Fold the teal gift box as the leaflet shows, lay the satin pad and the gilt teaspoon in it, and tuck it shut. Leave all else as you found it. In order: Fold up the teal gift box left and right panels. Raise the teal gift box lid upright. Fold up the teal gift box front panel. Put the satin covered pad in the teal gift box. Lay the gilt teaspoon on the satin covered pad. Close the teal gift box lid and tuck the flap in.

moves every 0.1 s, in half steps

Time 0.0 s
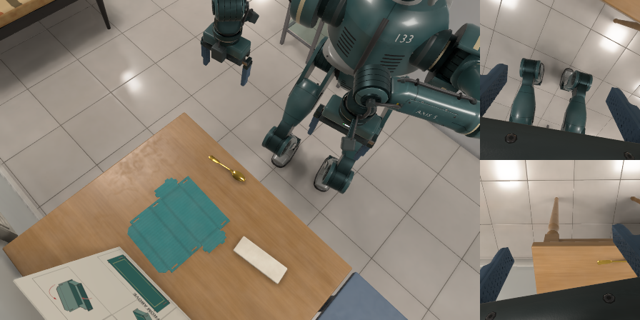C563 R505688409500600501585501447110e499626483 L570677351499600500415499552110e644635340

hold
B503500498
B512498494
B523496489
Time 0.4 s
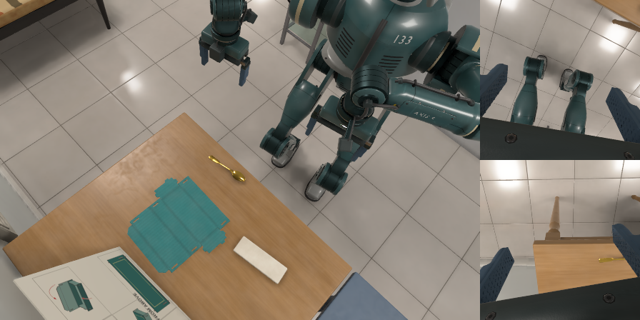C563 R504688409500600501584501446110e498626483 L569676350499600500415499553110e642635338

B535495483
B545493478
B552492474
B558491471
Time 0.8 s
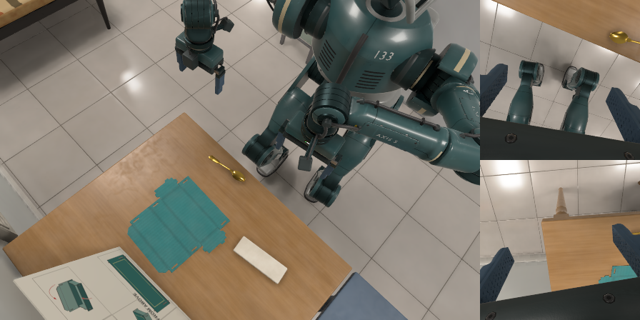C563 R487688401500600501580501440110e488626476 L547677337499600500419499559110e622635323

B562490470
B565489469
B564489468
B561490469
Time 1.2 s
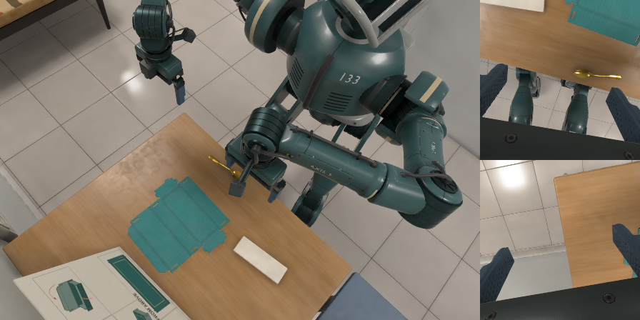C563 R463688393500600501574501433110e472626468 L517677324499600501425499567110e592635303

B556491472
B549492476
B542493479
B532495484
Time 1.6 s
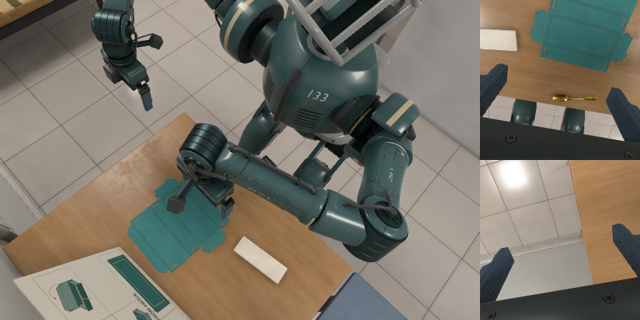C563 R446688388500600501569501428110e459626462 L494677316500600501430499572110e566635289

B520497490
B508499496
hold
hold
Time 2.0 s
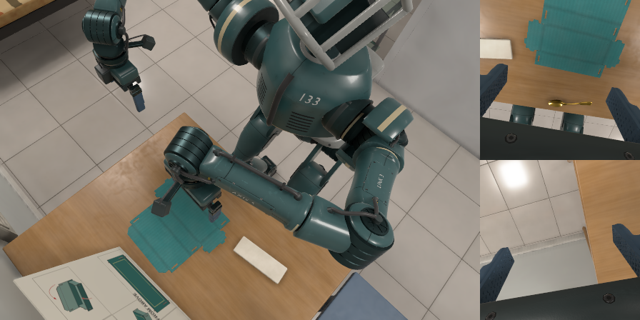C563 R443688388500600501568501427110e456626461 L491677315500600501431499572110e559635286

hold
hold
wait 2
R498498504500502500500
R494498508498504499500
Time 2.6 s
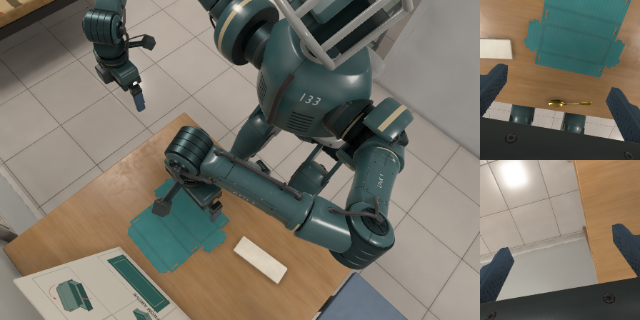C563 R443688388500600501568501427110e456626461 L491677315499600501431499572110e559635286

R491496513496508500500
R489496517496510500500e508504520
R490496520496512498500e510502523
R488494523495514497500e510510528
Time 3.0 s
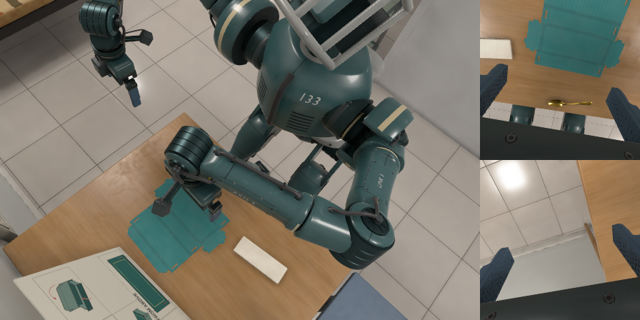C563 R441687391501600498563498422110e458628466 L491677315499600501431499572110e559634286

R486496527494516499500e512516533
R485496528492518498500e513520536
R487498529491518495500e512524538
R489500530490518493500e511530540
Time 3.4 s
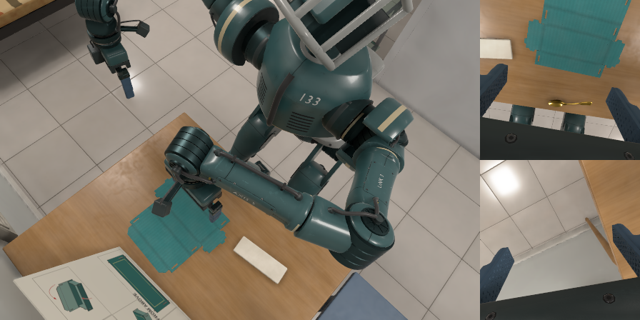C563 R438686397502600491552492415110e460632474 L491677315499600501431499572110e559635286

R491504527488518492500e510534537
R493506523488520492500e508540536
R496510521487518491500e508546536
R499512515486516488500e505550530
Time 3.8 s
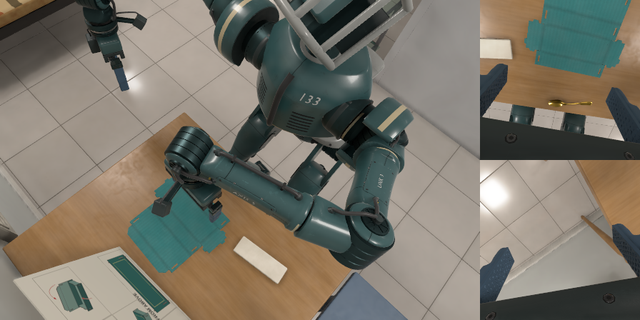C563 R437688403507598481539480410110e462641482 L491677315499600501431499572110e559635286

R503514508487514486500e502554526
R506518501485512485500e501556521
R509518491485510485500e495560513
R514518482486506484500e487564503
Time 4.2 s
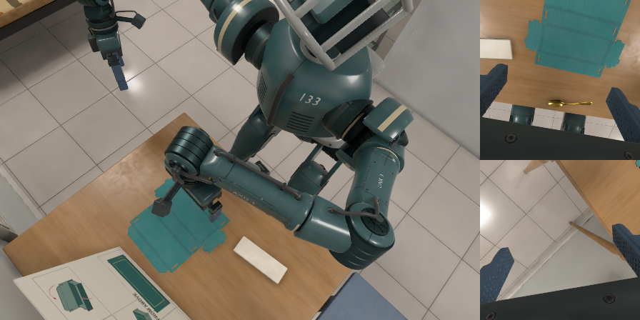C563 R438691403515594469527466410110e462654486 L491677315499600501431499572110e559635286

R518518473486502484500e481562493
R523516465488498485500e481560485
R527514457489496486500e474556475
R530512450491492486500e472552467 Le503496499
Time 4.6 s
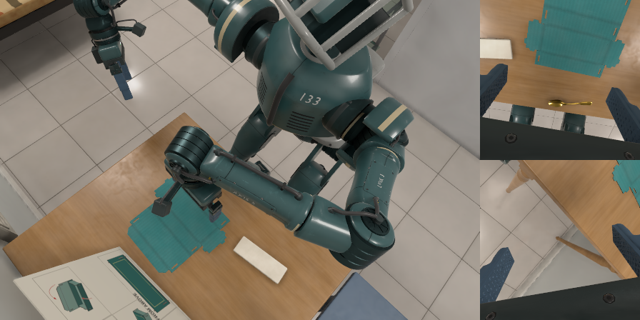C563 R443695395526588460523455414110e458667483 L491677315499600501431499572110e559634286

R533506445493488487500e466542457
R538500441494486490500e465536450
R543498439497484494500e464528443
R545496440500482496500e464516439
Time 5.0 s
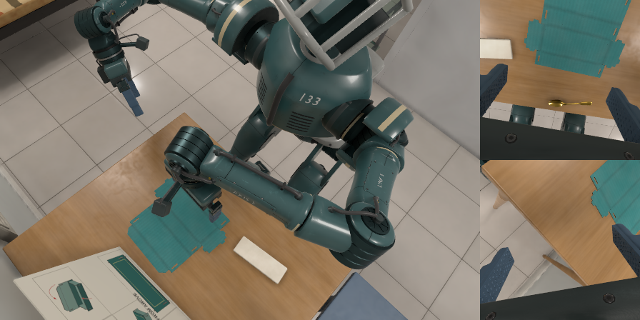C563 R449695384535584460527449418110e450675472 L491677315499600501431499572110e559634286

R546492443501480498500e466502440
R546490445504480502500e467492433
R548488451506480505500e470484432
R545488456506480510500e474474433
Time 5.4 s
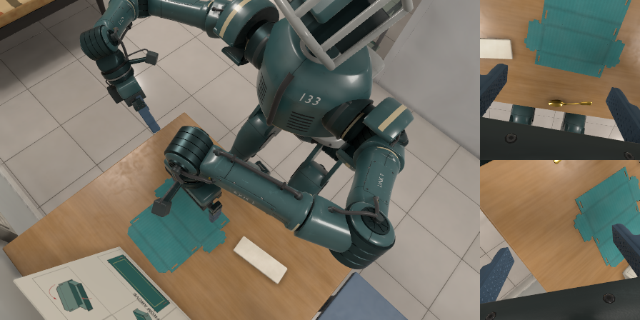C563 R459694372541585467539452422110e443674458 L491677315499600501431499572110e559634286

R543488461509482514500e478466434
R537490467511484514500e482458439
R534490473512484515500e487452442 Le500498500
R530492477513486518500e492448446
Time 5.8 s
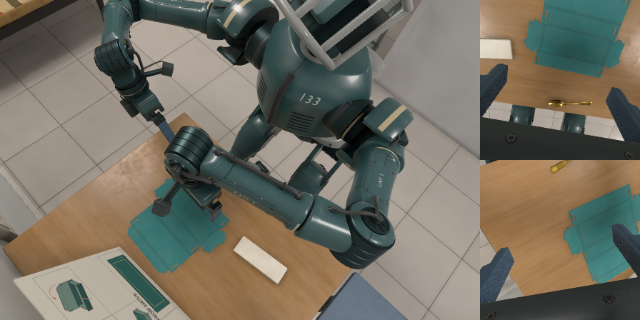C563 R469691363534592481555464425110e439665444 L491677315499600500431499572110e559634286

R525492482512488520500e497446449
R520492488511490522500e502446458
R514494489511492522500e504448462
R511494492510494521500e509448466
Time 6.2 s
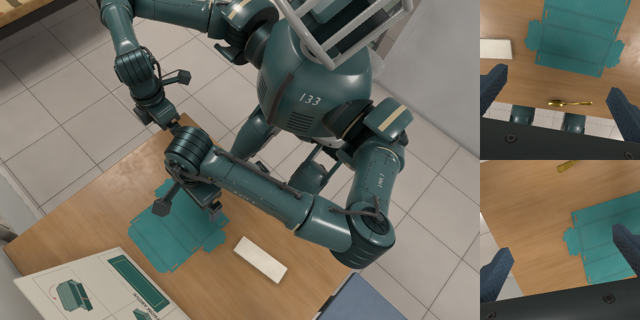C563 R473690360522597491565478427110e439653434 L491677315499600501431499572110e559634286

R505494494510496519500e510452472
R504494497510498519500e511454474
R501494498509500518500e512460477
R498496499506500514500e513464484
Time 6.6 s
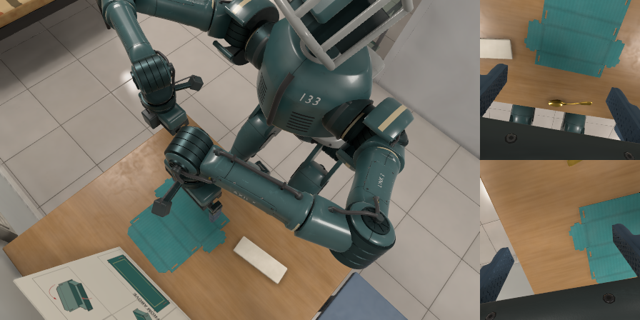C563 R474688359506600500569496427110e441643428 L491677315499600501431499572110e559634286

R497496501505498512500
R497496501503500511500e510476489
R497496501504500509500
R498498499503500506500
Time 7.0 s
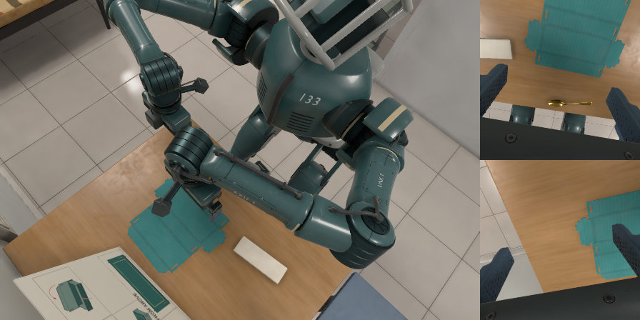C563 R474688359498600503569504428110e443638426 L491677315499600501431499572110e559634286

R500500500
hold
hold
hold
hold
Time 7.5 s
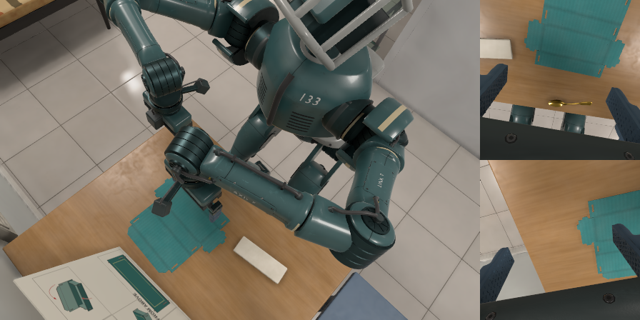C563 R474687360497600504569505428110e443638425 L491677315499600501431499572110e559634286

R491518491500500500460e500502496 L509526491498500499460
R485536481499500502460 L519550481498500499460
R482546475500500500460 L523562473499500497460
R481544476500500500460 L522560475499500497460
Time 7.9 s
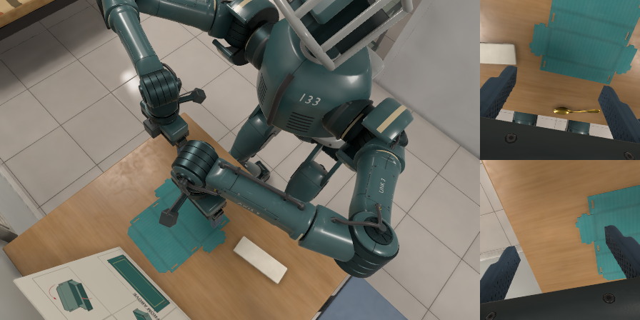C563 R471694356496600504569505428090e443640423 L494685311500600500431501572087e562638282

R482544479500500500460 L523560478498500499460
R482544477499500502460 L524560476498500499460
R483544476499500502460 L522558475498500499460
R481544476498500499460 L521560477497500496460
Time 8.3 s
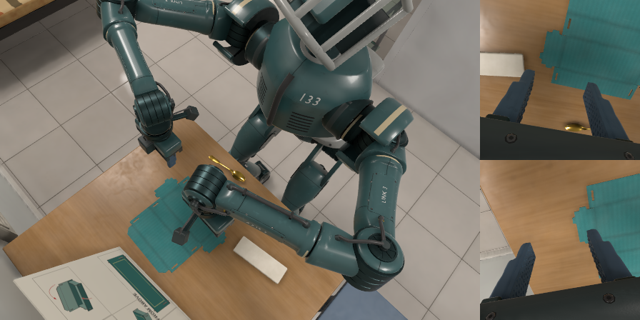C563 R467703351496600504569506428054e442645419 L499698306501600498431502572051e567645278

R482542479498500499460 L523560478497500496460
R482542477500500500460 L524560476498500499460e523520487
R482544477500500500464 L522558475498500499467
R482542477 L520556479
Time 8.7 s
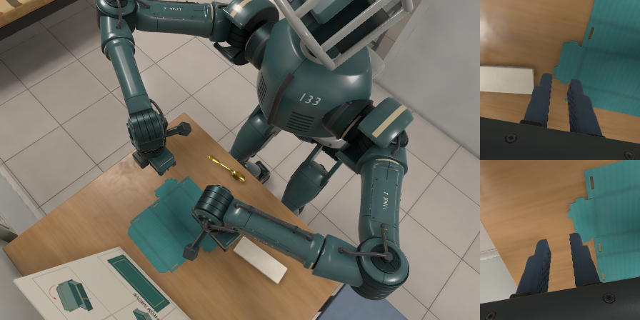C563 R463713346497600504569505428018e441650415 L504711301503600496431505572015e571650275

R489524487499500502500 L513536489
R497508496
Re502492501
hold
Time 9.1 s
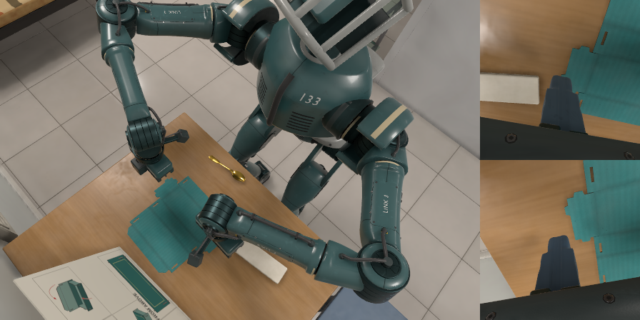C563 R462716345496600504569505428000e441651414 L505716299503600496431505572000e573652274

hold
hold
hold
R500530500 L502528492
R497560501 L506554485
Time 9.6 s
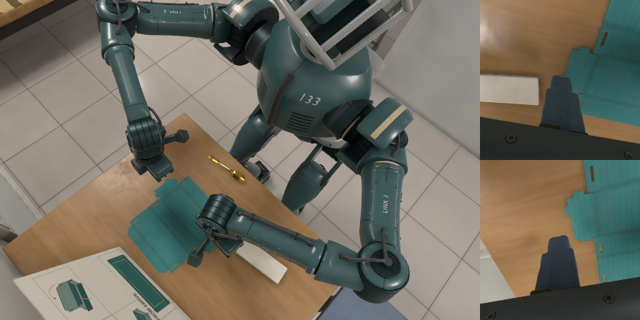C563 R462718345496600503569505428000e441652414 L505718299503600496431505572000e573654274

R497564501 L506558488
R500548500 L502544496
R502530501 L499528502
R501518498 L499518502
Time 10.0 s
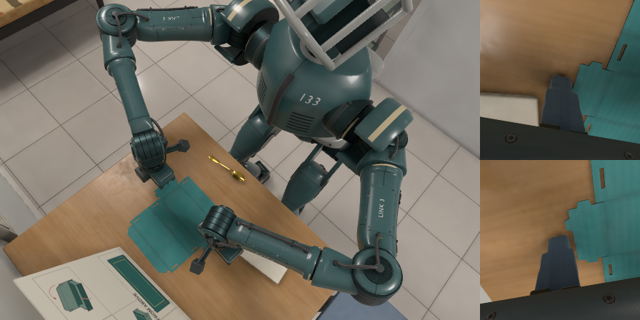C563 R462729345496600504569505428000e440657413 L506728297503600496431505572000e573659273

R501508498
hold
hold
R507504495 L495504506
R513502489 L490502511
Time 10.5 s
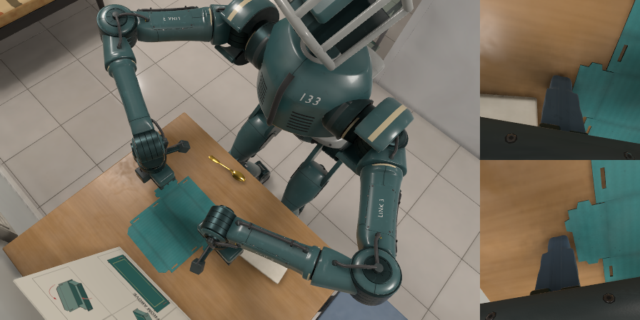C563 R462729345496600504569506428000e440657412 L506728297503600496431505572000e572659273

R514502487 L489502512
R508500493 L493500510
R505494494 L494494508
R508488493497498496500 L493488510
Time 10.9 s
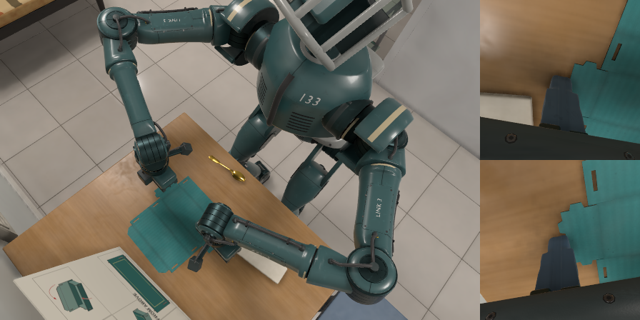C563 R463729344495600505569507428000e441657410 L505728298504600495431506572000e571659274

R510480489494498495500 L490482511504500505500
R513478489493500492500 L486478513507500508500e504488500
R517480484489500490500 L484480519511500510500
R523484478488500489500 L479484523514500512500
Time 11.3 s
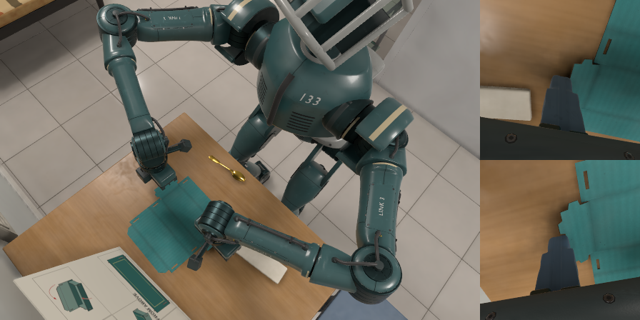C563 R464725343499600501569502427000e441656412 L504724300501600498430502572000e572657274

R528490472487498486500 L474492529514500512500
R532500469489498487500 L470502532512502511500
R525506474491500491500 L473508526511500510500
R523508478493500492500e502502492 L478508525509500509500
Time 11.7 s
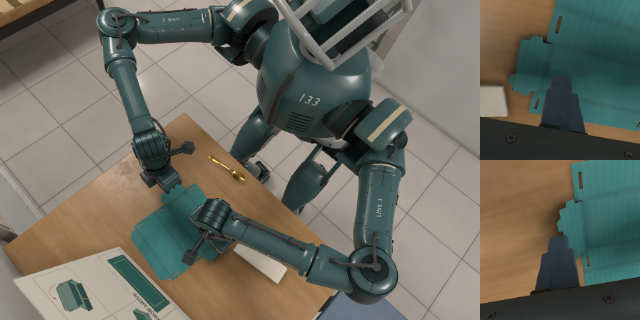C563 R470724337506600493569491428000e441658411 L498723305494600507431491572000e571659274

R519514481492500494500e502504492 L483514520505500507500
R513518484e501514489 L486518513504500505500
R509518491e501514489 L491516509
R505514494499500497500e502508492 L495514504
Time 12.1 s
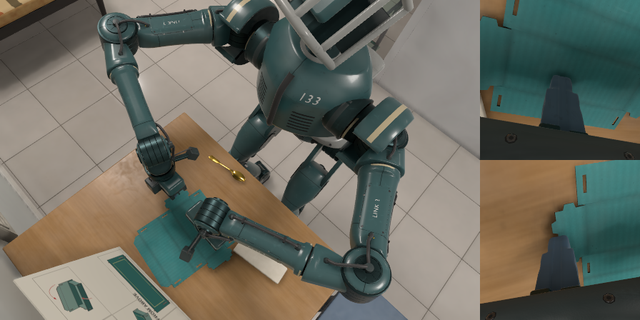C563 R473727334509599490569487429000e441659408 L495726309490599510431486571000e569661274

L496510503
hold
hold
hold
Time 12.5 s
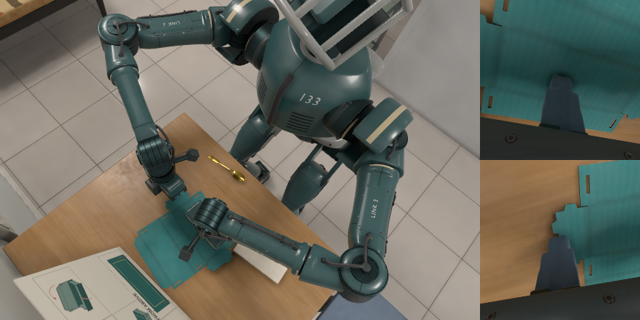C563 R473728333510599490568486429000e441660408 L495727309490599510431486571000e568662274

R500502500
hold
hold
hold
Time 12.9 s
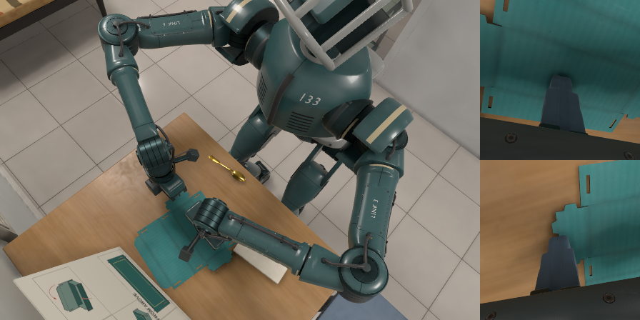C563 R473728333510599490568486428000e441660408 L495727309490599510431486571000e568662274

hold
hold
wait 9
R499486502498500504540 L503486499496500503540
R497472501494500508540 L504472497493500505540
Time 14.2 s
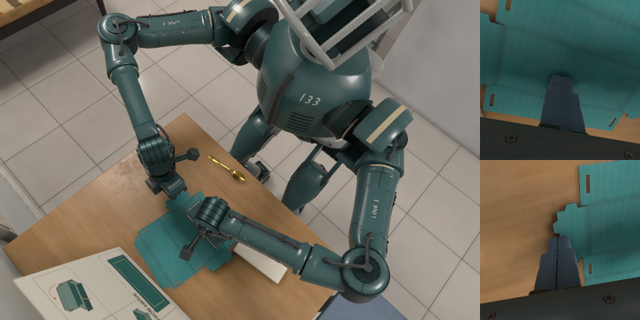C563 R473726334508599489569486429004e441659408 L495725309489599508431486571003e569661274

R496464503491500513540 L502464496486500509540
R497464505492502520540 L502464496481498510540
R496468507492502525539 L505468496478498509539
R495476506493502526500 L508476493474498507500e496464507
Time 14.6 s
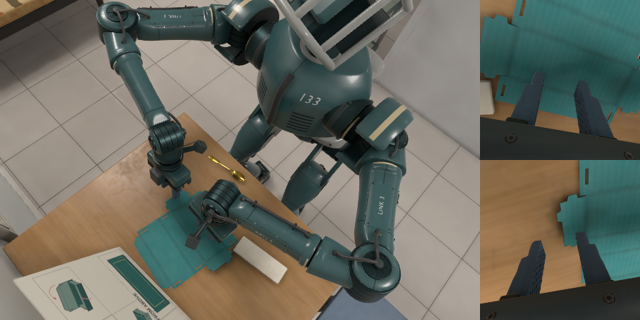C563 R472719335493598482570492429040e441653410 L496718308482598494431492572039e570656274

R493490510498502521500 L511488492476498503500
R494498512500502518500 L510496494481498502500
R496500507501502512500 L507502495488498501500
hold
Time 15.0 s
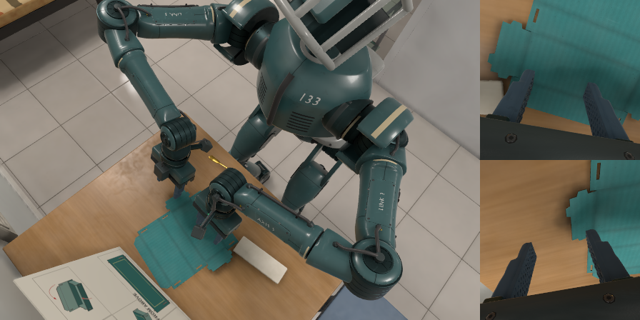C563 R471718336481597482569500428056e443650409 L498717307481596482430500572055e569651275

R500500500
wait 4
R502500501
hold
hold
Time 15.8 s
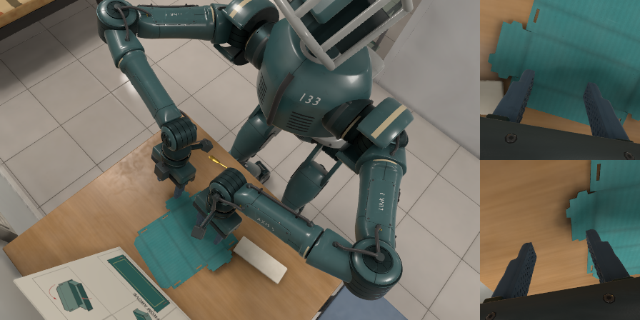C563 R471718336481597482569500428056e443650409 L498717307481596482430500572055e569651275

hold
R500502500508506488460 L508500480510506489460
R501502503518512478460 L516500456521514477460
R502502501523514473460 L517500446523516473460
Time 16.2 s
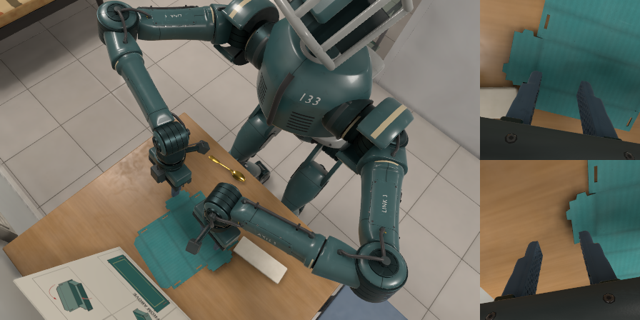C563 R471719337491599491565499424038e443651408 L500717301490599492435500576036e572652274

R502500501522514475460 L519500447520514474460
R501502503515508485467 L528502447511508483500
R499504502508502497500 L535504450502504492500
R499506502 L536508453497500496500
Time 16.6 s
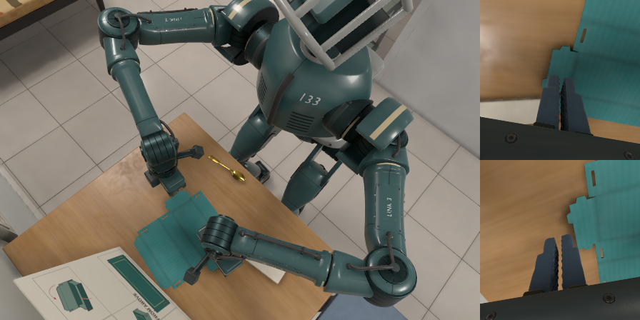C563 R471719337499600501561502421002e443653405 L506718290501600499440501580000e577655273

R499512502503500504500 L530512459496500498500
R499520502 L521520473496500498500
R500524500 L512526486e505506498
R501530498 L505530496e498508499
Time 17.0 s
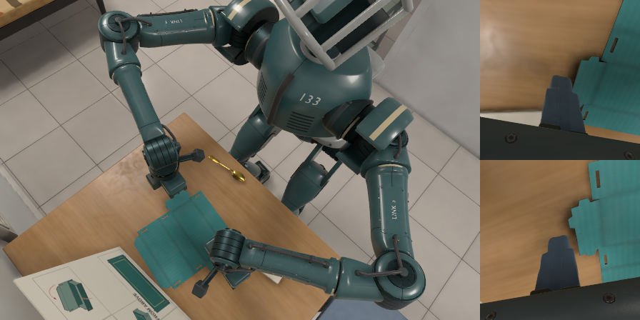C563 R471724337498600502561503421000e443654404 L510723284502600497439504580000e581657272

R502532496 L500530500e496508500
R502526496 L499526502
R501518498 L497518501
L499510502
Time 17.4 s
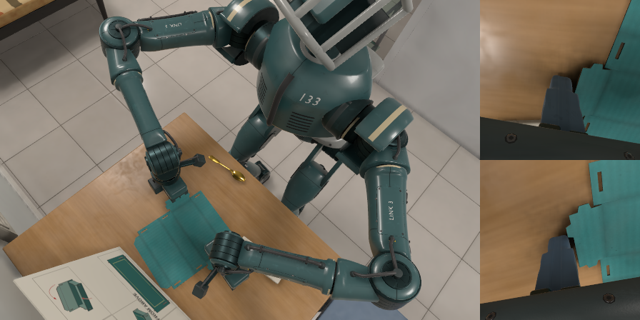C563 R472728337498600502561503421000e443657403 L509727284502600497439504579000e581658271

R500504500
hold
R500500500
hold
R503498495 L495500504502500501500
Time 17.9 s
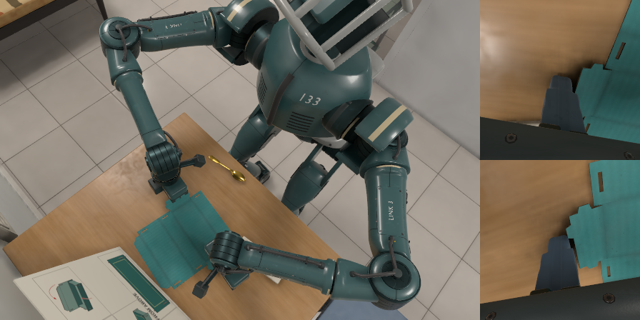C563 R472729337498600502561503421000e443657403 L509728285502600497439503579000e581659271

R506498489497500496500 L492498507504498502500
R506498489 L494496508504498502500
R504494493495502497500 L495494506504500505500
R506492492493500496500 L495492506506500505500
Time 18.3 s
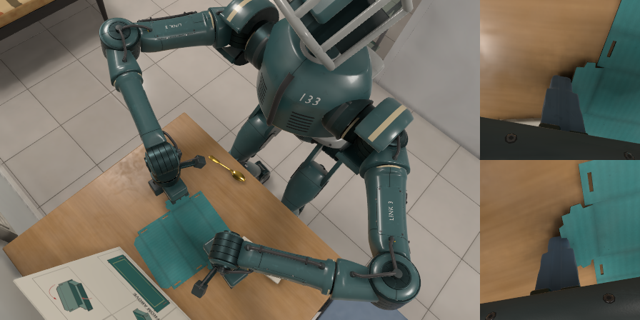C563 R473728335500600499560499420000e443658403 L508727286499600500439499579000e581659271

R506490492494500495500 L494492508506500505500
R507492490492500494500 L493492510506500505500
R508494488492500494500 L492494512508500506500
R510496485494500495500e501496498 L490496515509500505500
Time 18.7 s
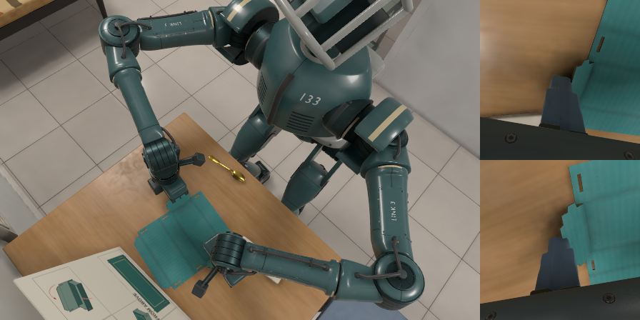C563 R474726333504600495560493421000e443658404 L507724288495600505439493579000e582659271

R514498482496500495500 L486498518505500503500
R515496481496500498500 L485498519
R517492480 L484494521502500501500
R520494474496500498500 L481494524503500504500
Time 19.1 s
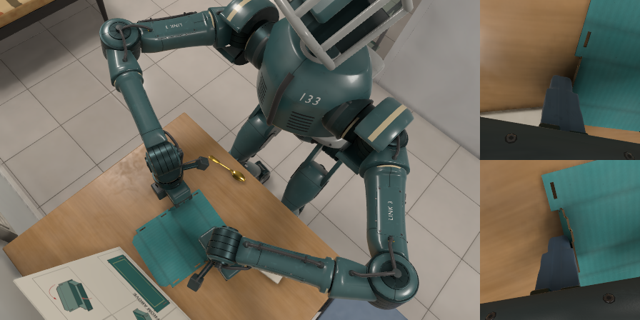C563 R477725329505600493560491421000e444657401 L504723292494600507439491579000e580659272

R521500473494500495500 L479502527506500505500
R516510477494500495500 L481512524506500505500
R514518482495500497500 L486518518505500503500
R508518488 L493516510
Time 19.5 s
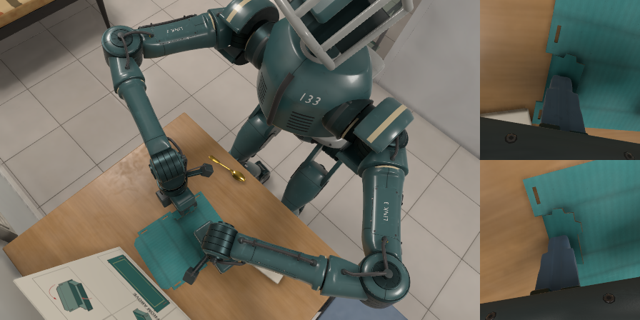C563 R481727324508599489560486421000e445659398 L500726296492599511439486578000e577661272

R505514494 L495514506
R501508498
R500504500
hold
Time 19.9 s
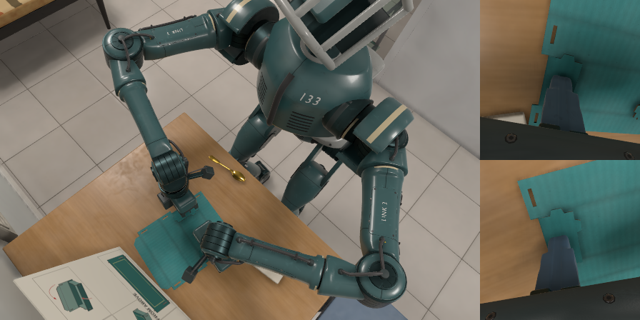C563 R481728324508599489560486421000e445660397 L500727297492599511439486578000e576662272

hold
hold
hold
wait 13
R500486500498500504540 L501488498498500504540
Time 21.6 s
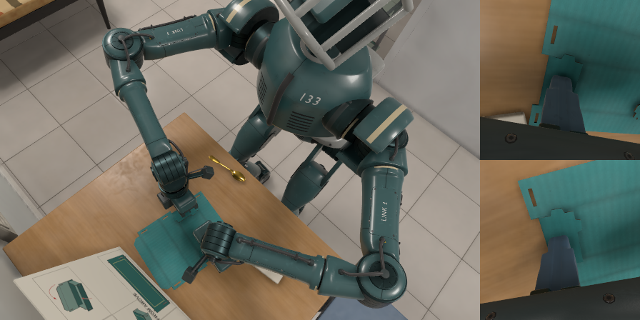C563 R481728324508599488560486421000e445660397 L500727297492599511439486578000e576662272

R499472502496500507540 L501474498494500508540
R498464504493500514540 L502464496487500511540
R495464504493502521540 L504464497481500510540e513472500
R495468506494502524536 L505468494477498510535e512468502
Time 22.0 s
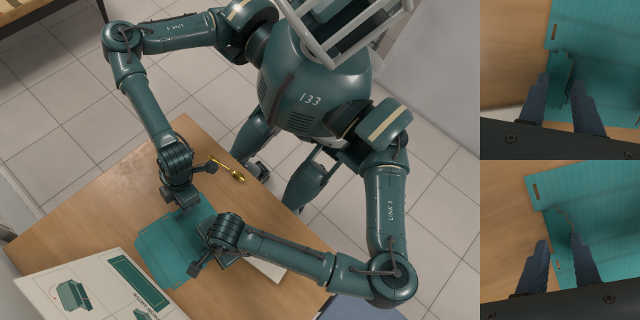C563 R480722325498599484561489422029e446654398 L500720296485599502440489579030e580658272

R496478507496502525500 L506478492477498510500e512472502
R494490511500502522500 L507488490478498507500e509486500
R496496512502502519500 L511496492480498503500e502492501
R498500508503502513500 Le502492501
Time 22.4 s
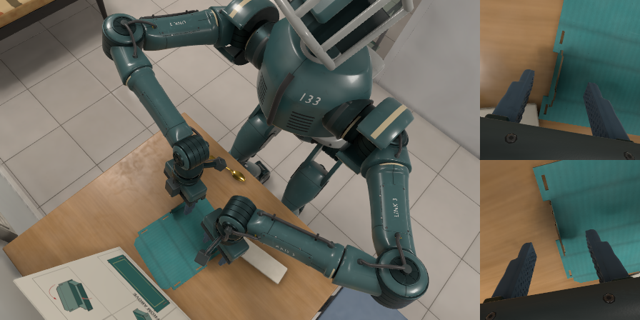C563 R479718326483597483561497421056e448649396 L502717295479597487439497579056e581654272

R500500504
L500500500500500500500
R498500499
R499504497500500500460 L500502500500500500460
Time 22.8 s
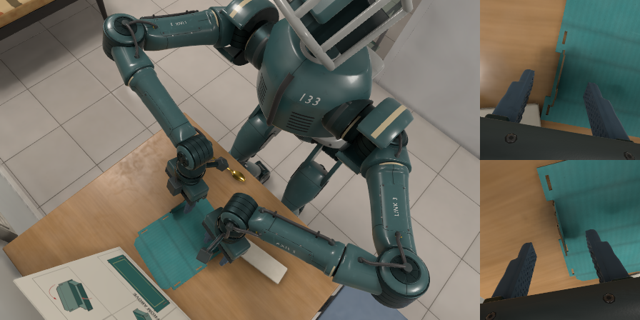C563 R479718327479597484561500420056e448648396 L502717295479597484439500579056e581653272

R501520498500500500460 L500520496500500500460
R501536498500502500460 L499536493500502500460
R501538498500502500460 L500538496500502500460
R501530498500500500464 L500530500500500500465
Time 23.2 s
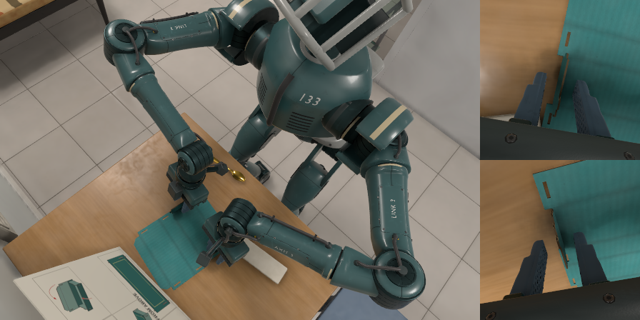C563 R479724327479597484560500420026e448651394 L502723293479597484440500580026e581656272

R500516500 L500516500
L500506500
R500500500
R499498502496500503500 L501500503498500504500
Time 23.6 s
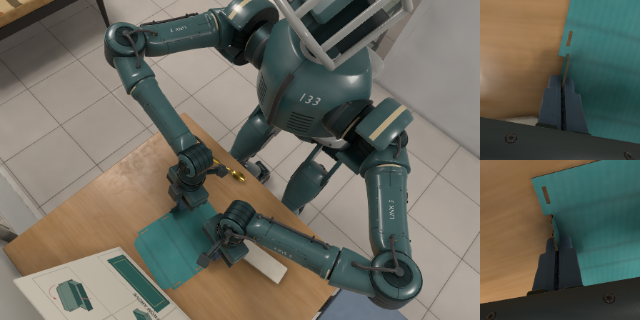C563 R479726327479597484560500420002e448653394 L502725293479597484439500579002e581657272

R498494508487498516500 L500494509487498516500
R494490515477496531500e505472503 L499490520475496530500
R486488527471494539500 L497488532470494536500
R480488535469490538500 L493488544470490536500
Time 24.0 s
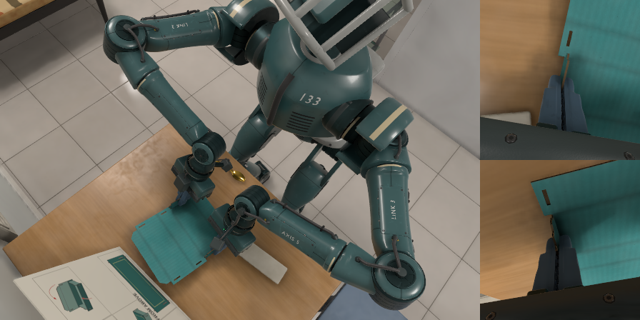C563 R478724330462588470563500422001e449648395 L502723297463588469437501578001e581657271

R476492537473490531500 L489492548474490532500
R476494537478490525500 L489494546478490525500
R482496527485492519500 L492496537485492517500e440508516
R488498519492496512500 L494498524490496511500
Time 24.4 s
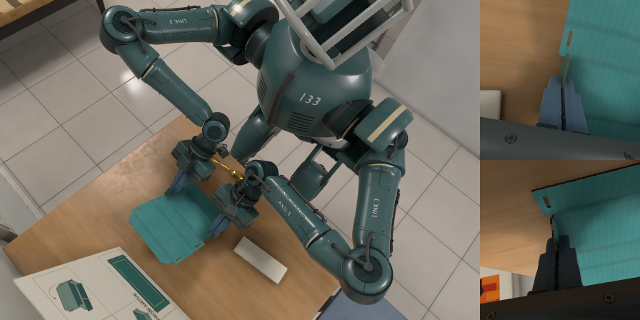C563 R474723337451574454568499427001e446647401 L500722306451574454432500573001e569660274

R494500508495498506500 L496500512495498506500
hold
hold
hold
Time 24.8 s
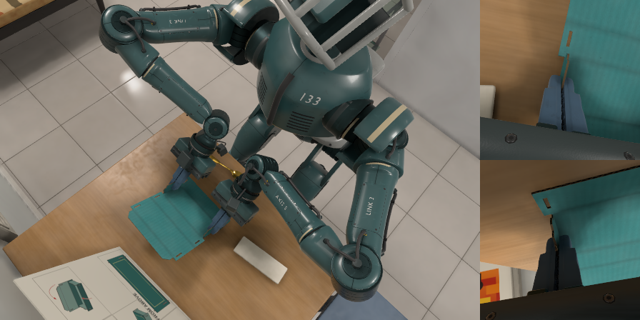C563 R473722338449570451569500428001e446647401 L500721308449570450430500572001e566661275

R500500500500500500540
R503494504500500500540
R511472513500500500540
R517454520500502496540
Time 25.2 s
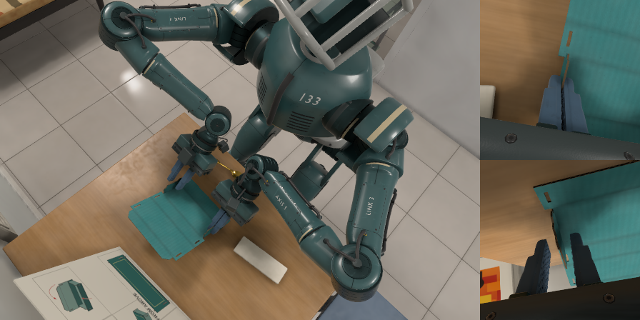C563 R475719340449571451569500428028e446646402 L500721308449570451430500572001e566660275

R508456524499504477540
R491468522497508458540
R474486520496512442540
R466500514495512432540
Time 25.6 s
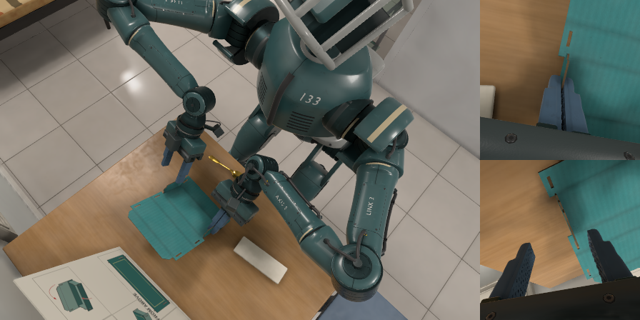C563 R472713345472583452559476423064e441644422 L500721308449570451431500572001e566660275

R462506512494512429540
R460504511495514427540
R461504509495516427532
R463504506498516429500
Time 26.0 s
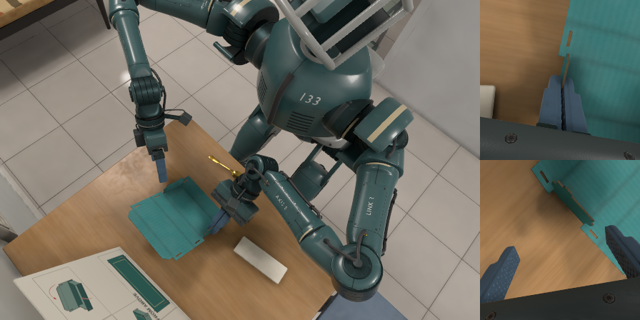C563 R464714347513585450529448420100e440654446 L500721308449570451430500572001e566660275

R469510500508518432500
R478516491516522434500
R484522483527522435500e490520454
R487526477532522438500 L500502500500500500500
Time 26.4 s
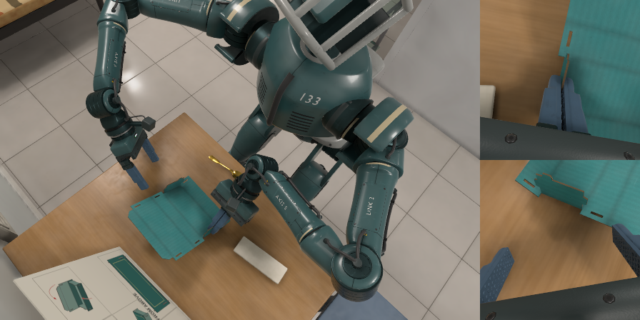C563 R458718345546578457490456411110e439661444 L500721308449571451430500572001e566661275

R491526475535522441500
R491526475536524440500 L500502500501500498500
R492524471534522443500 L497506496511500488500
R497524467531520449500 L494508495524500476500
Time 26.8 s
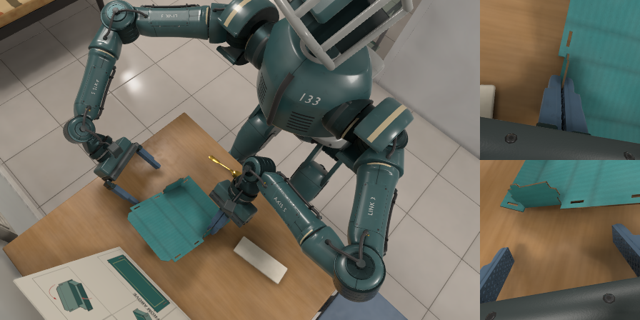C563 R457723340568564465465487407110e438668429 L499722308452574453430500572001e567660275

R511520465518512469500 L494510495525500474500
R521516468 L496508495519500481500
R516508481 L499504497512500490500
L499502497
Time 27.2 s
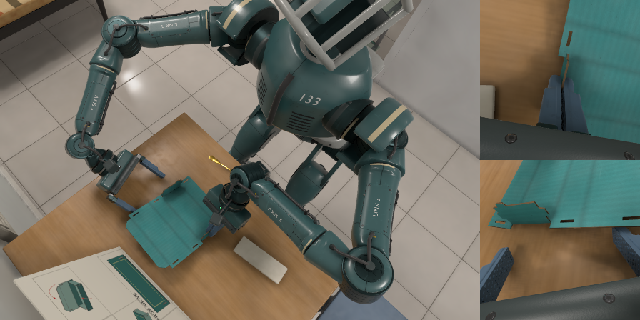C563 R460726334575557466459500409110e438673421 L499723307464587466430500572001e570659274

R500500500500500500500
hold
hold
L500498500500500500540
L498496499500500500540
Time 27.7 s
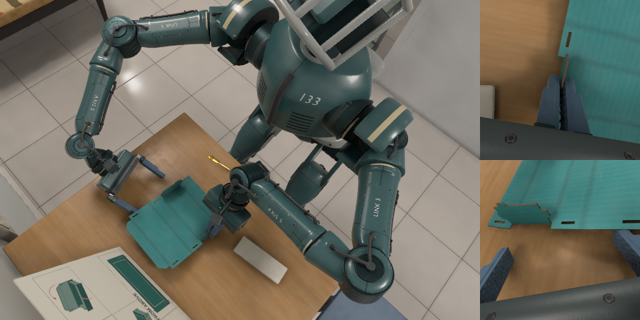C563 R460726334575557466459500409110e438673421 L499723307464587466431500572008e570659274

L496492500505500496540e495484504
L494488503508500488540e490480506
R500500500 L490488506511498483540
L486494509511496479540
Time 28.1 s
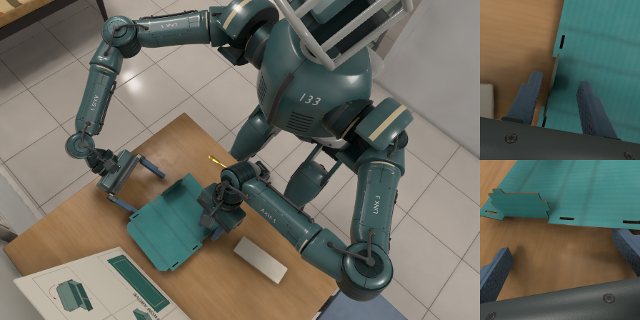C563 R460726334575557466459500409110e438673421 L497721308471591470430501572040e568656275

L485500512512498481536
L483506516512500486500
L484514514510500489500
L485522512508500493500
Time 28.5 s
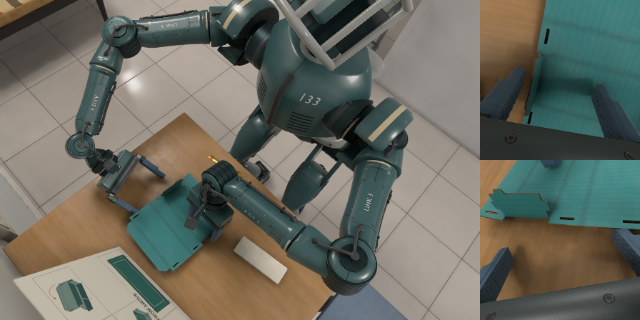C563 R460726334575557466459500409110e438673421 L493723311483596478430503571076e562657277

L488524510
L494524508
L498520504500500500500
L499516502
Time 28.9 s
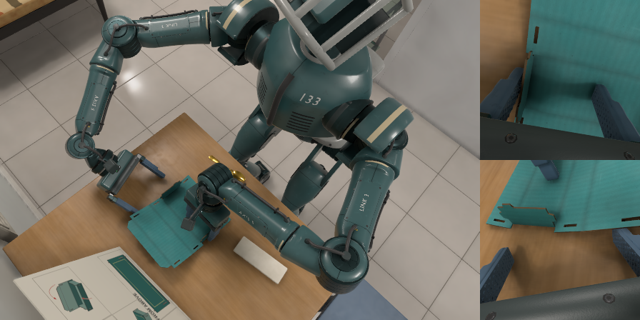C563 R460727334575557466459500409110e438673421 L492727312483596480430503571075e559660278

L501514503
hold
hold
R515492492e499490493
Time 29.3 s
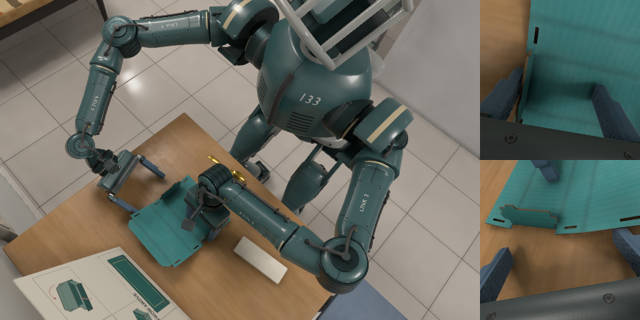C563 R460727334575557466459500409110e438673421 L492727312483596480430502571075e559660278

R529488488500498500500
R539486495
R540490505
R536492514498500499500
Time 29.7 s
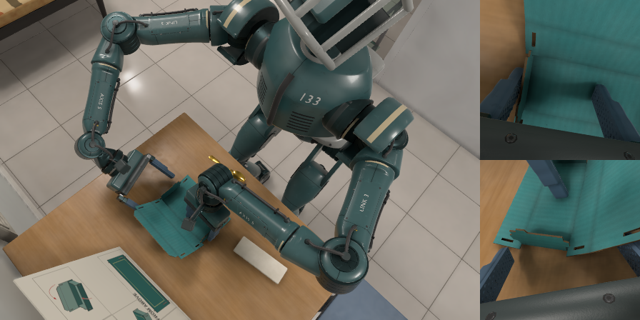C563 R467724333575558467459500409110e438670422 L492727312483596480430502571075e559660278

R532492521498502499500
R529494522500508500500
R528498519502514501500
R525500513500520500500
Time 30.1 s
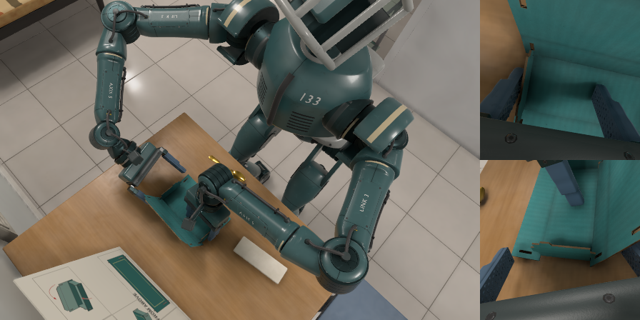C563 R474723337572558460452499412110e438669430 L492727313482596480430502571075e559660278

R522500505501526498500
R519502498501532498500e500486534
R516506495500534500500e500484527
R512512495500528500500e500490518
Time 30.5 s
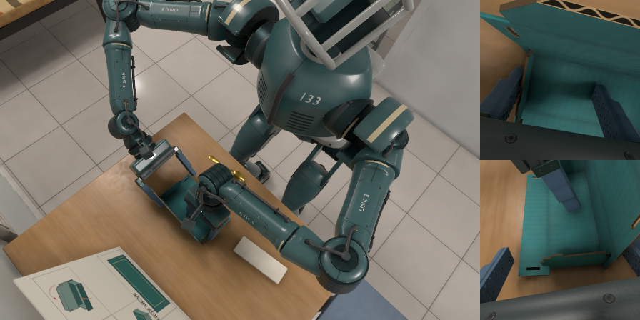C563 R478723336560557444433499426110e438666437 L492727313482596480430502571075e559660278

R505514494501518498500
R502516496501508498500
R500514500
R496508495
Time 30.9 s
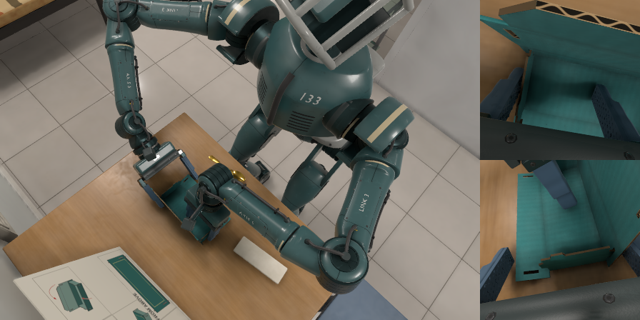C563 R478726336558557441429500430110e438667438 L492727313482596480430502571075e559660278

R489500490
R489492490
R488482489
R489476487
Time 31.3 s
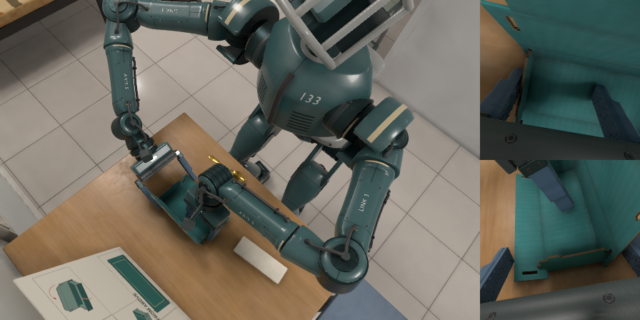C563 R477725335558557442429501429110e438667437 L492727312482596480430502571075e559660278

R487474486
R490482488
hold
hold
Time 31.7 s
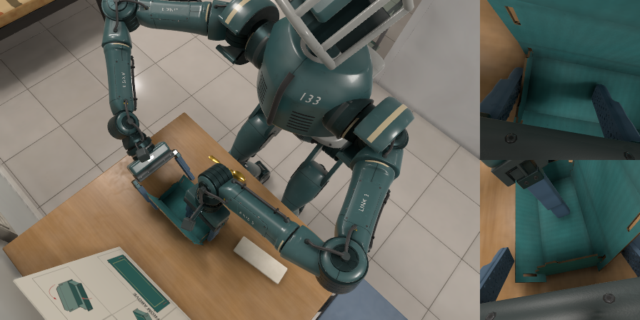C563 R476722334558557442429501429110e438665436 L492727312482596480430502571075e559660278

R497496496499502502490
R498498499499502502460
R500500500500500500460
R500502500500500500460
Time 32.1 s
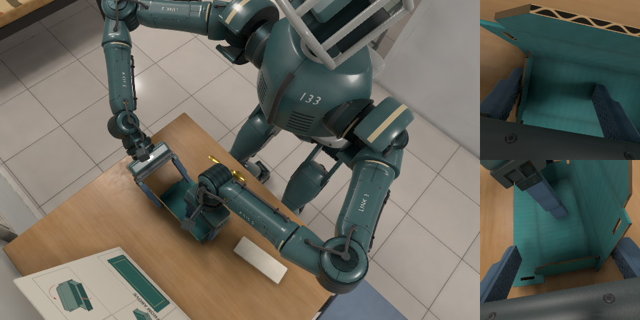C563 R476721333557557442429500430087e438665436 L492727313482596480430502571075e559660278

R501502498500500500463
R500502500
hold
hold
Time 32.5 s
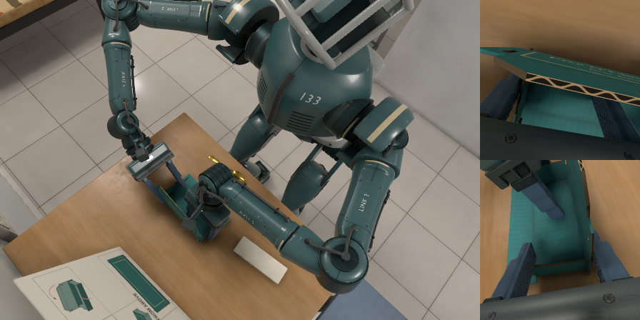C563 R475721333557557441428500430056e438665436 L492727313482596480430502572076e559660278

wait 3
R502504501
R502506501
R502508501
R502510501
hold
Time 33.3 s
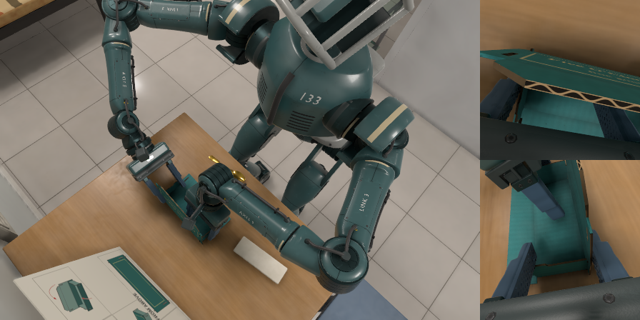C563 R475721333557557441428499431056e438665436 L492727313482597481430502572076e559660278

hold
R502504501500500500540
R500500500500502500540
R500498500502502501540
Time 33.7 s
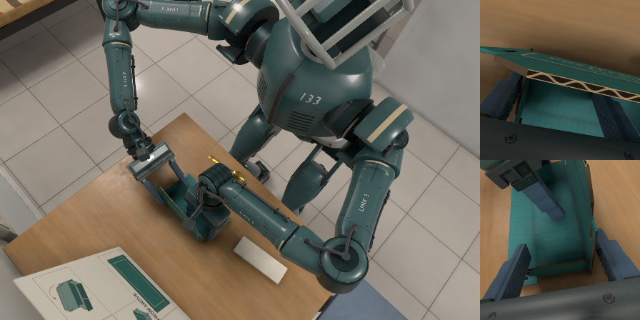C563 R475721333556557440427500431073e438665437 L492727313482597481430502572076e559660278

R500496500500500500540
R504498505500500500532
R507502508
R509504509
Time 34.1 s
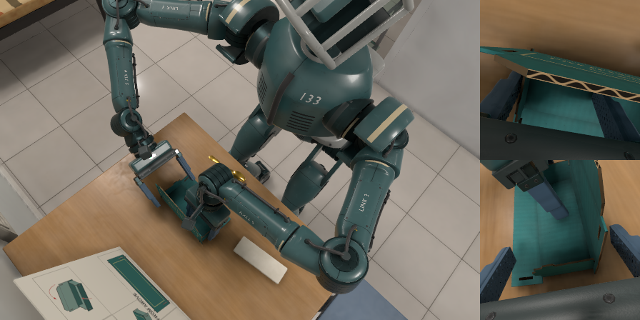C563 R477721334556557440427499432109e438665438 L492727313482597481430502572076e559660278

R511508510
R512510511
R511514510
R506516505
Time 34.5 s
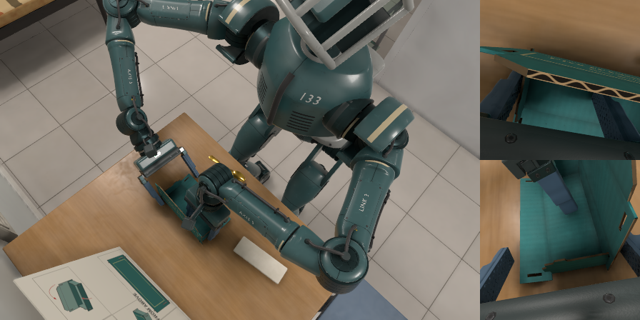C563 R479723337556557440427499431110e438665439 L492727313482597481430502572076e559660278

R501520503
R500518500
R500514500
hold
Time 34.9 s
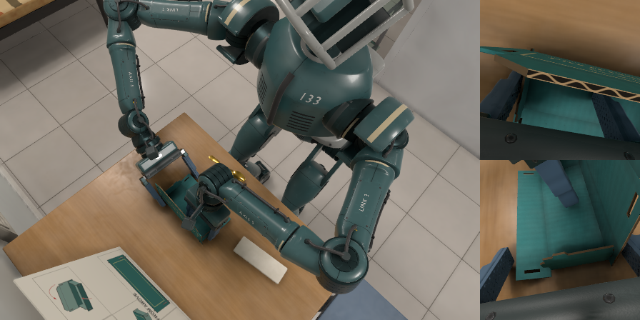C563 R479727337556557440427499431110e438667439 L492727313482597481430502572076e559660278

hold
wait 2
R496500495
R491500491
R491494491
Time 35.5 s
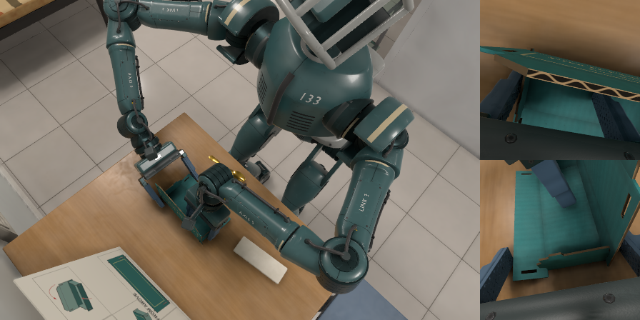C563 R478726336556557440427500431110e438667438 L492727313482597481430502572076e559660278

R490488493
R489480490500500500500e499486493 Le496500503
R489478487e499484493
R493486492
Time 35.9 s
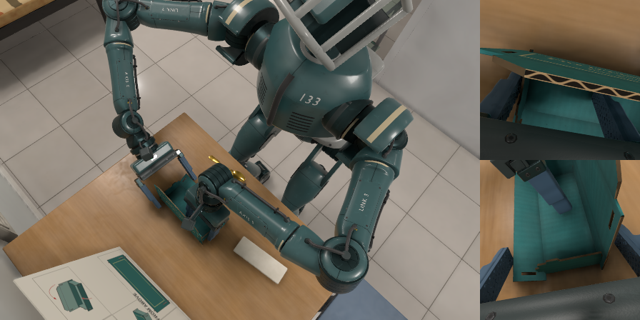C563 R477723334557557441428500431110e438665437 L492727313482596480430502571076e559660278

R496494495
hold
hold
R494498495
R490494493
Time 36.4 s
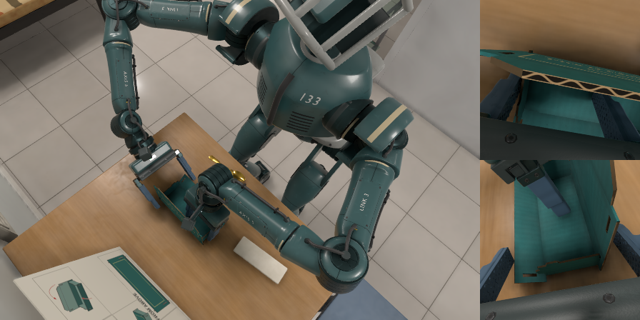C563 R476722334557557441428500431110e438665437 L492727313482596480430502571075e559660278

R491494491
R493494492
R495496493
R496498495
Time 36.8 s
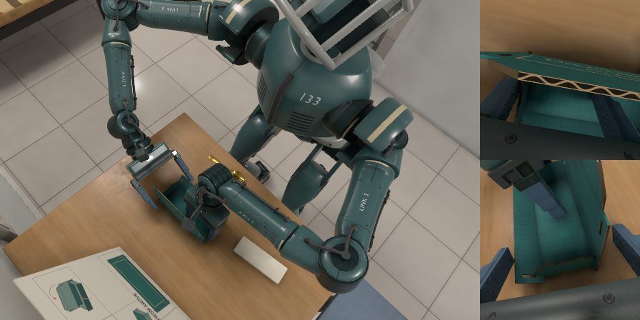C563 R475721333557557441428500431110e438665436 L492727312482596480429502571076e559660278

hold
hold
R499502497498496499460
R499504497498490499460
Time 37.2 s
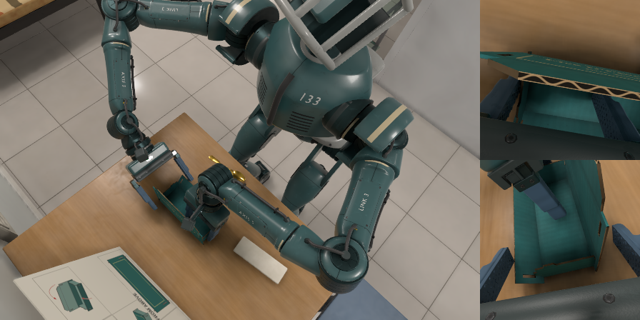C563 R475721333557557441428500431110e438665436 L492727312482596480429502571076e559660278

R499506497499492502460
R497508496499498502460
R496510495499502502490
R495518497501502503490
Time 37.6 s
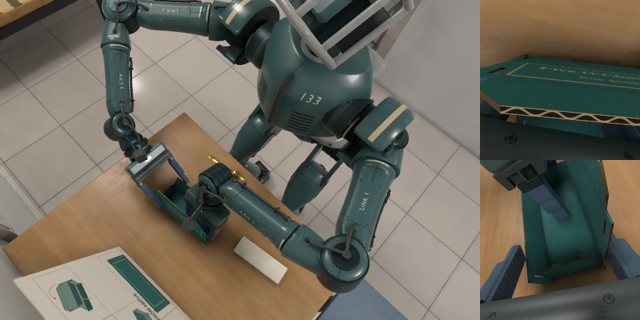C563 R475721333561556444432501427086e438666435 L492727312482596479429502571076e559660278

R496516498500502504468
R496518498
hold
hold
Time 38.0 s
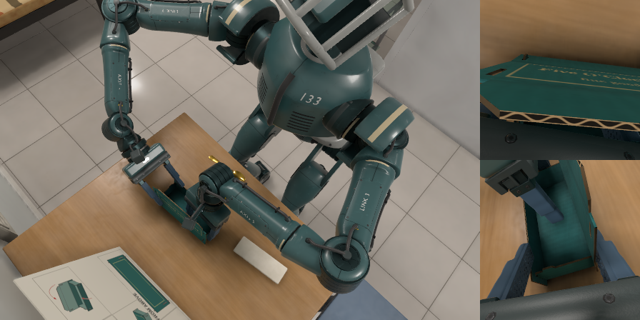C563 R474720331560556442430501428059e438666434 L492727313482596480430501571075e559659278

hold
hold
R509522509503498504493
hold
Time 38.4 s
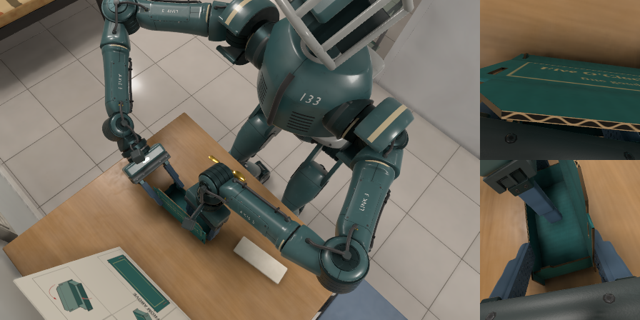C563 R474720331559556442430500428059e438666435 L492727313482596480430501571075e559659278

hold
R504512505503498504510
R502500501
R500492500501498503495
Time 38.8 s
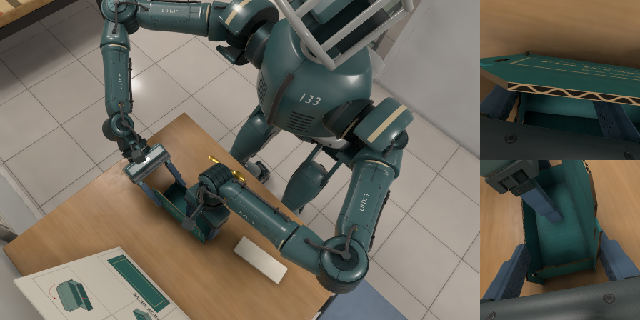C563 R474720332559557443431500428069e438666435 L492727313482596480430502571076e559660278

R499486497499496502492
R498480499
R498476499500496500497
hold
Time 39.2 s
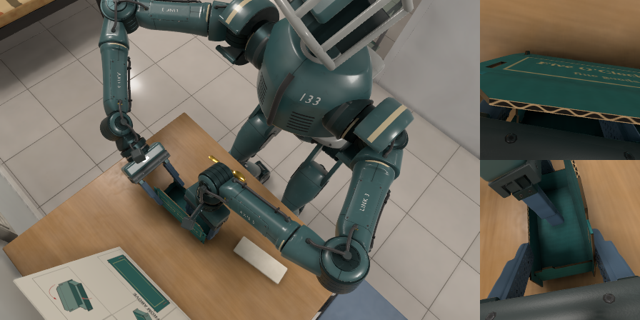C563 R474717331560558445433499426062e438664434 L491726313481596481430500571076e560659278

hold
R499492502499498497496
R499492502499498497509
hold
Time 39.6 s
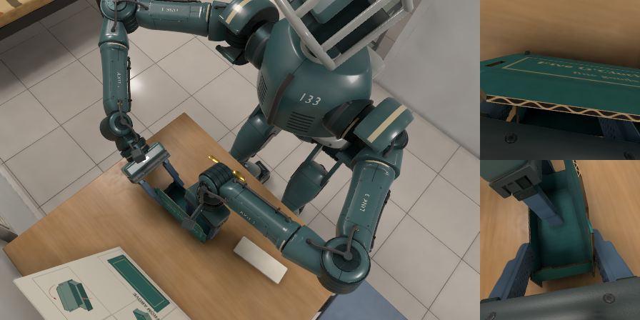C563 R474717331560558445433498426061e438664434 L491726313481596481430500571076e560659278

hold
R497492501497500492500 L505520494
R496490503493500487500 L505522494
R496488503490500484500 L505524494
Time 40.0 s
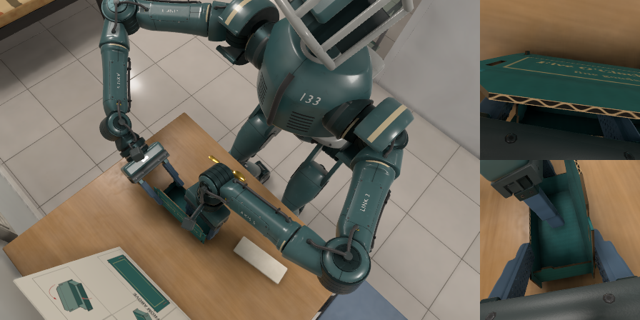C563 R474717331562554443433498426061e438666435 L491726313481596482430500572076e560659278

R496484503490500481500 L505524494
R496484503488500480500
R496482503488500480500 L505526494
R496482503490500484500
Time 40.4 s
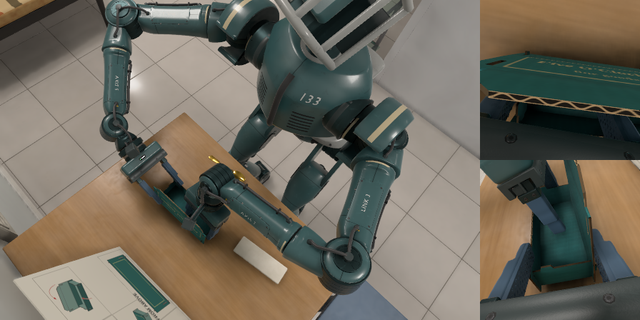C563 R474716331567542439433498426061e438673437 L491726313480596482430499572076e560660278

R496482503493500487500
R496484503497500489500
hold
R496486503
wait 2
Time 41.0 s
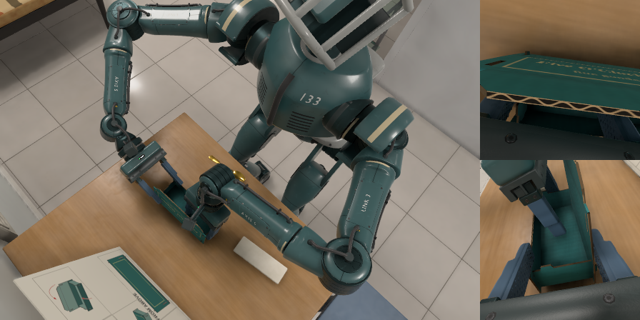C563 R474716331568539438433498426061e438675438 L491726313480596482430498572076e560660278

R496484503508500502500
R499482502515500510500e496450491
R500484500519500515500e497446485
R500484500521500516500e499444479
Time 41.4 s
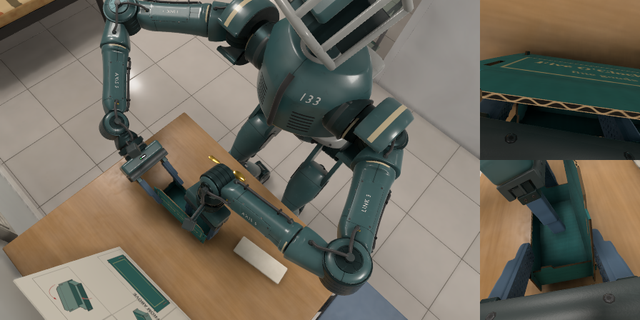C563 R474715331563550441433498426061e438667436 L491726313479596483430498572076e561660277

R500484500521500516500
R500484500519500516500
R499484502514500512500
R497484501510500503500
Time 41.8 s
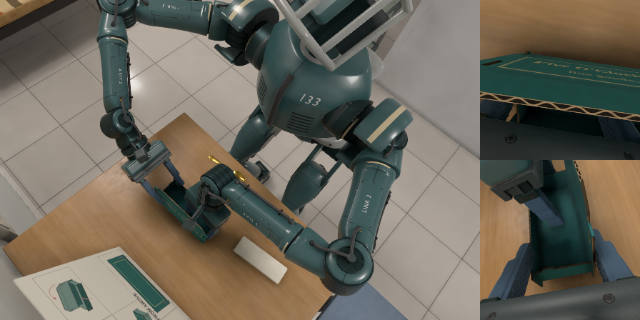C563 R474714331555565448433497426061e438657431 L491725313479596483430497572076e561660277

R496484503498500490500
R496484503488498480500
R495484504490500481500
R496484503
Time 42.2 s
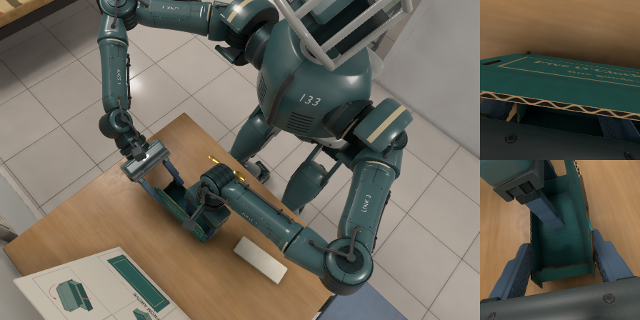C563 R474713331559559445433498426061e438662434 L492726313480596483430498572076e561660277

hold
R499504497499500502500 L500500500500500500500
hold
hold
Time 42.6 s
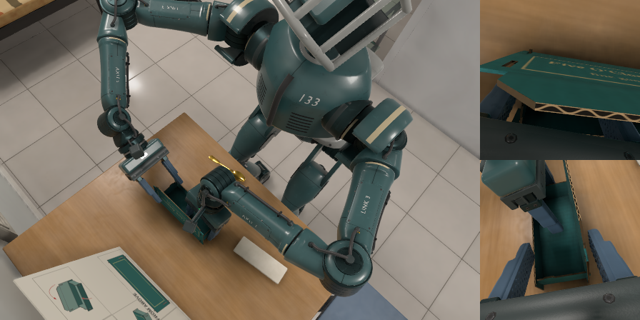C563 R474712331559558444433497426061e438661434 L492727313480597484430498572076e561661277

hold
hold
R501508507502500496519
R500514513504502493500
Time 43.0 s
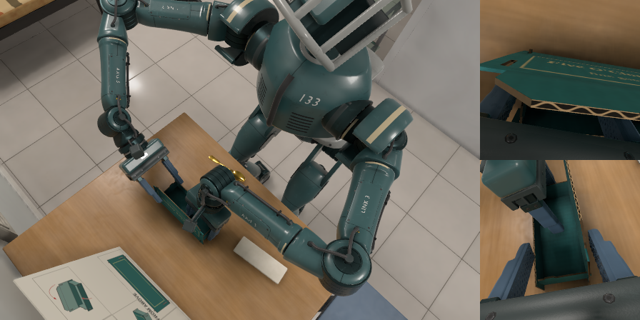C563 R474713331560558444433498426065e438662435 L492727313480597483430498572076e561661277

R501522512
R502528505
R502532501
R502532501
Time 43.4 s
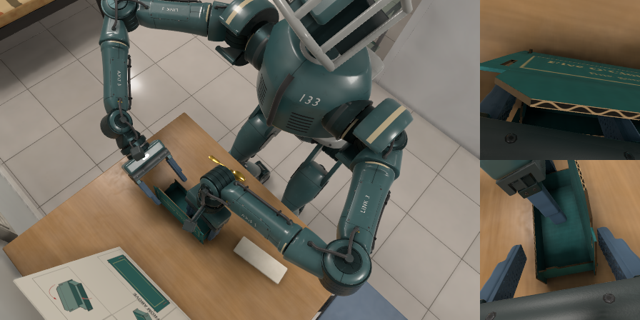C563 R474718333561557444432501427080e438665435 L492727313481597483430499572076e561661277

R500528500
R500522500
R500512500
hold
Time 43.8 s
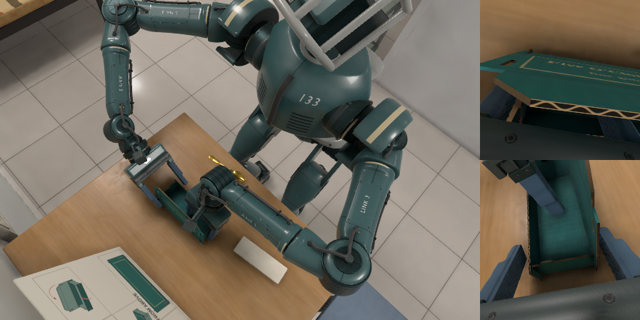C563 R474723333561557444432501427080e438667435 L492727313481597483430499572076e561661277

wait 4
R498500499
hold
hold
hold
R501500498500500500474
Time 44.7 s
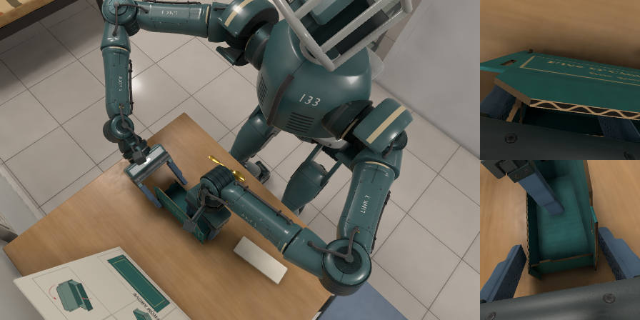C563 R474723333560557444432501427080e438667435 L492727313481597483430499572076e561661277

hold
R499500497
hold
hold
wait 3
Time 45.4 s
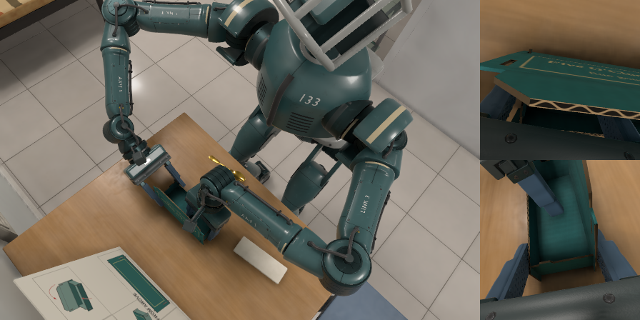C563 R474723332561557445432501427064e438668434 L492727313481597483430499572076e561661277

L505492498496492495500
L512486495492486494500
L515488488496490498500
L524496481504496502500
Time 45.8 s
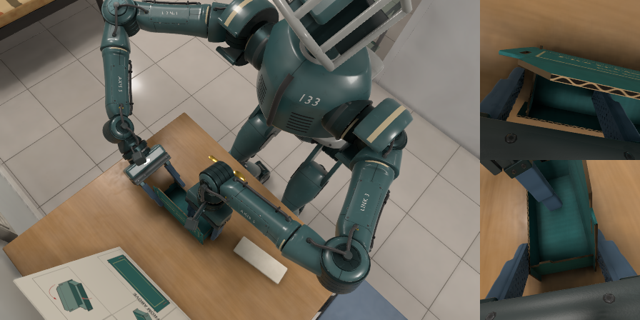C563 R474723332560557444432501427064e438667434 L493726312484596479426503567076e561659278

L525502477504500505500
L524502481504502505500
L515502488
hold
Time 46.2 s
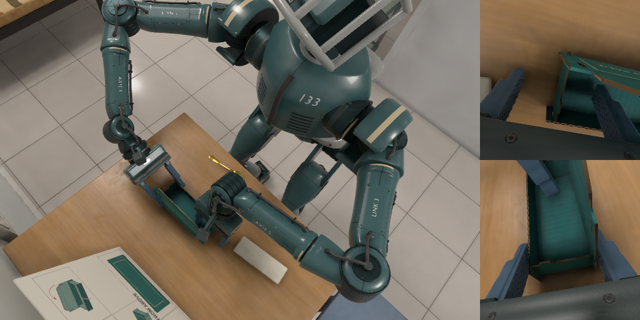C563 R474723332560557444432501427064e438667434 L499726308481597482426498567076e569660274

hold
hold
L500500500500500500460
L500500500500500500460
L500500500500500500460
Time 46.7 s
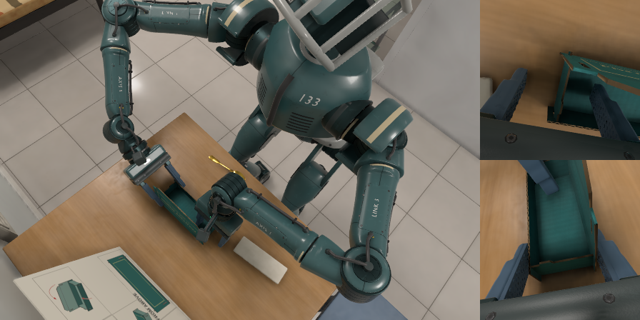C563 R474723332560557444432501427064e438667434 L499726308482597482426499567066e569660274

L500500500500500500460
L500500500500500500460
L500500500500500500460
L500500500500500500461
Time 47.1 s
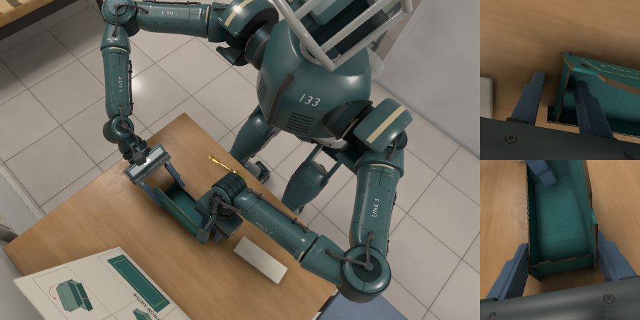C563 R474723332560557444432501427064e438667434 L499726308482597482426499567030e569660274

hold
hold
hold
L501500498
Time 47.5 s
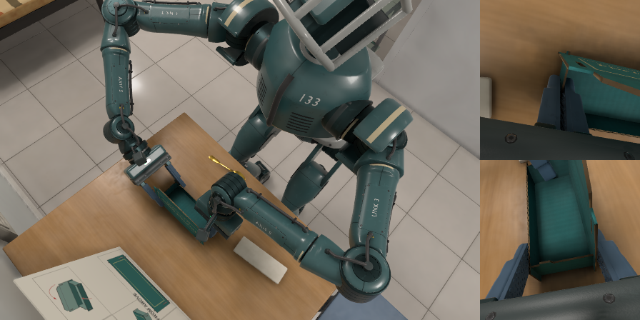C563 R474723332560557444432501427064e438667434 L499726308482597482426499567002e568660274

hold
hold
hold
hold
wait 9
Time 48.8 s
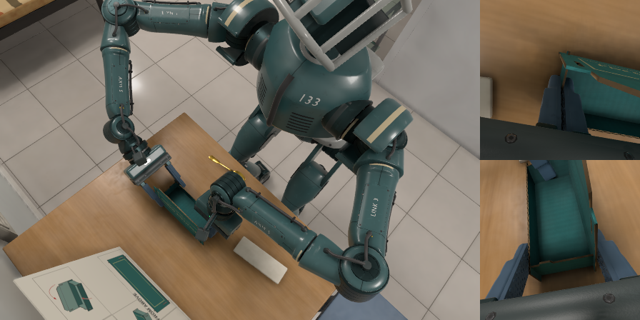C563 R474723332560557445432501427064e438667434 L499726308482597481426500567001e568660275

L500500500504500502523
hold
L500500500501500503500
hold
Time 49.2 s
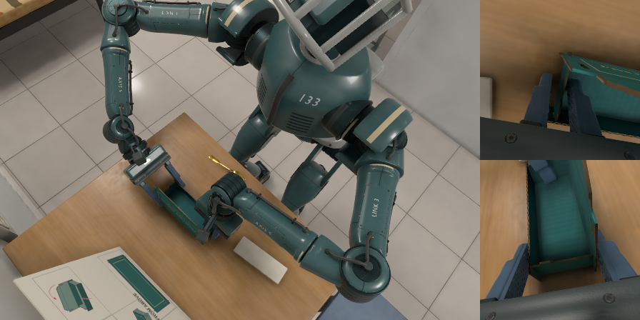C563 R474723332561557444432501427064e438668434 L499726308482597482426499567024e569660274

hold
hold
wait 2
L504472502499500497540
L512444502497502496540
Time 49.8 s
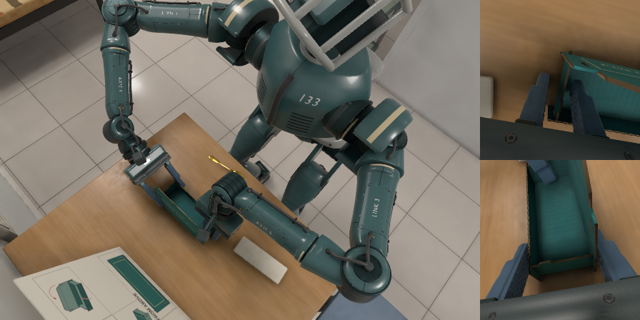C563 R474723332561557444432501427064e438668434 L499725308482597482426499567025e569659274

L533436492499512493540
L555446477502522488532e560468488
L575460464509532482500
L587474457516540477500
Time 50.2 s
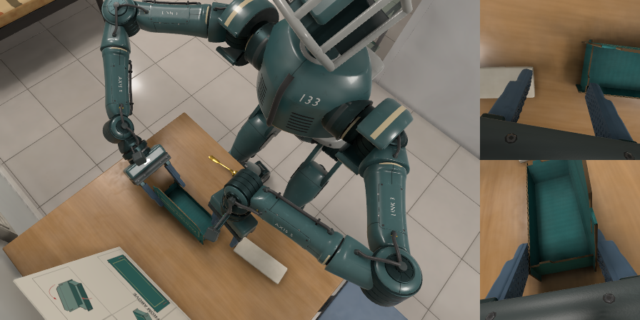C563 R474723332561557444432501427064e438668434 L510712304487598486437503578065e581653272

L590492457517552475500
L584504456514566478500
L575510460510576485500
L563514465505580491500
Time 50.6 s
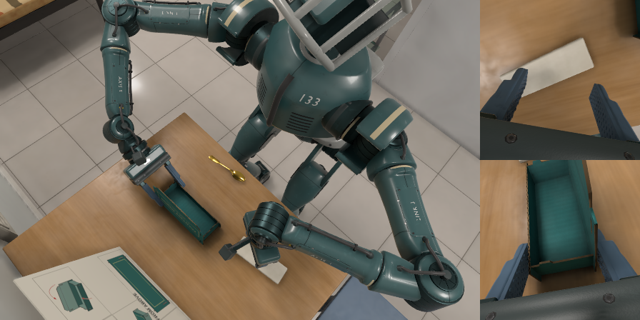C563 R474723332561557444432501427064e438668434 L528711294499600499480501598070e600657271

L555518468500580496500e557512507
L551518470501580498500e558512510
L550516469501582498500e557512512
L547516470501578498500
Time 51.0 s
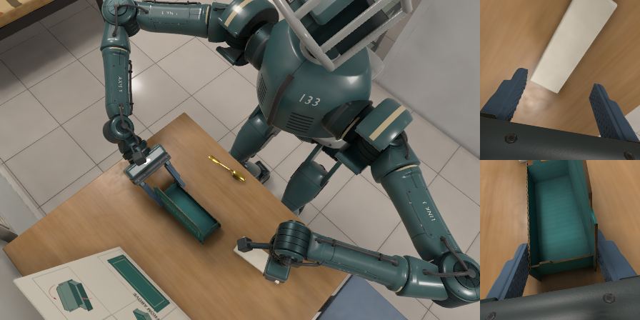C563 R474723332561557444432501427064e438668434 L540715287500600500539500592070e613660273

L530510482500548500500
L510504494500518500500
R500500500
hold
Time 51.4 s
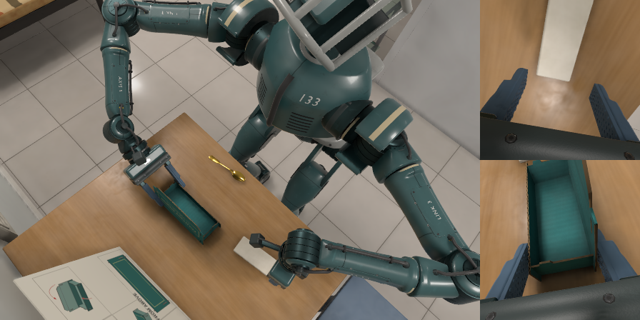C563 R474723332561557444432501427064e438668434 L543716285500600500558500581070e617662274

L500504500
L503522495
L505542491
L505544491
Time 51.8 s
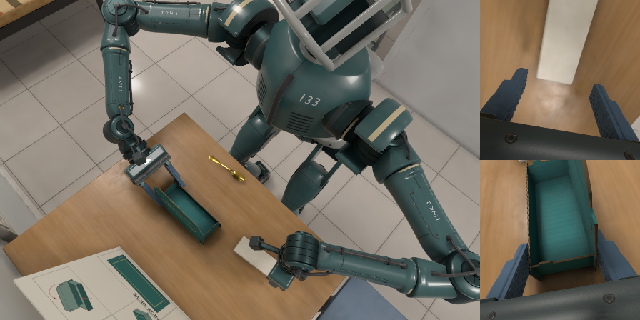C563 R474723332560557444432501427064e438667434 L544721284501600500558500581070e618663274

L500536496
L501526498
L500520500
L500512500
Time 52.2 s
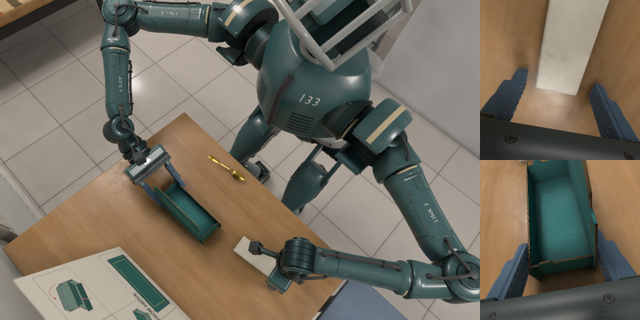C563 R474723332560557444432501427064e438667434 L544727283501600500558500581070e618665274

hold
hold
hold
L500500500500502500460
L500500500500502500460
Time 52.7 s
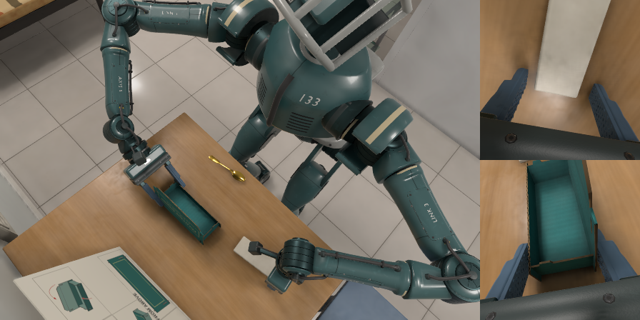C563 R474723332560557444432501427064e438667434 L544728283501600500558500581064e618665274

L500500500500500500460
L500500500500500500460
L500500500500500500460
L500500500500500500490
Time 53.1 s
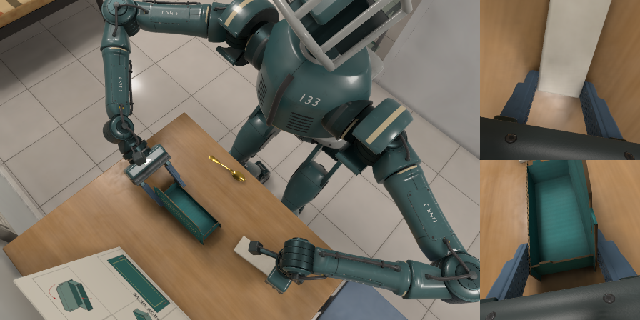C563 R474723332560557444432501427064e438667434 L544728283501600500559500581047e618665274

L496486503500500500490
L491462504500500500490
L479446514498502499500
L463446528496504500500
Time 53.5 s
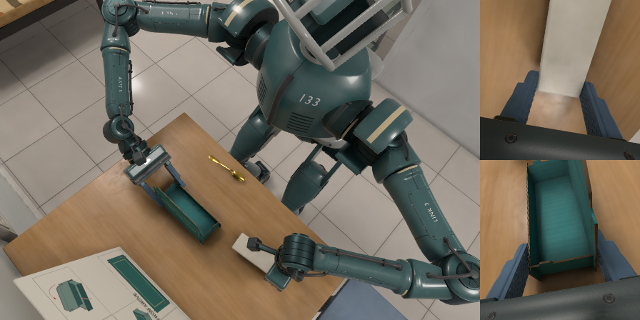C563 R474723332560557444432501427064e438667434 L542721285501600499559500581047e615663273

L446450539494508499500e430466486
L438458547492510498500
L431462550492510498500
L430468549489508499500
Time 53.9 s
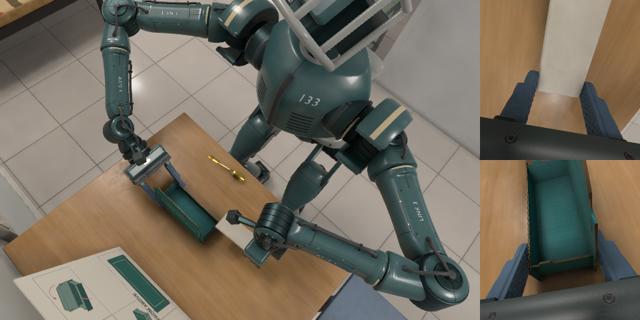C563 R474723332560557444432501427064e438668434 L529712295501600493564504577047e598657271

L426474547487506500500
L424482546484506501500
L423486544482504500500e392470525
L422490541479502498500e392470534
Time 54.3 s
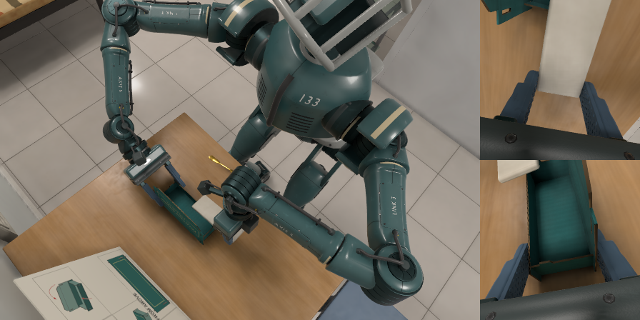C563 R474723332560557444432501427064e438667434 L515707304502599484567511573047e575651274

L423494539478502500500e394476544
L422496541478502500500e399480551
L441496530482500500500
L472498515
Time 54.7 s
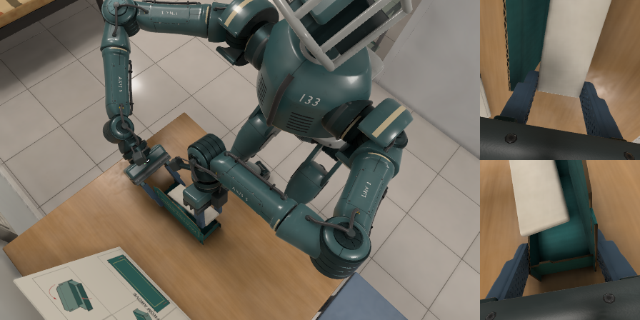C563 R474723332561557444432501427064e438667434 L497706313503594467568522570047e554646284

hold
L501500498
hold
L497504501498500499500
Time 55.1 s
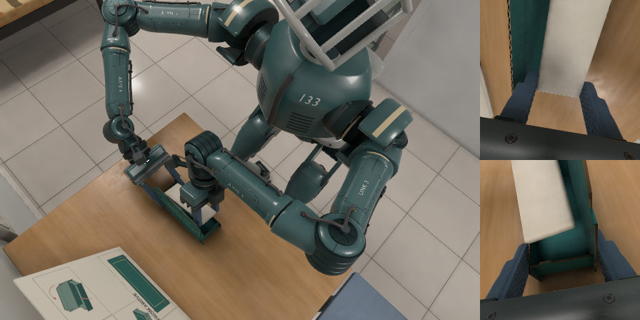C563 R474723332561557444432501427064e438667434 L496706313503594466568523570047e553646285

L496510500496498495500
L495518502494498495500
L495528502496500495500
L496534500
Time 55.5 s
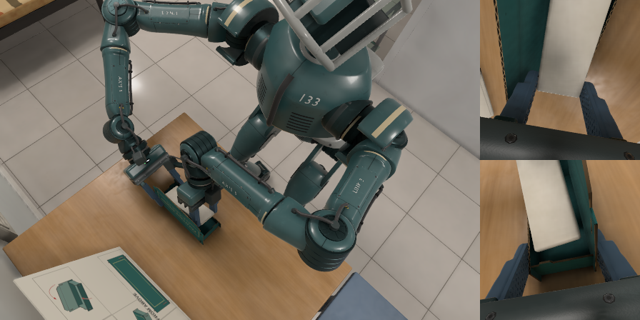C563 R474723332560557444432501427064e438667434 L495710314506593463568523570047e549648287

L496534500
L496530498500502500500
L498524499
L498514499
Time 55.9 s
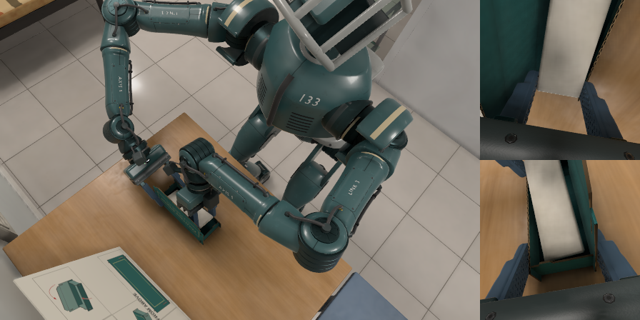C563 R474723332560557444432501427064e438667434 L495716313506593463569523569047e548652287

L500506500
hold
hold
L502498501498500499510
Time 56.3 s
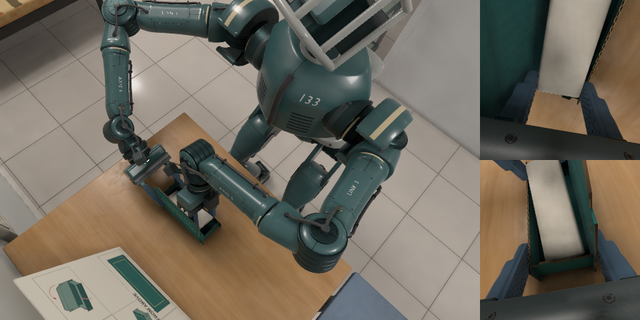C563 R474723332561557444432501427064e438667434 L495717313506593463569523569048e548652287

L503498504498500499506
L503498504
L504494502502500501500
L514476507511498510500
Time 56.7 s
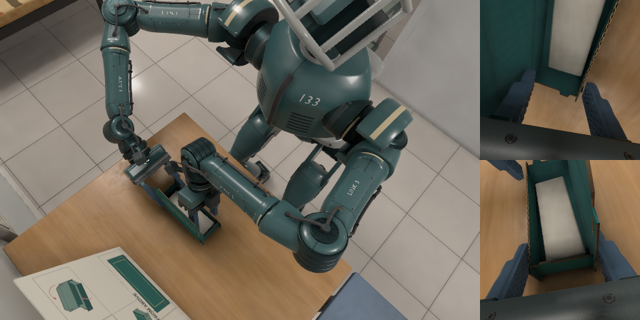C563 R474723332561557444432501427064e438667434 L496716314505593464568523569053e548652287

L526456520520496517500
L521460551539494516500
L507474582554492510500e524514483
L503498598543492500500
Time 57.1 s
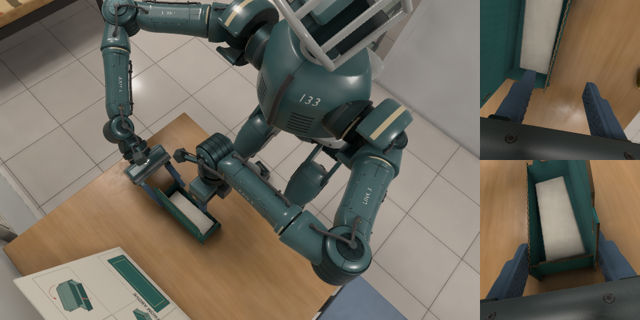C563 R474723332561557444432501427064e438667434 L499708324497599489563511576053e557652281

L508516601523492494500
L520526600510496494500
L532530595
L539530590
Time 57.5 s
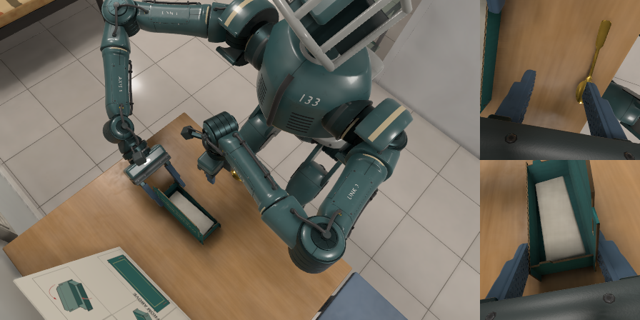C563 R474723332560557444432501427064e438668434 L503713346500600499561501579053e548655286

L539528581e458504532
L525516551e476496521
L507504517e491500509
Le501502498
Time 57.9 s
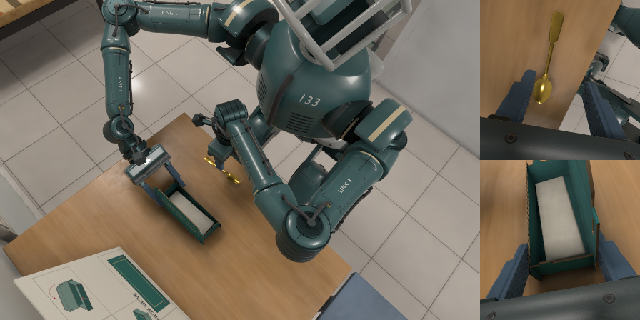C563 R474723332561557444432501427064e438668434 L508717357500600499561501579053e542655291

L500500500
hold
hold
L487508491501512498485
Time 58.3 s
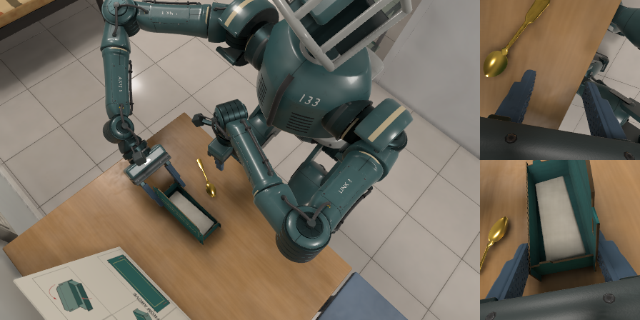C563 R474723332560557444432501427064e438668434 L508717357500600499562500578053e542655291

L472516481501526498500
L467520476500532500500
L469518477500532500500
L468518479500530500500
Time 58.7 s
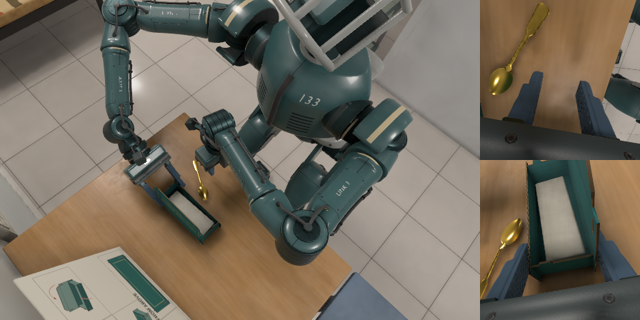C563 R474723332561557444432501427064e438668434 L502721353501600499577500564038e542659290

L468520479500530500500
L476522485500524500500
L485526490502516501500
L493526496
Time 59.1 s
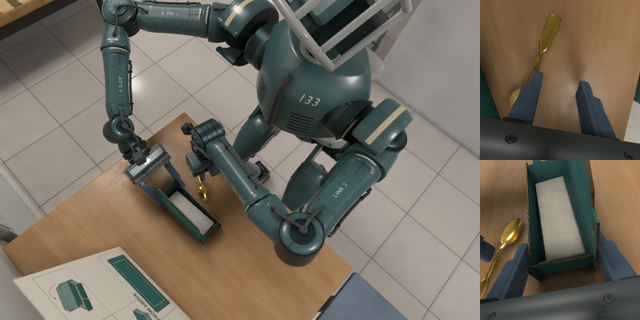C563 R474723332561557444432501427064e438668434 L497725349501600500587499550038e542662290

L498522499499502502500
L500518500
hold
L502516501
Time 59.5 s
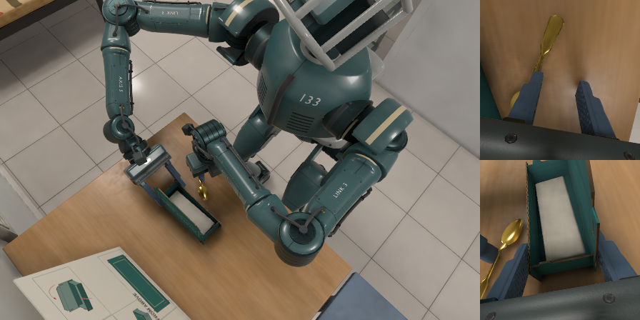C563 R474723332560557444432500427064e438668434 L496727349499600499587502549037e541663290

hold
L502510501502500496515
L504484497495500502500
L503454495488500510500e504456502
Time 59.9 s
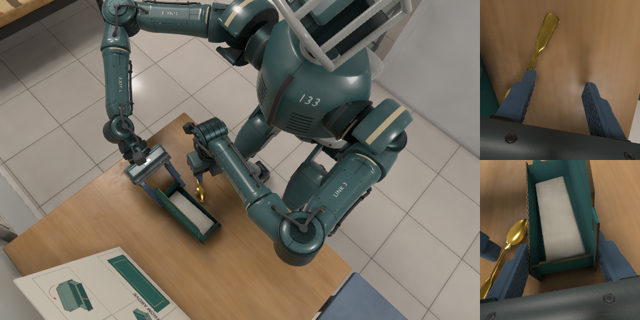C563 R474723332561557444432501427064e438668434 L497726349498600497587503549052e541662290

L505430496485500515500
L507426490484500514500
L513444466488500510500
L521460443493500505500
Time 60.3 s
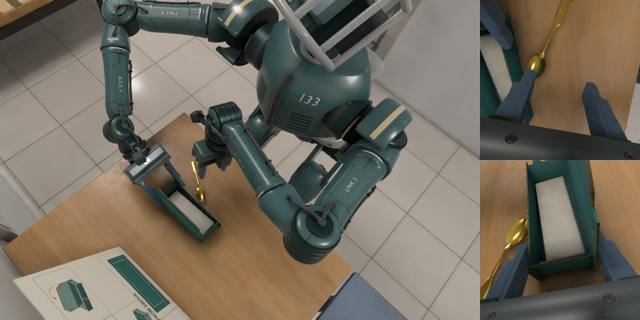C563 R474723332560557444432501427064e438667434 L499711344488598486586518547053e545651290

L526478423
L528490415500502500500
L529498409501502498500
L529498409502502496500
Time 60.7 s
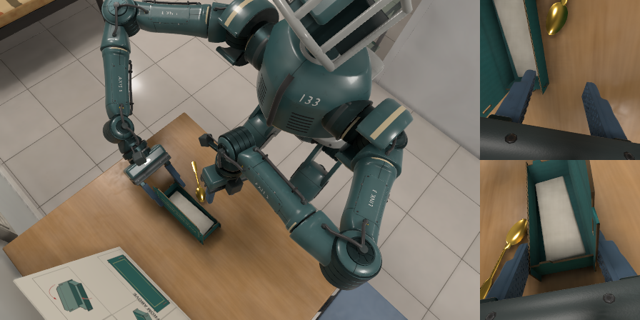C563 R474723332560557444432501427064e438667434 L505708325487598486587518546053e561651279

L530496412e583504466
L523496424502502496500
L496498482509502491500
L468502544515504483500
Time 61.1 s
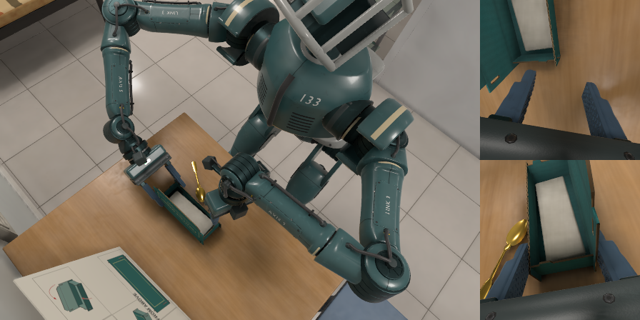C563 R474723332560557444432501427064e438667434 L507708316492599491588511546053e572652274

L452506579515508483500
L453512586511510488500
L457522583508512493500e417510543
L457530579504514497500e428506544
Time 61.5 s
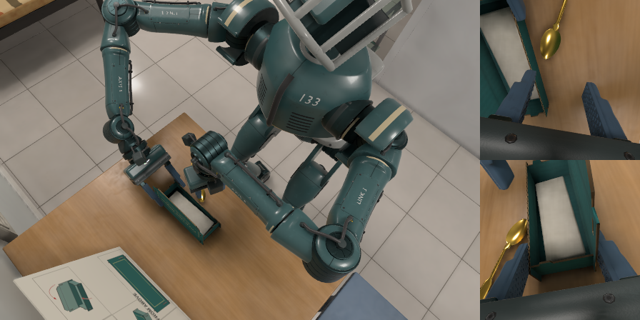C563 R474723332561557444432501427064e438667434 L497711334501600499592500538053e554654282

L460534578503516499500
L462534573502516501500
L477522544499510502500
L490508515499504502500
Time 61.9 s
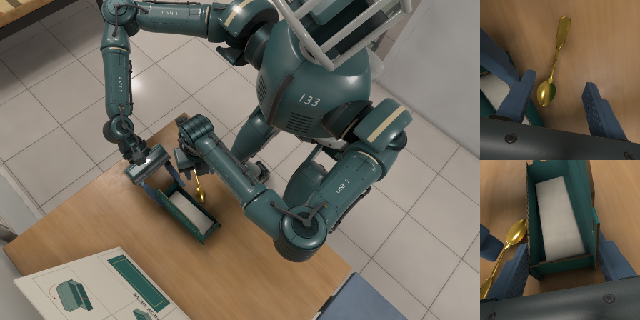C563 R474723332561557444432501427064e438668434 L490717346501600499595500530053e541657291

hold
hold
L496522498500504500485
L493544496500508500500
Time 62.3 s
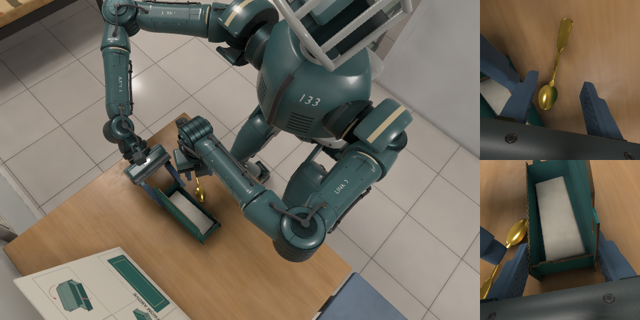C563 R474723332560557444432501427064e438668434 L490719346500600499596500528047e541658292

L493546496500508500500
L496534498
L498526499
L500522500
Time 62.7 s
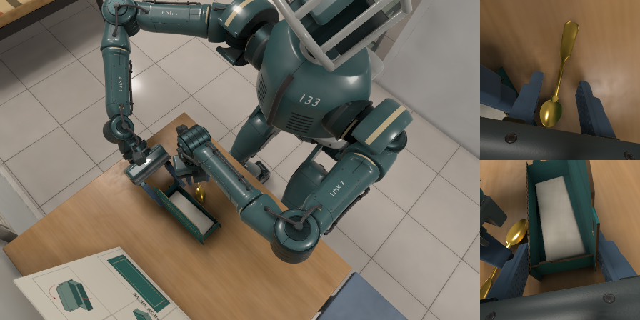C563 R474723332561557444432501427064e438668434 L489727345500600499597500525038e540663292

L500514500
hold
hold
L500502500500500500462
hold
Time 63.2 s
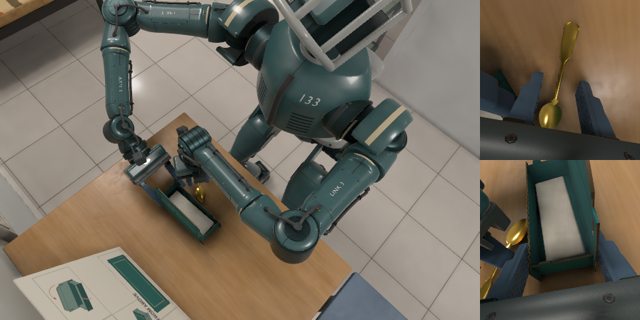C563 R474723332560557444432501427064e438668434 L489728345500600499597500525035e540664292

hold
hold
hold
hold
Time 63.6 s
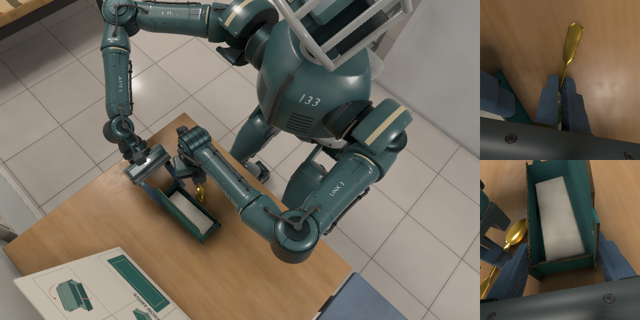C563 R474723332560557444432501427064e438668434 L489728345500600499597500525005e540664292

hold
hold
L501486498500498500500
L503458499499496502500
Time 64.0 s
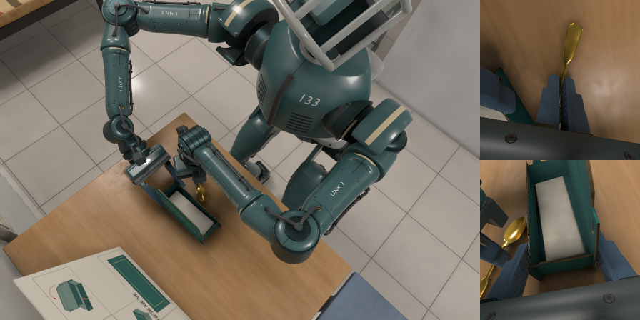C563 R474723332561557444432501427064e438668434 L489726345500600499597500526004e540663292

L505434494494484508500e512452495
L514426487484464521500
L514434473477448531500
L506450454478444534500
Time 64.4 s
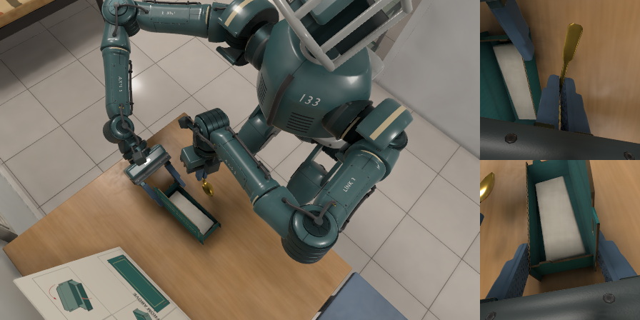C563 R474723332560557444432501427064e438668434 L491713342487598487587517547004e544652290

L492472433483448529500
L479498415490458524500
L477510427494472515500
L487508464
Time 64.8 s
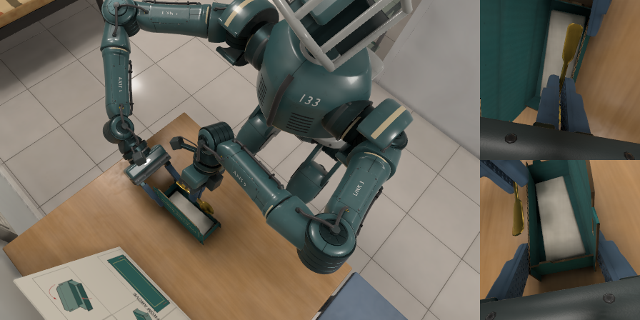C563 R474723332561557444432501427064e438667434 L488711326476593473563536569004e550649286

hold
hold
hold
L497520494
L490540488e496516498
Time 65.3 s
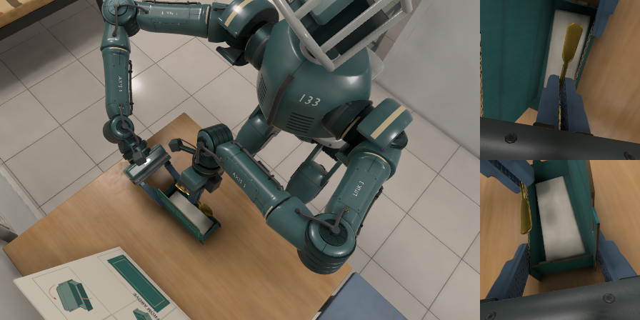C563 R474723332560557444432501427064e438667434 L487712325476593473563536569004e550650285

L487548486
L488544489
L491538491
L493528492
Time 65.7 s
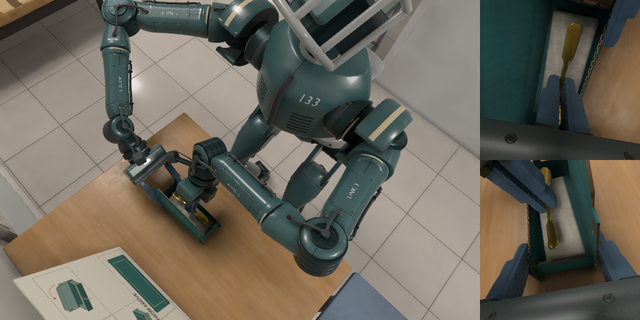C563 R474723332560557444432501427064e438668434 L485721323477593473563536569004e549655285

L497520494
L497512496
hold
hold
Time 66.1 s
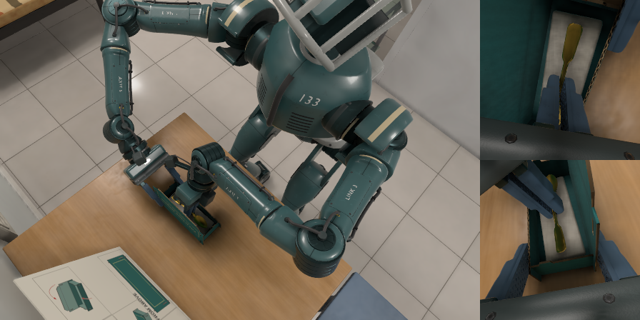C563 R474723332561557444432501427064e438668434 L484725322476593473563536569004e549657285

hold
L500502500500500500510
hold
hold
hold
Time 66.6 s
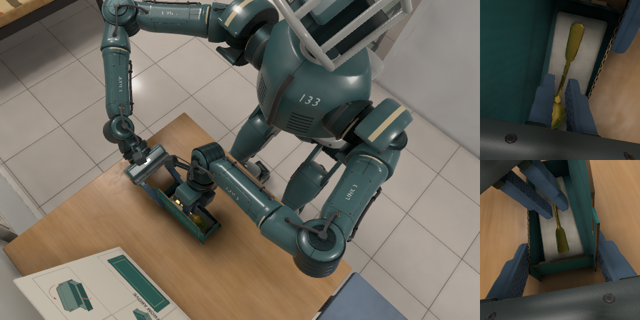C563 R474723332561557444432501427064e438668434 L484724321476593473563536569014e549657285

L504496505
L509478509
L511456513503500499500
L512438511505500496500
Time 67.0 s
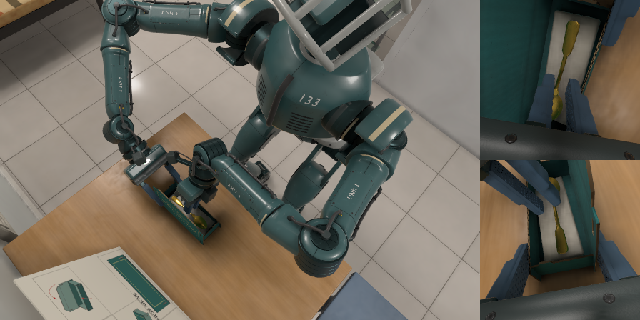C563 R474723332560557444432501427064e438668434 L485720323476593473563536569014e550654285

L514424507509500491500e516460499
L512414502513500489500e519458498
L505418491517498484500
L495426479522498480500
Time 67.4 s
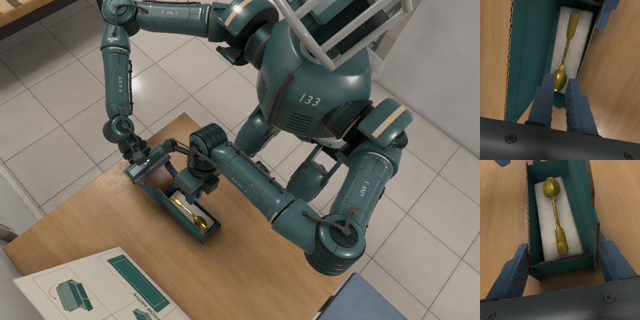C563 R474723332560557444432500427064e438667434 L488702323484597482565524572014e553646285

L482448466524500479500
L469476455524500479500
L474496459518500482500
L486500479509500491500
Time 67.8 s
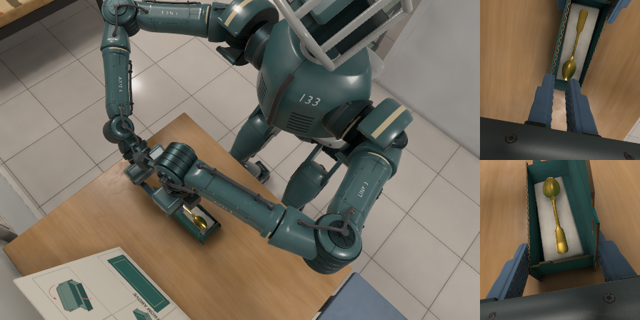C563 R474723332561557444432501427064e438667434 L483695316498600498567503574014e551648285

hold
hold
hold
L499512497497500501500
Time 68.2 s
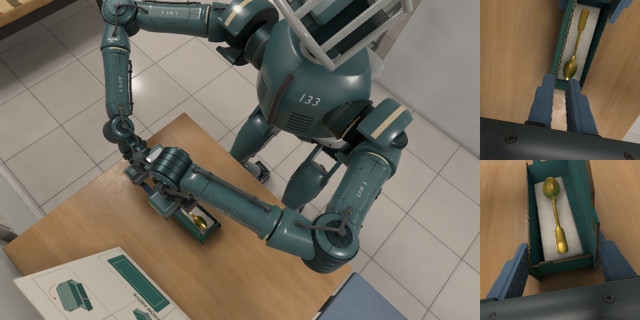C563 R474723332561557444432501427064e438667434 L482695315500600500567500574014e551648286

L497524496495500504500
L497536496491500509500
L499544497484500514500e511504492
L498546499470500527500
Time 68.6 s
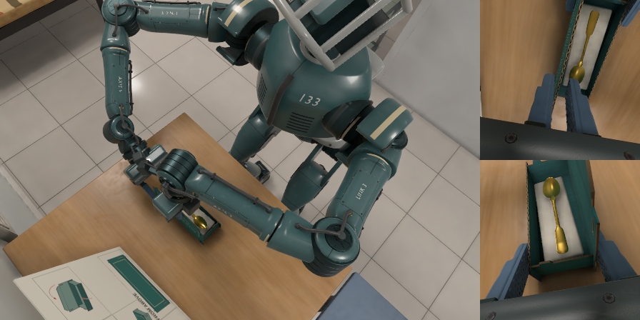C563 R474723332561557444432501427064e438667434 L482701314496600495567507574014e552650284

L497538496456500538500
L499518497450500544500
L500504500447502547500
L498496499449502546500
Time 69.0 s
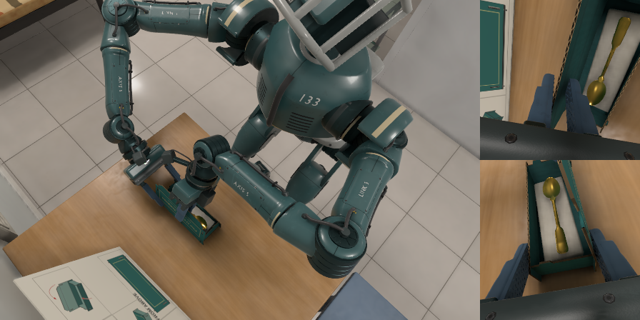C563 R474723332560557444432501427064e438668434 L482707314465584459557554562015e554647284

L498496499452502545497
L499496497464500535507
L497496496475500523509e476496519
L497498496485500512500
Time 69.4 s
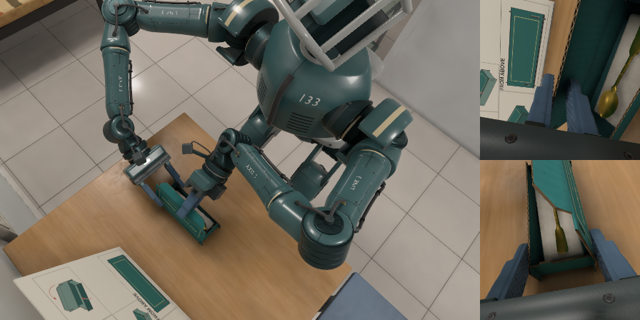C563 R474723332560557444431500427064e438667434 L482707314446559440540581543015e549646288

L497498496
hold
hold
hold
hold
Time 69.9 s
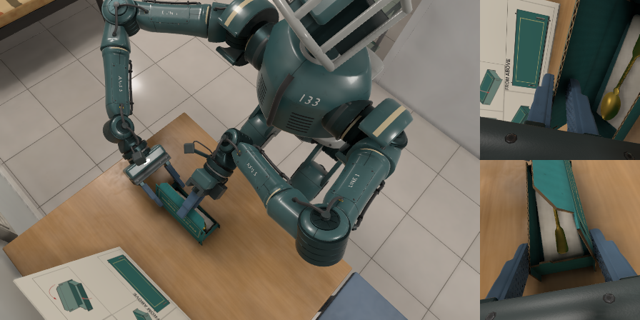C563 R474723332560557444431500427064e438667434 L482707314444556439538583541015e548646289

L498494495522498480510
L499486497544496458507
L505474503556498448500
L508464511559500447500
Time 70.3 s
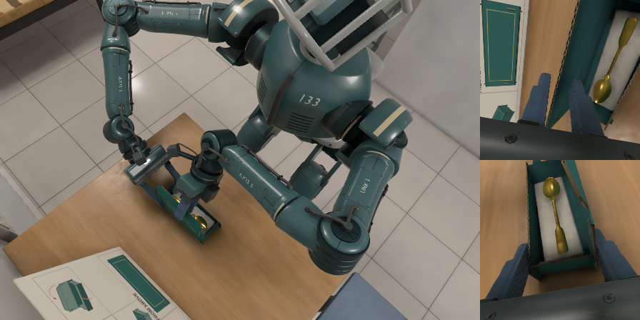C563 R474723332561557444432501427064e438668434 L482703314467586462558550564022e554644285

L506460510556500453500
L502464505545500460500
L495478497530500473500
L489492490517500484500
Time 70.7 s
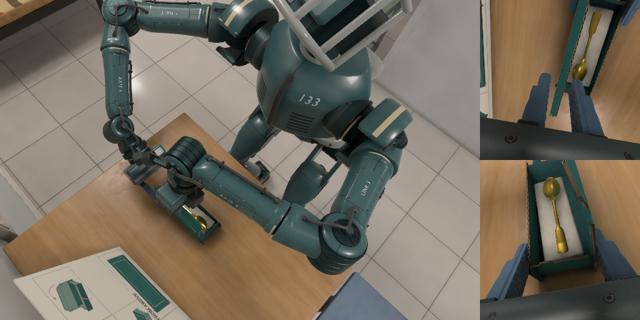C563 R474723332561557444432501427064e438668434 L482696314492599490567513573022e553646285

L491500491508498493500
hold
hold
hold
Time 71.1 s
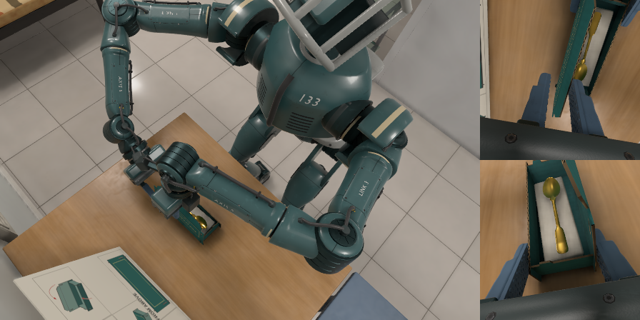C563 R474723332561557444432501427064e438668434 L481696314494599492567510574022e552647285

L499504497
L497508496
L502512501
L505514507
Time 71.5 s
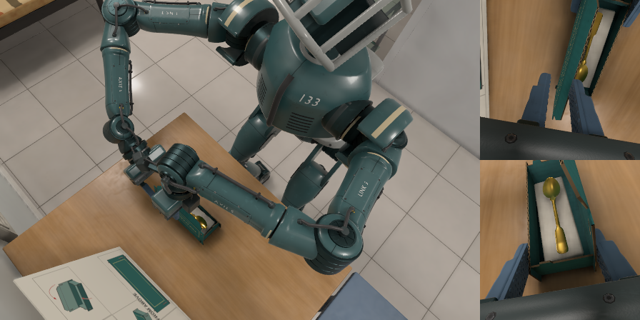C563 R474723332561557444432501427064e438668434 L482698314494599492566511574022e552647285

L511520510504500497500
L511530513507500495500
L509536509509500491500e496514498
L503536504511500488500
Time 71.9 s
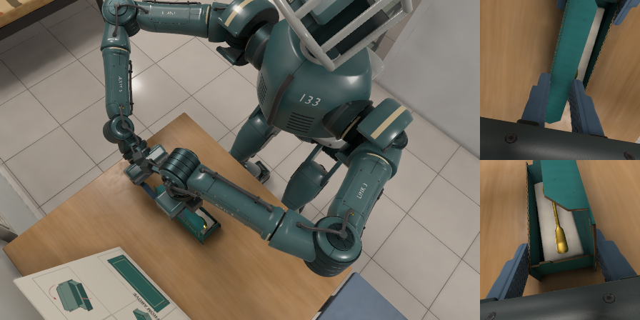C563 R474723332561557444432501427064e438668434 L484702316497600496567505574022e552650284

L500530500517500484500
L502526501522500480500
L509532509526500475500
L517540515524500476500
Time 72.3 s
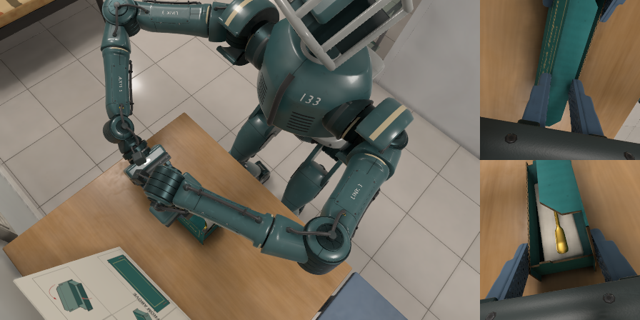C563 R474723332561557444432501427064e438668434 L485704317512598514566482573021e549654285

L518548518505500491500
L515556515484500510500
L512558508474498520500
L510530507473500526500e522484489
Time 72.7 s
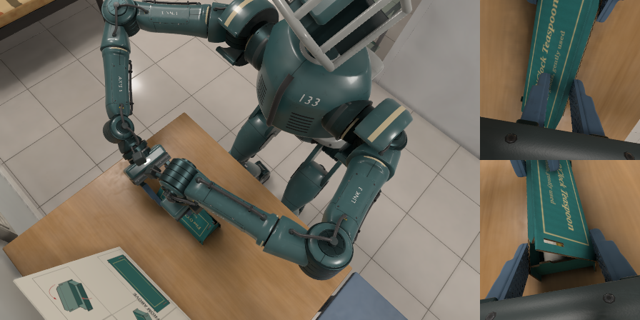C563 R474723332560557444432501427064e438667434 L487711320506600506567492574023e551656284

L510522507471500526500
L508524506472500524500
L507524504472500524500
L505524503476500521500
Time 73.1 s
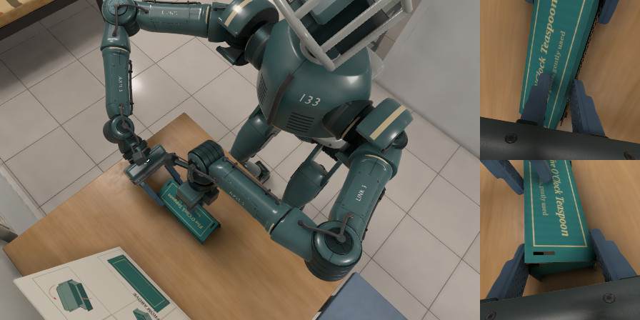C563 R474723332560557444432501427064e438667434 L489715322485597482565523572023e553652283

L504518502491500509500
L504514502504500497500
hold
L502506501502500496500
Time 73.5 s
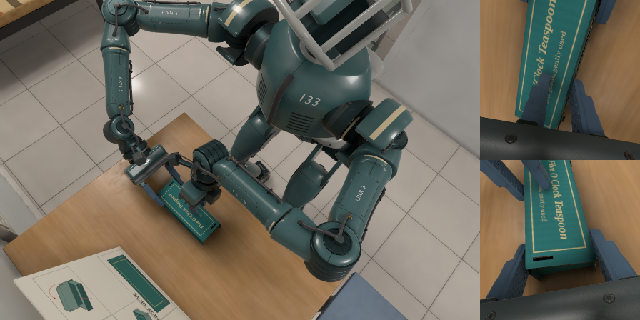C563 R474723332560557444432500427064e438667434 L490717323484597482565524572023e553653283

hold
hold
hold
R500500500500498500510 L506504505508500493517
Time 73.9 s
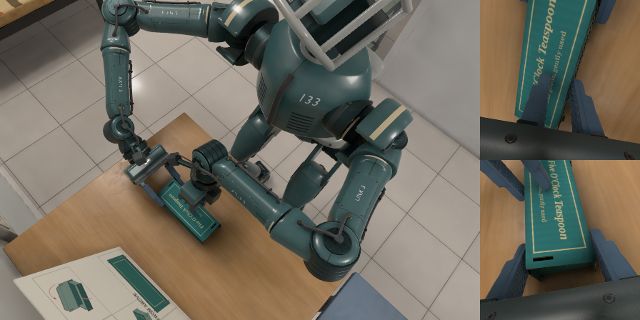C563 R474723332560557444432500427064e438667434 L490717323485597482565523572023e553653283

R500500500500498500509 L512506511514500487500
L511506510520500483500
L507508508522500480500
L504510505518500482500
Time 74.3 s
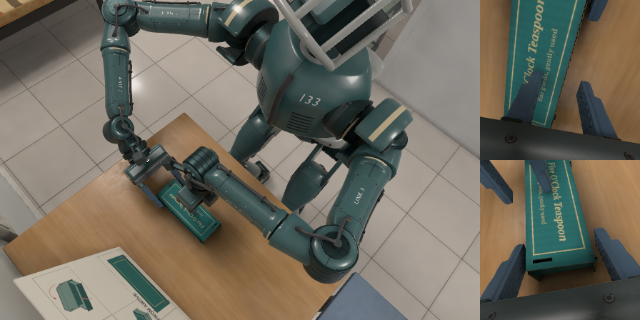C563 R474723332561557445432500426073e438667434 L491718325497600496567505574040e553656282

L506514505514500487500
L506516505509500491500
L504518502505500494500
hold
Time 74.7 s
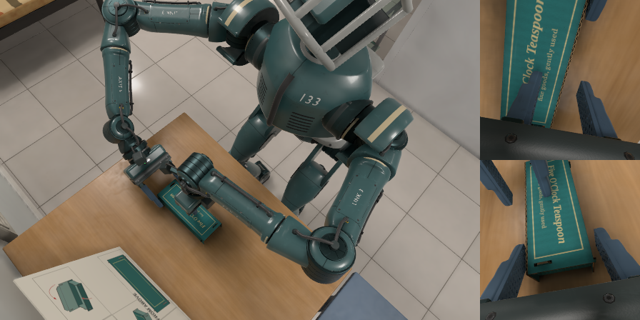C563 R474723332561557445432500426073e438667434 L492719325501600501567498574040e553658282

hold
hold
hold
R497498501500502500527 L502500501501500498500e499492502
R494494503 L502482501
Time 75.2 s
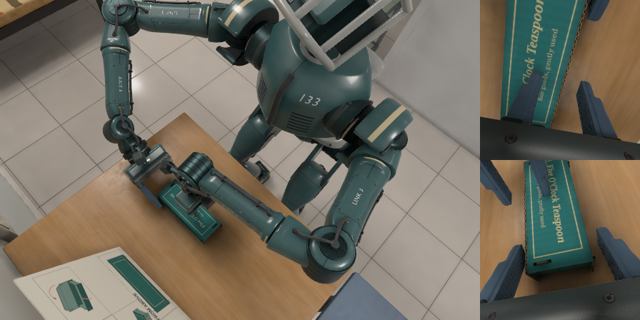C563 R474723333560557444432500427083e438667434 L492718325501600501567499574040e553657282

R486484513 L505462494499500502500
R477474522 L510448485496500503500
R462460534 L522442471
R452448545 L530440459
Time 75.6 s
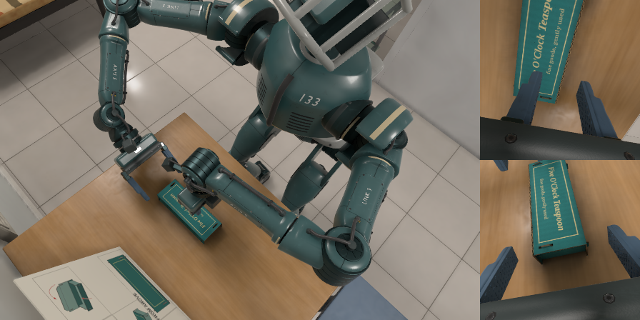C563 R469717337560557444432500427100e438665440 L494709322500600499567500574040e557652281

R447440549e510476555 L536438453
R451442547e510480546 L536442456
R469464529e507488526 L523464473
R488488510 L506488492
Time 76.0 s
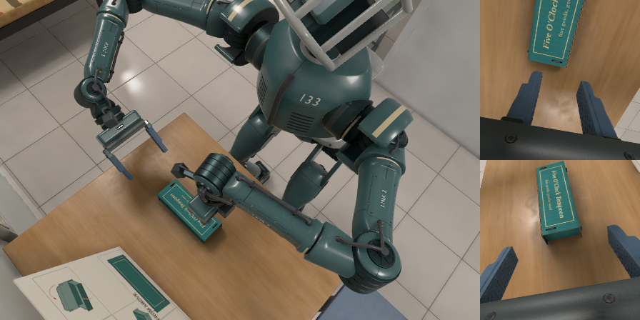C563 R459706346560557444432500427100e440662450 L501697313500600499567500574040e567648277

hold
L500500500
hold
hold
R501502498
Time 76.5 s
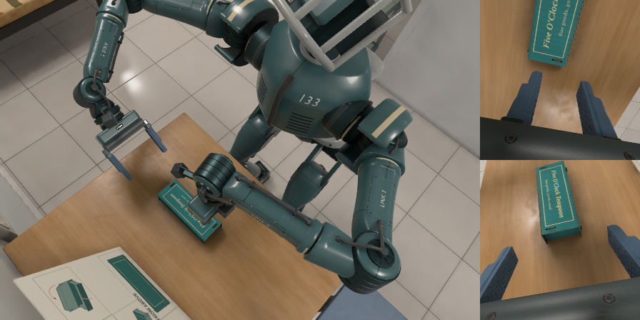C563 R459706346560557444432500427100e440661450 L501697313500600499567500574040e567648277

hold
R500502500
hold
hold
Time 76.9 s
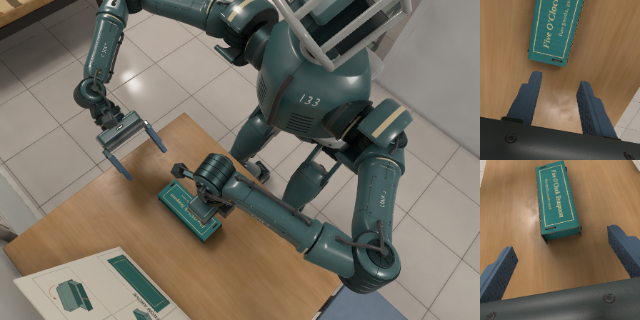C563 R459706346560557444432500427100e440662450 L501697313500600499567500574040e567648277

hold
hold
hold
hold
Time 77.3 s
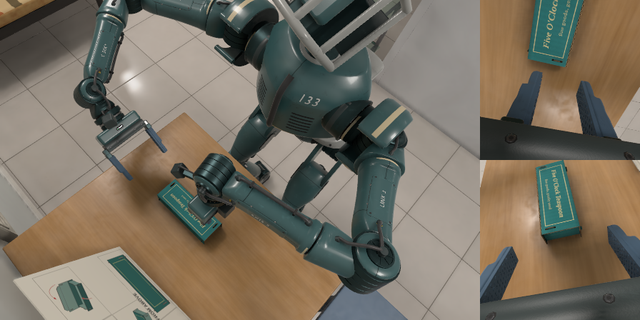C563 R459706346560557444432500427100e440662450 L501697313500600499567500574040e567648277

done
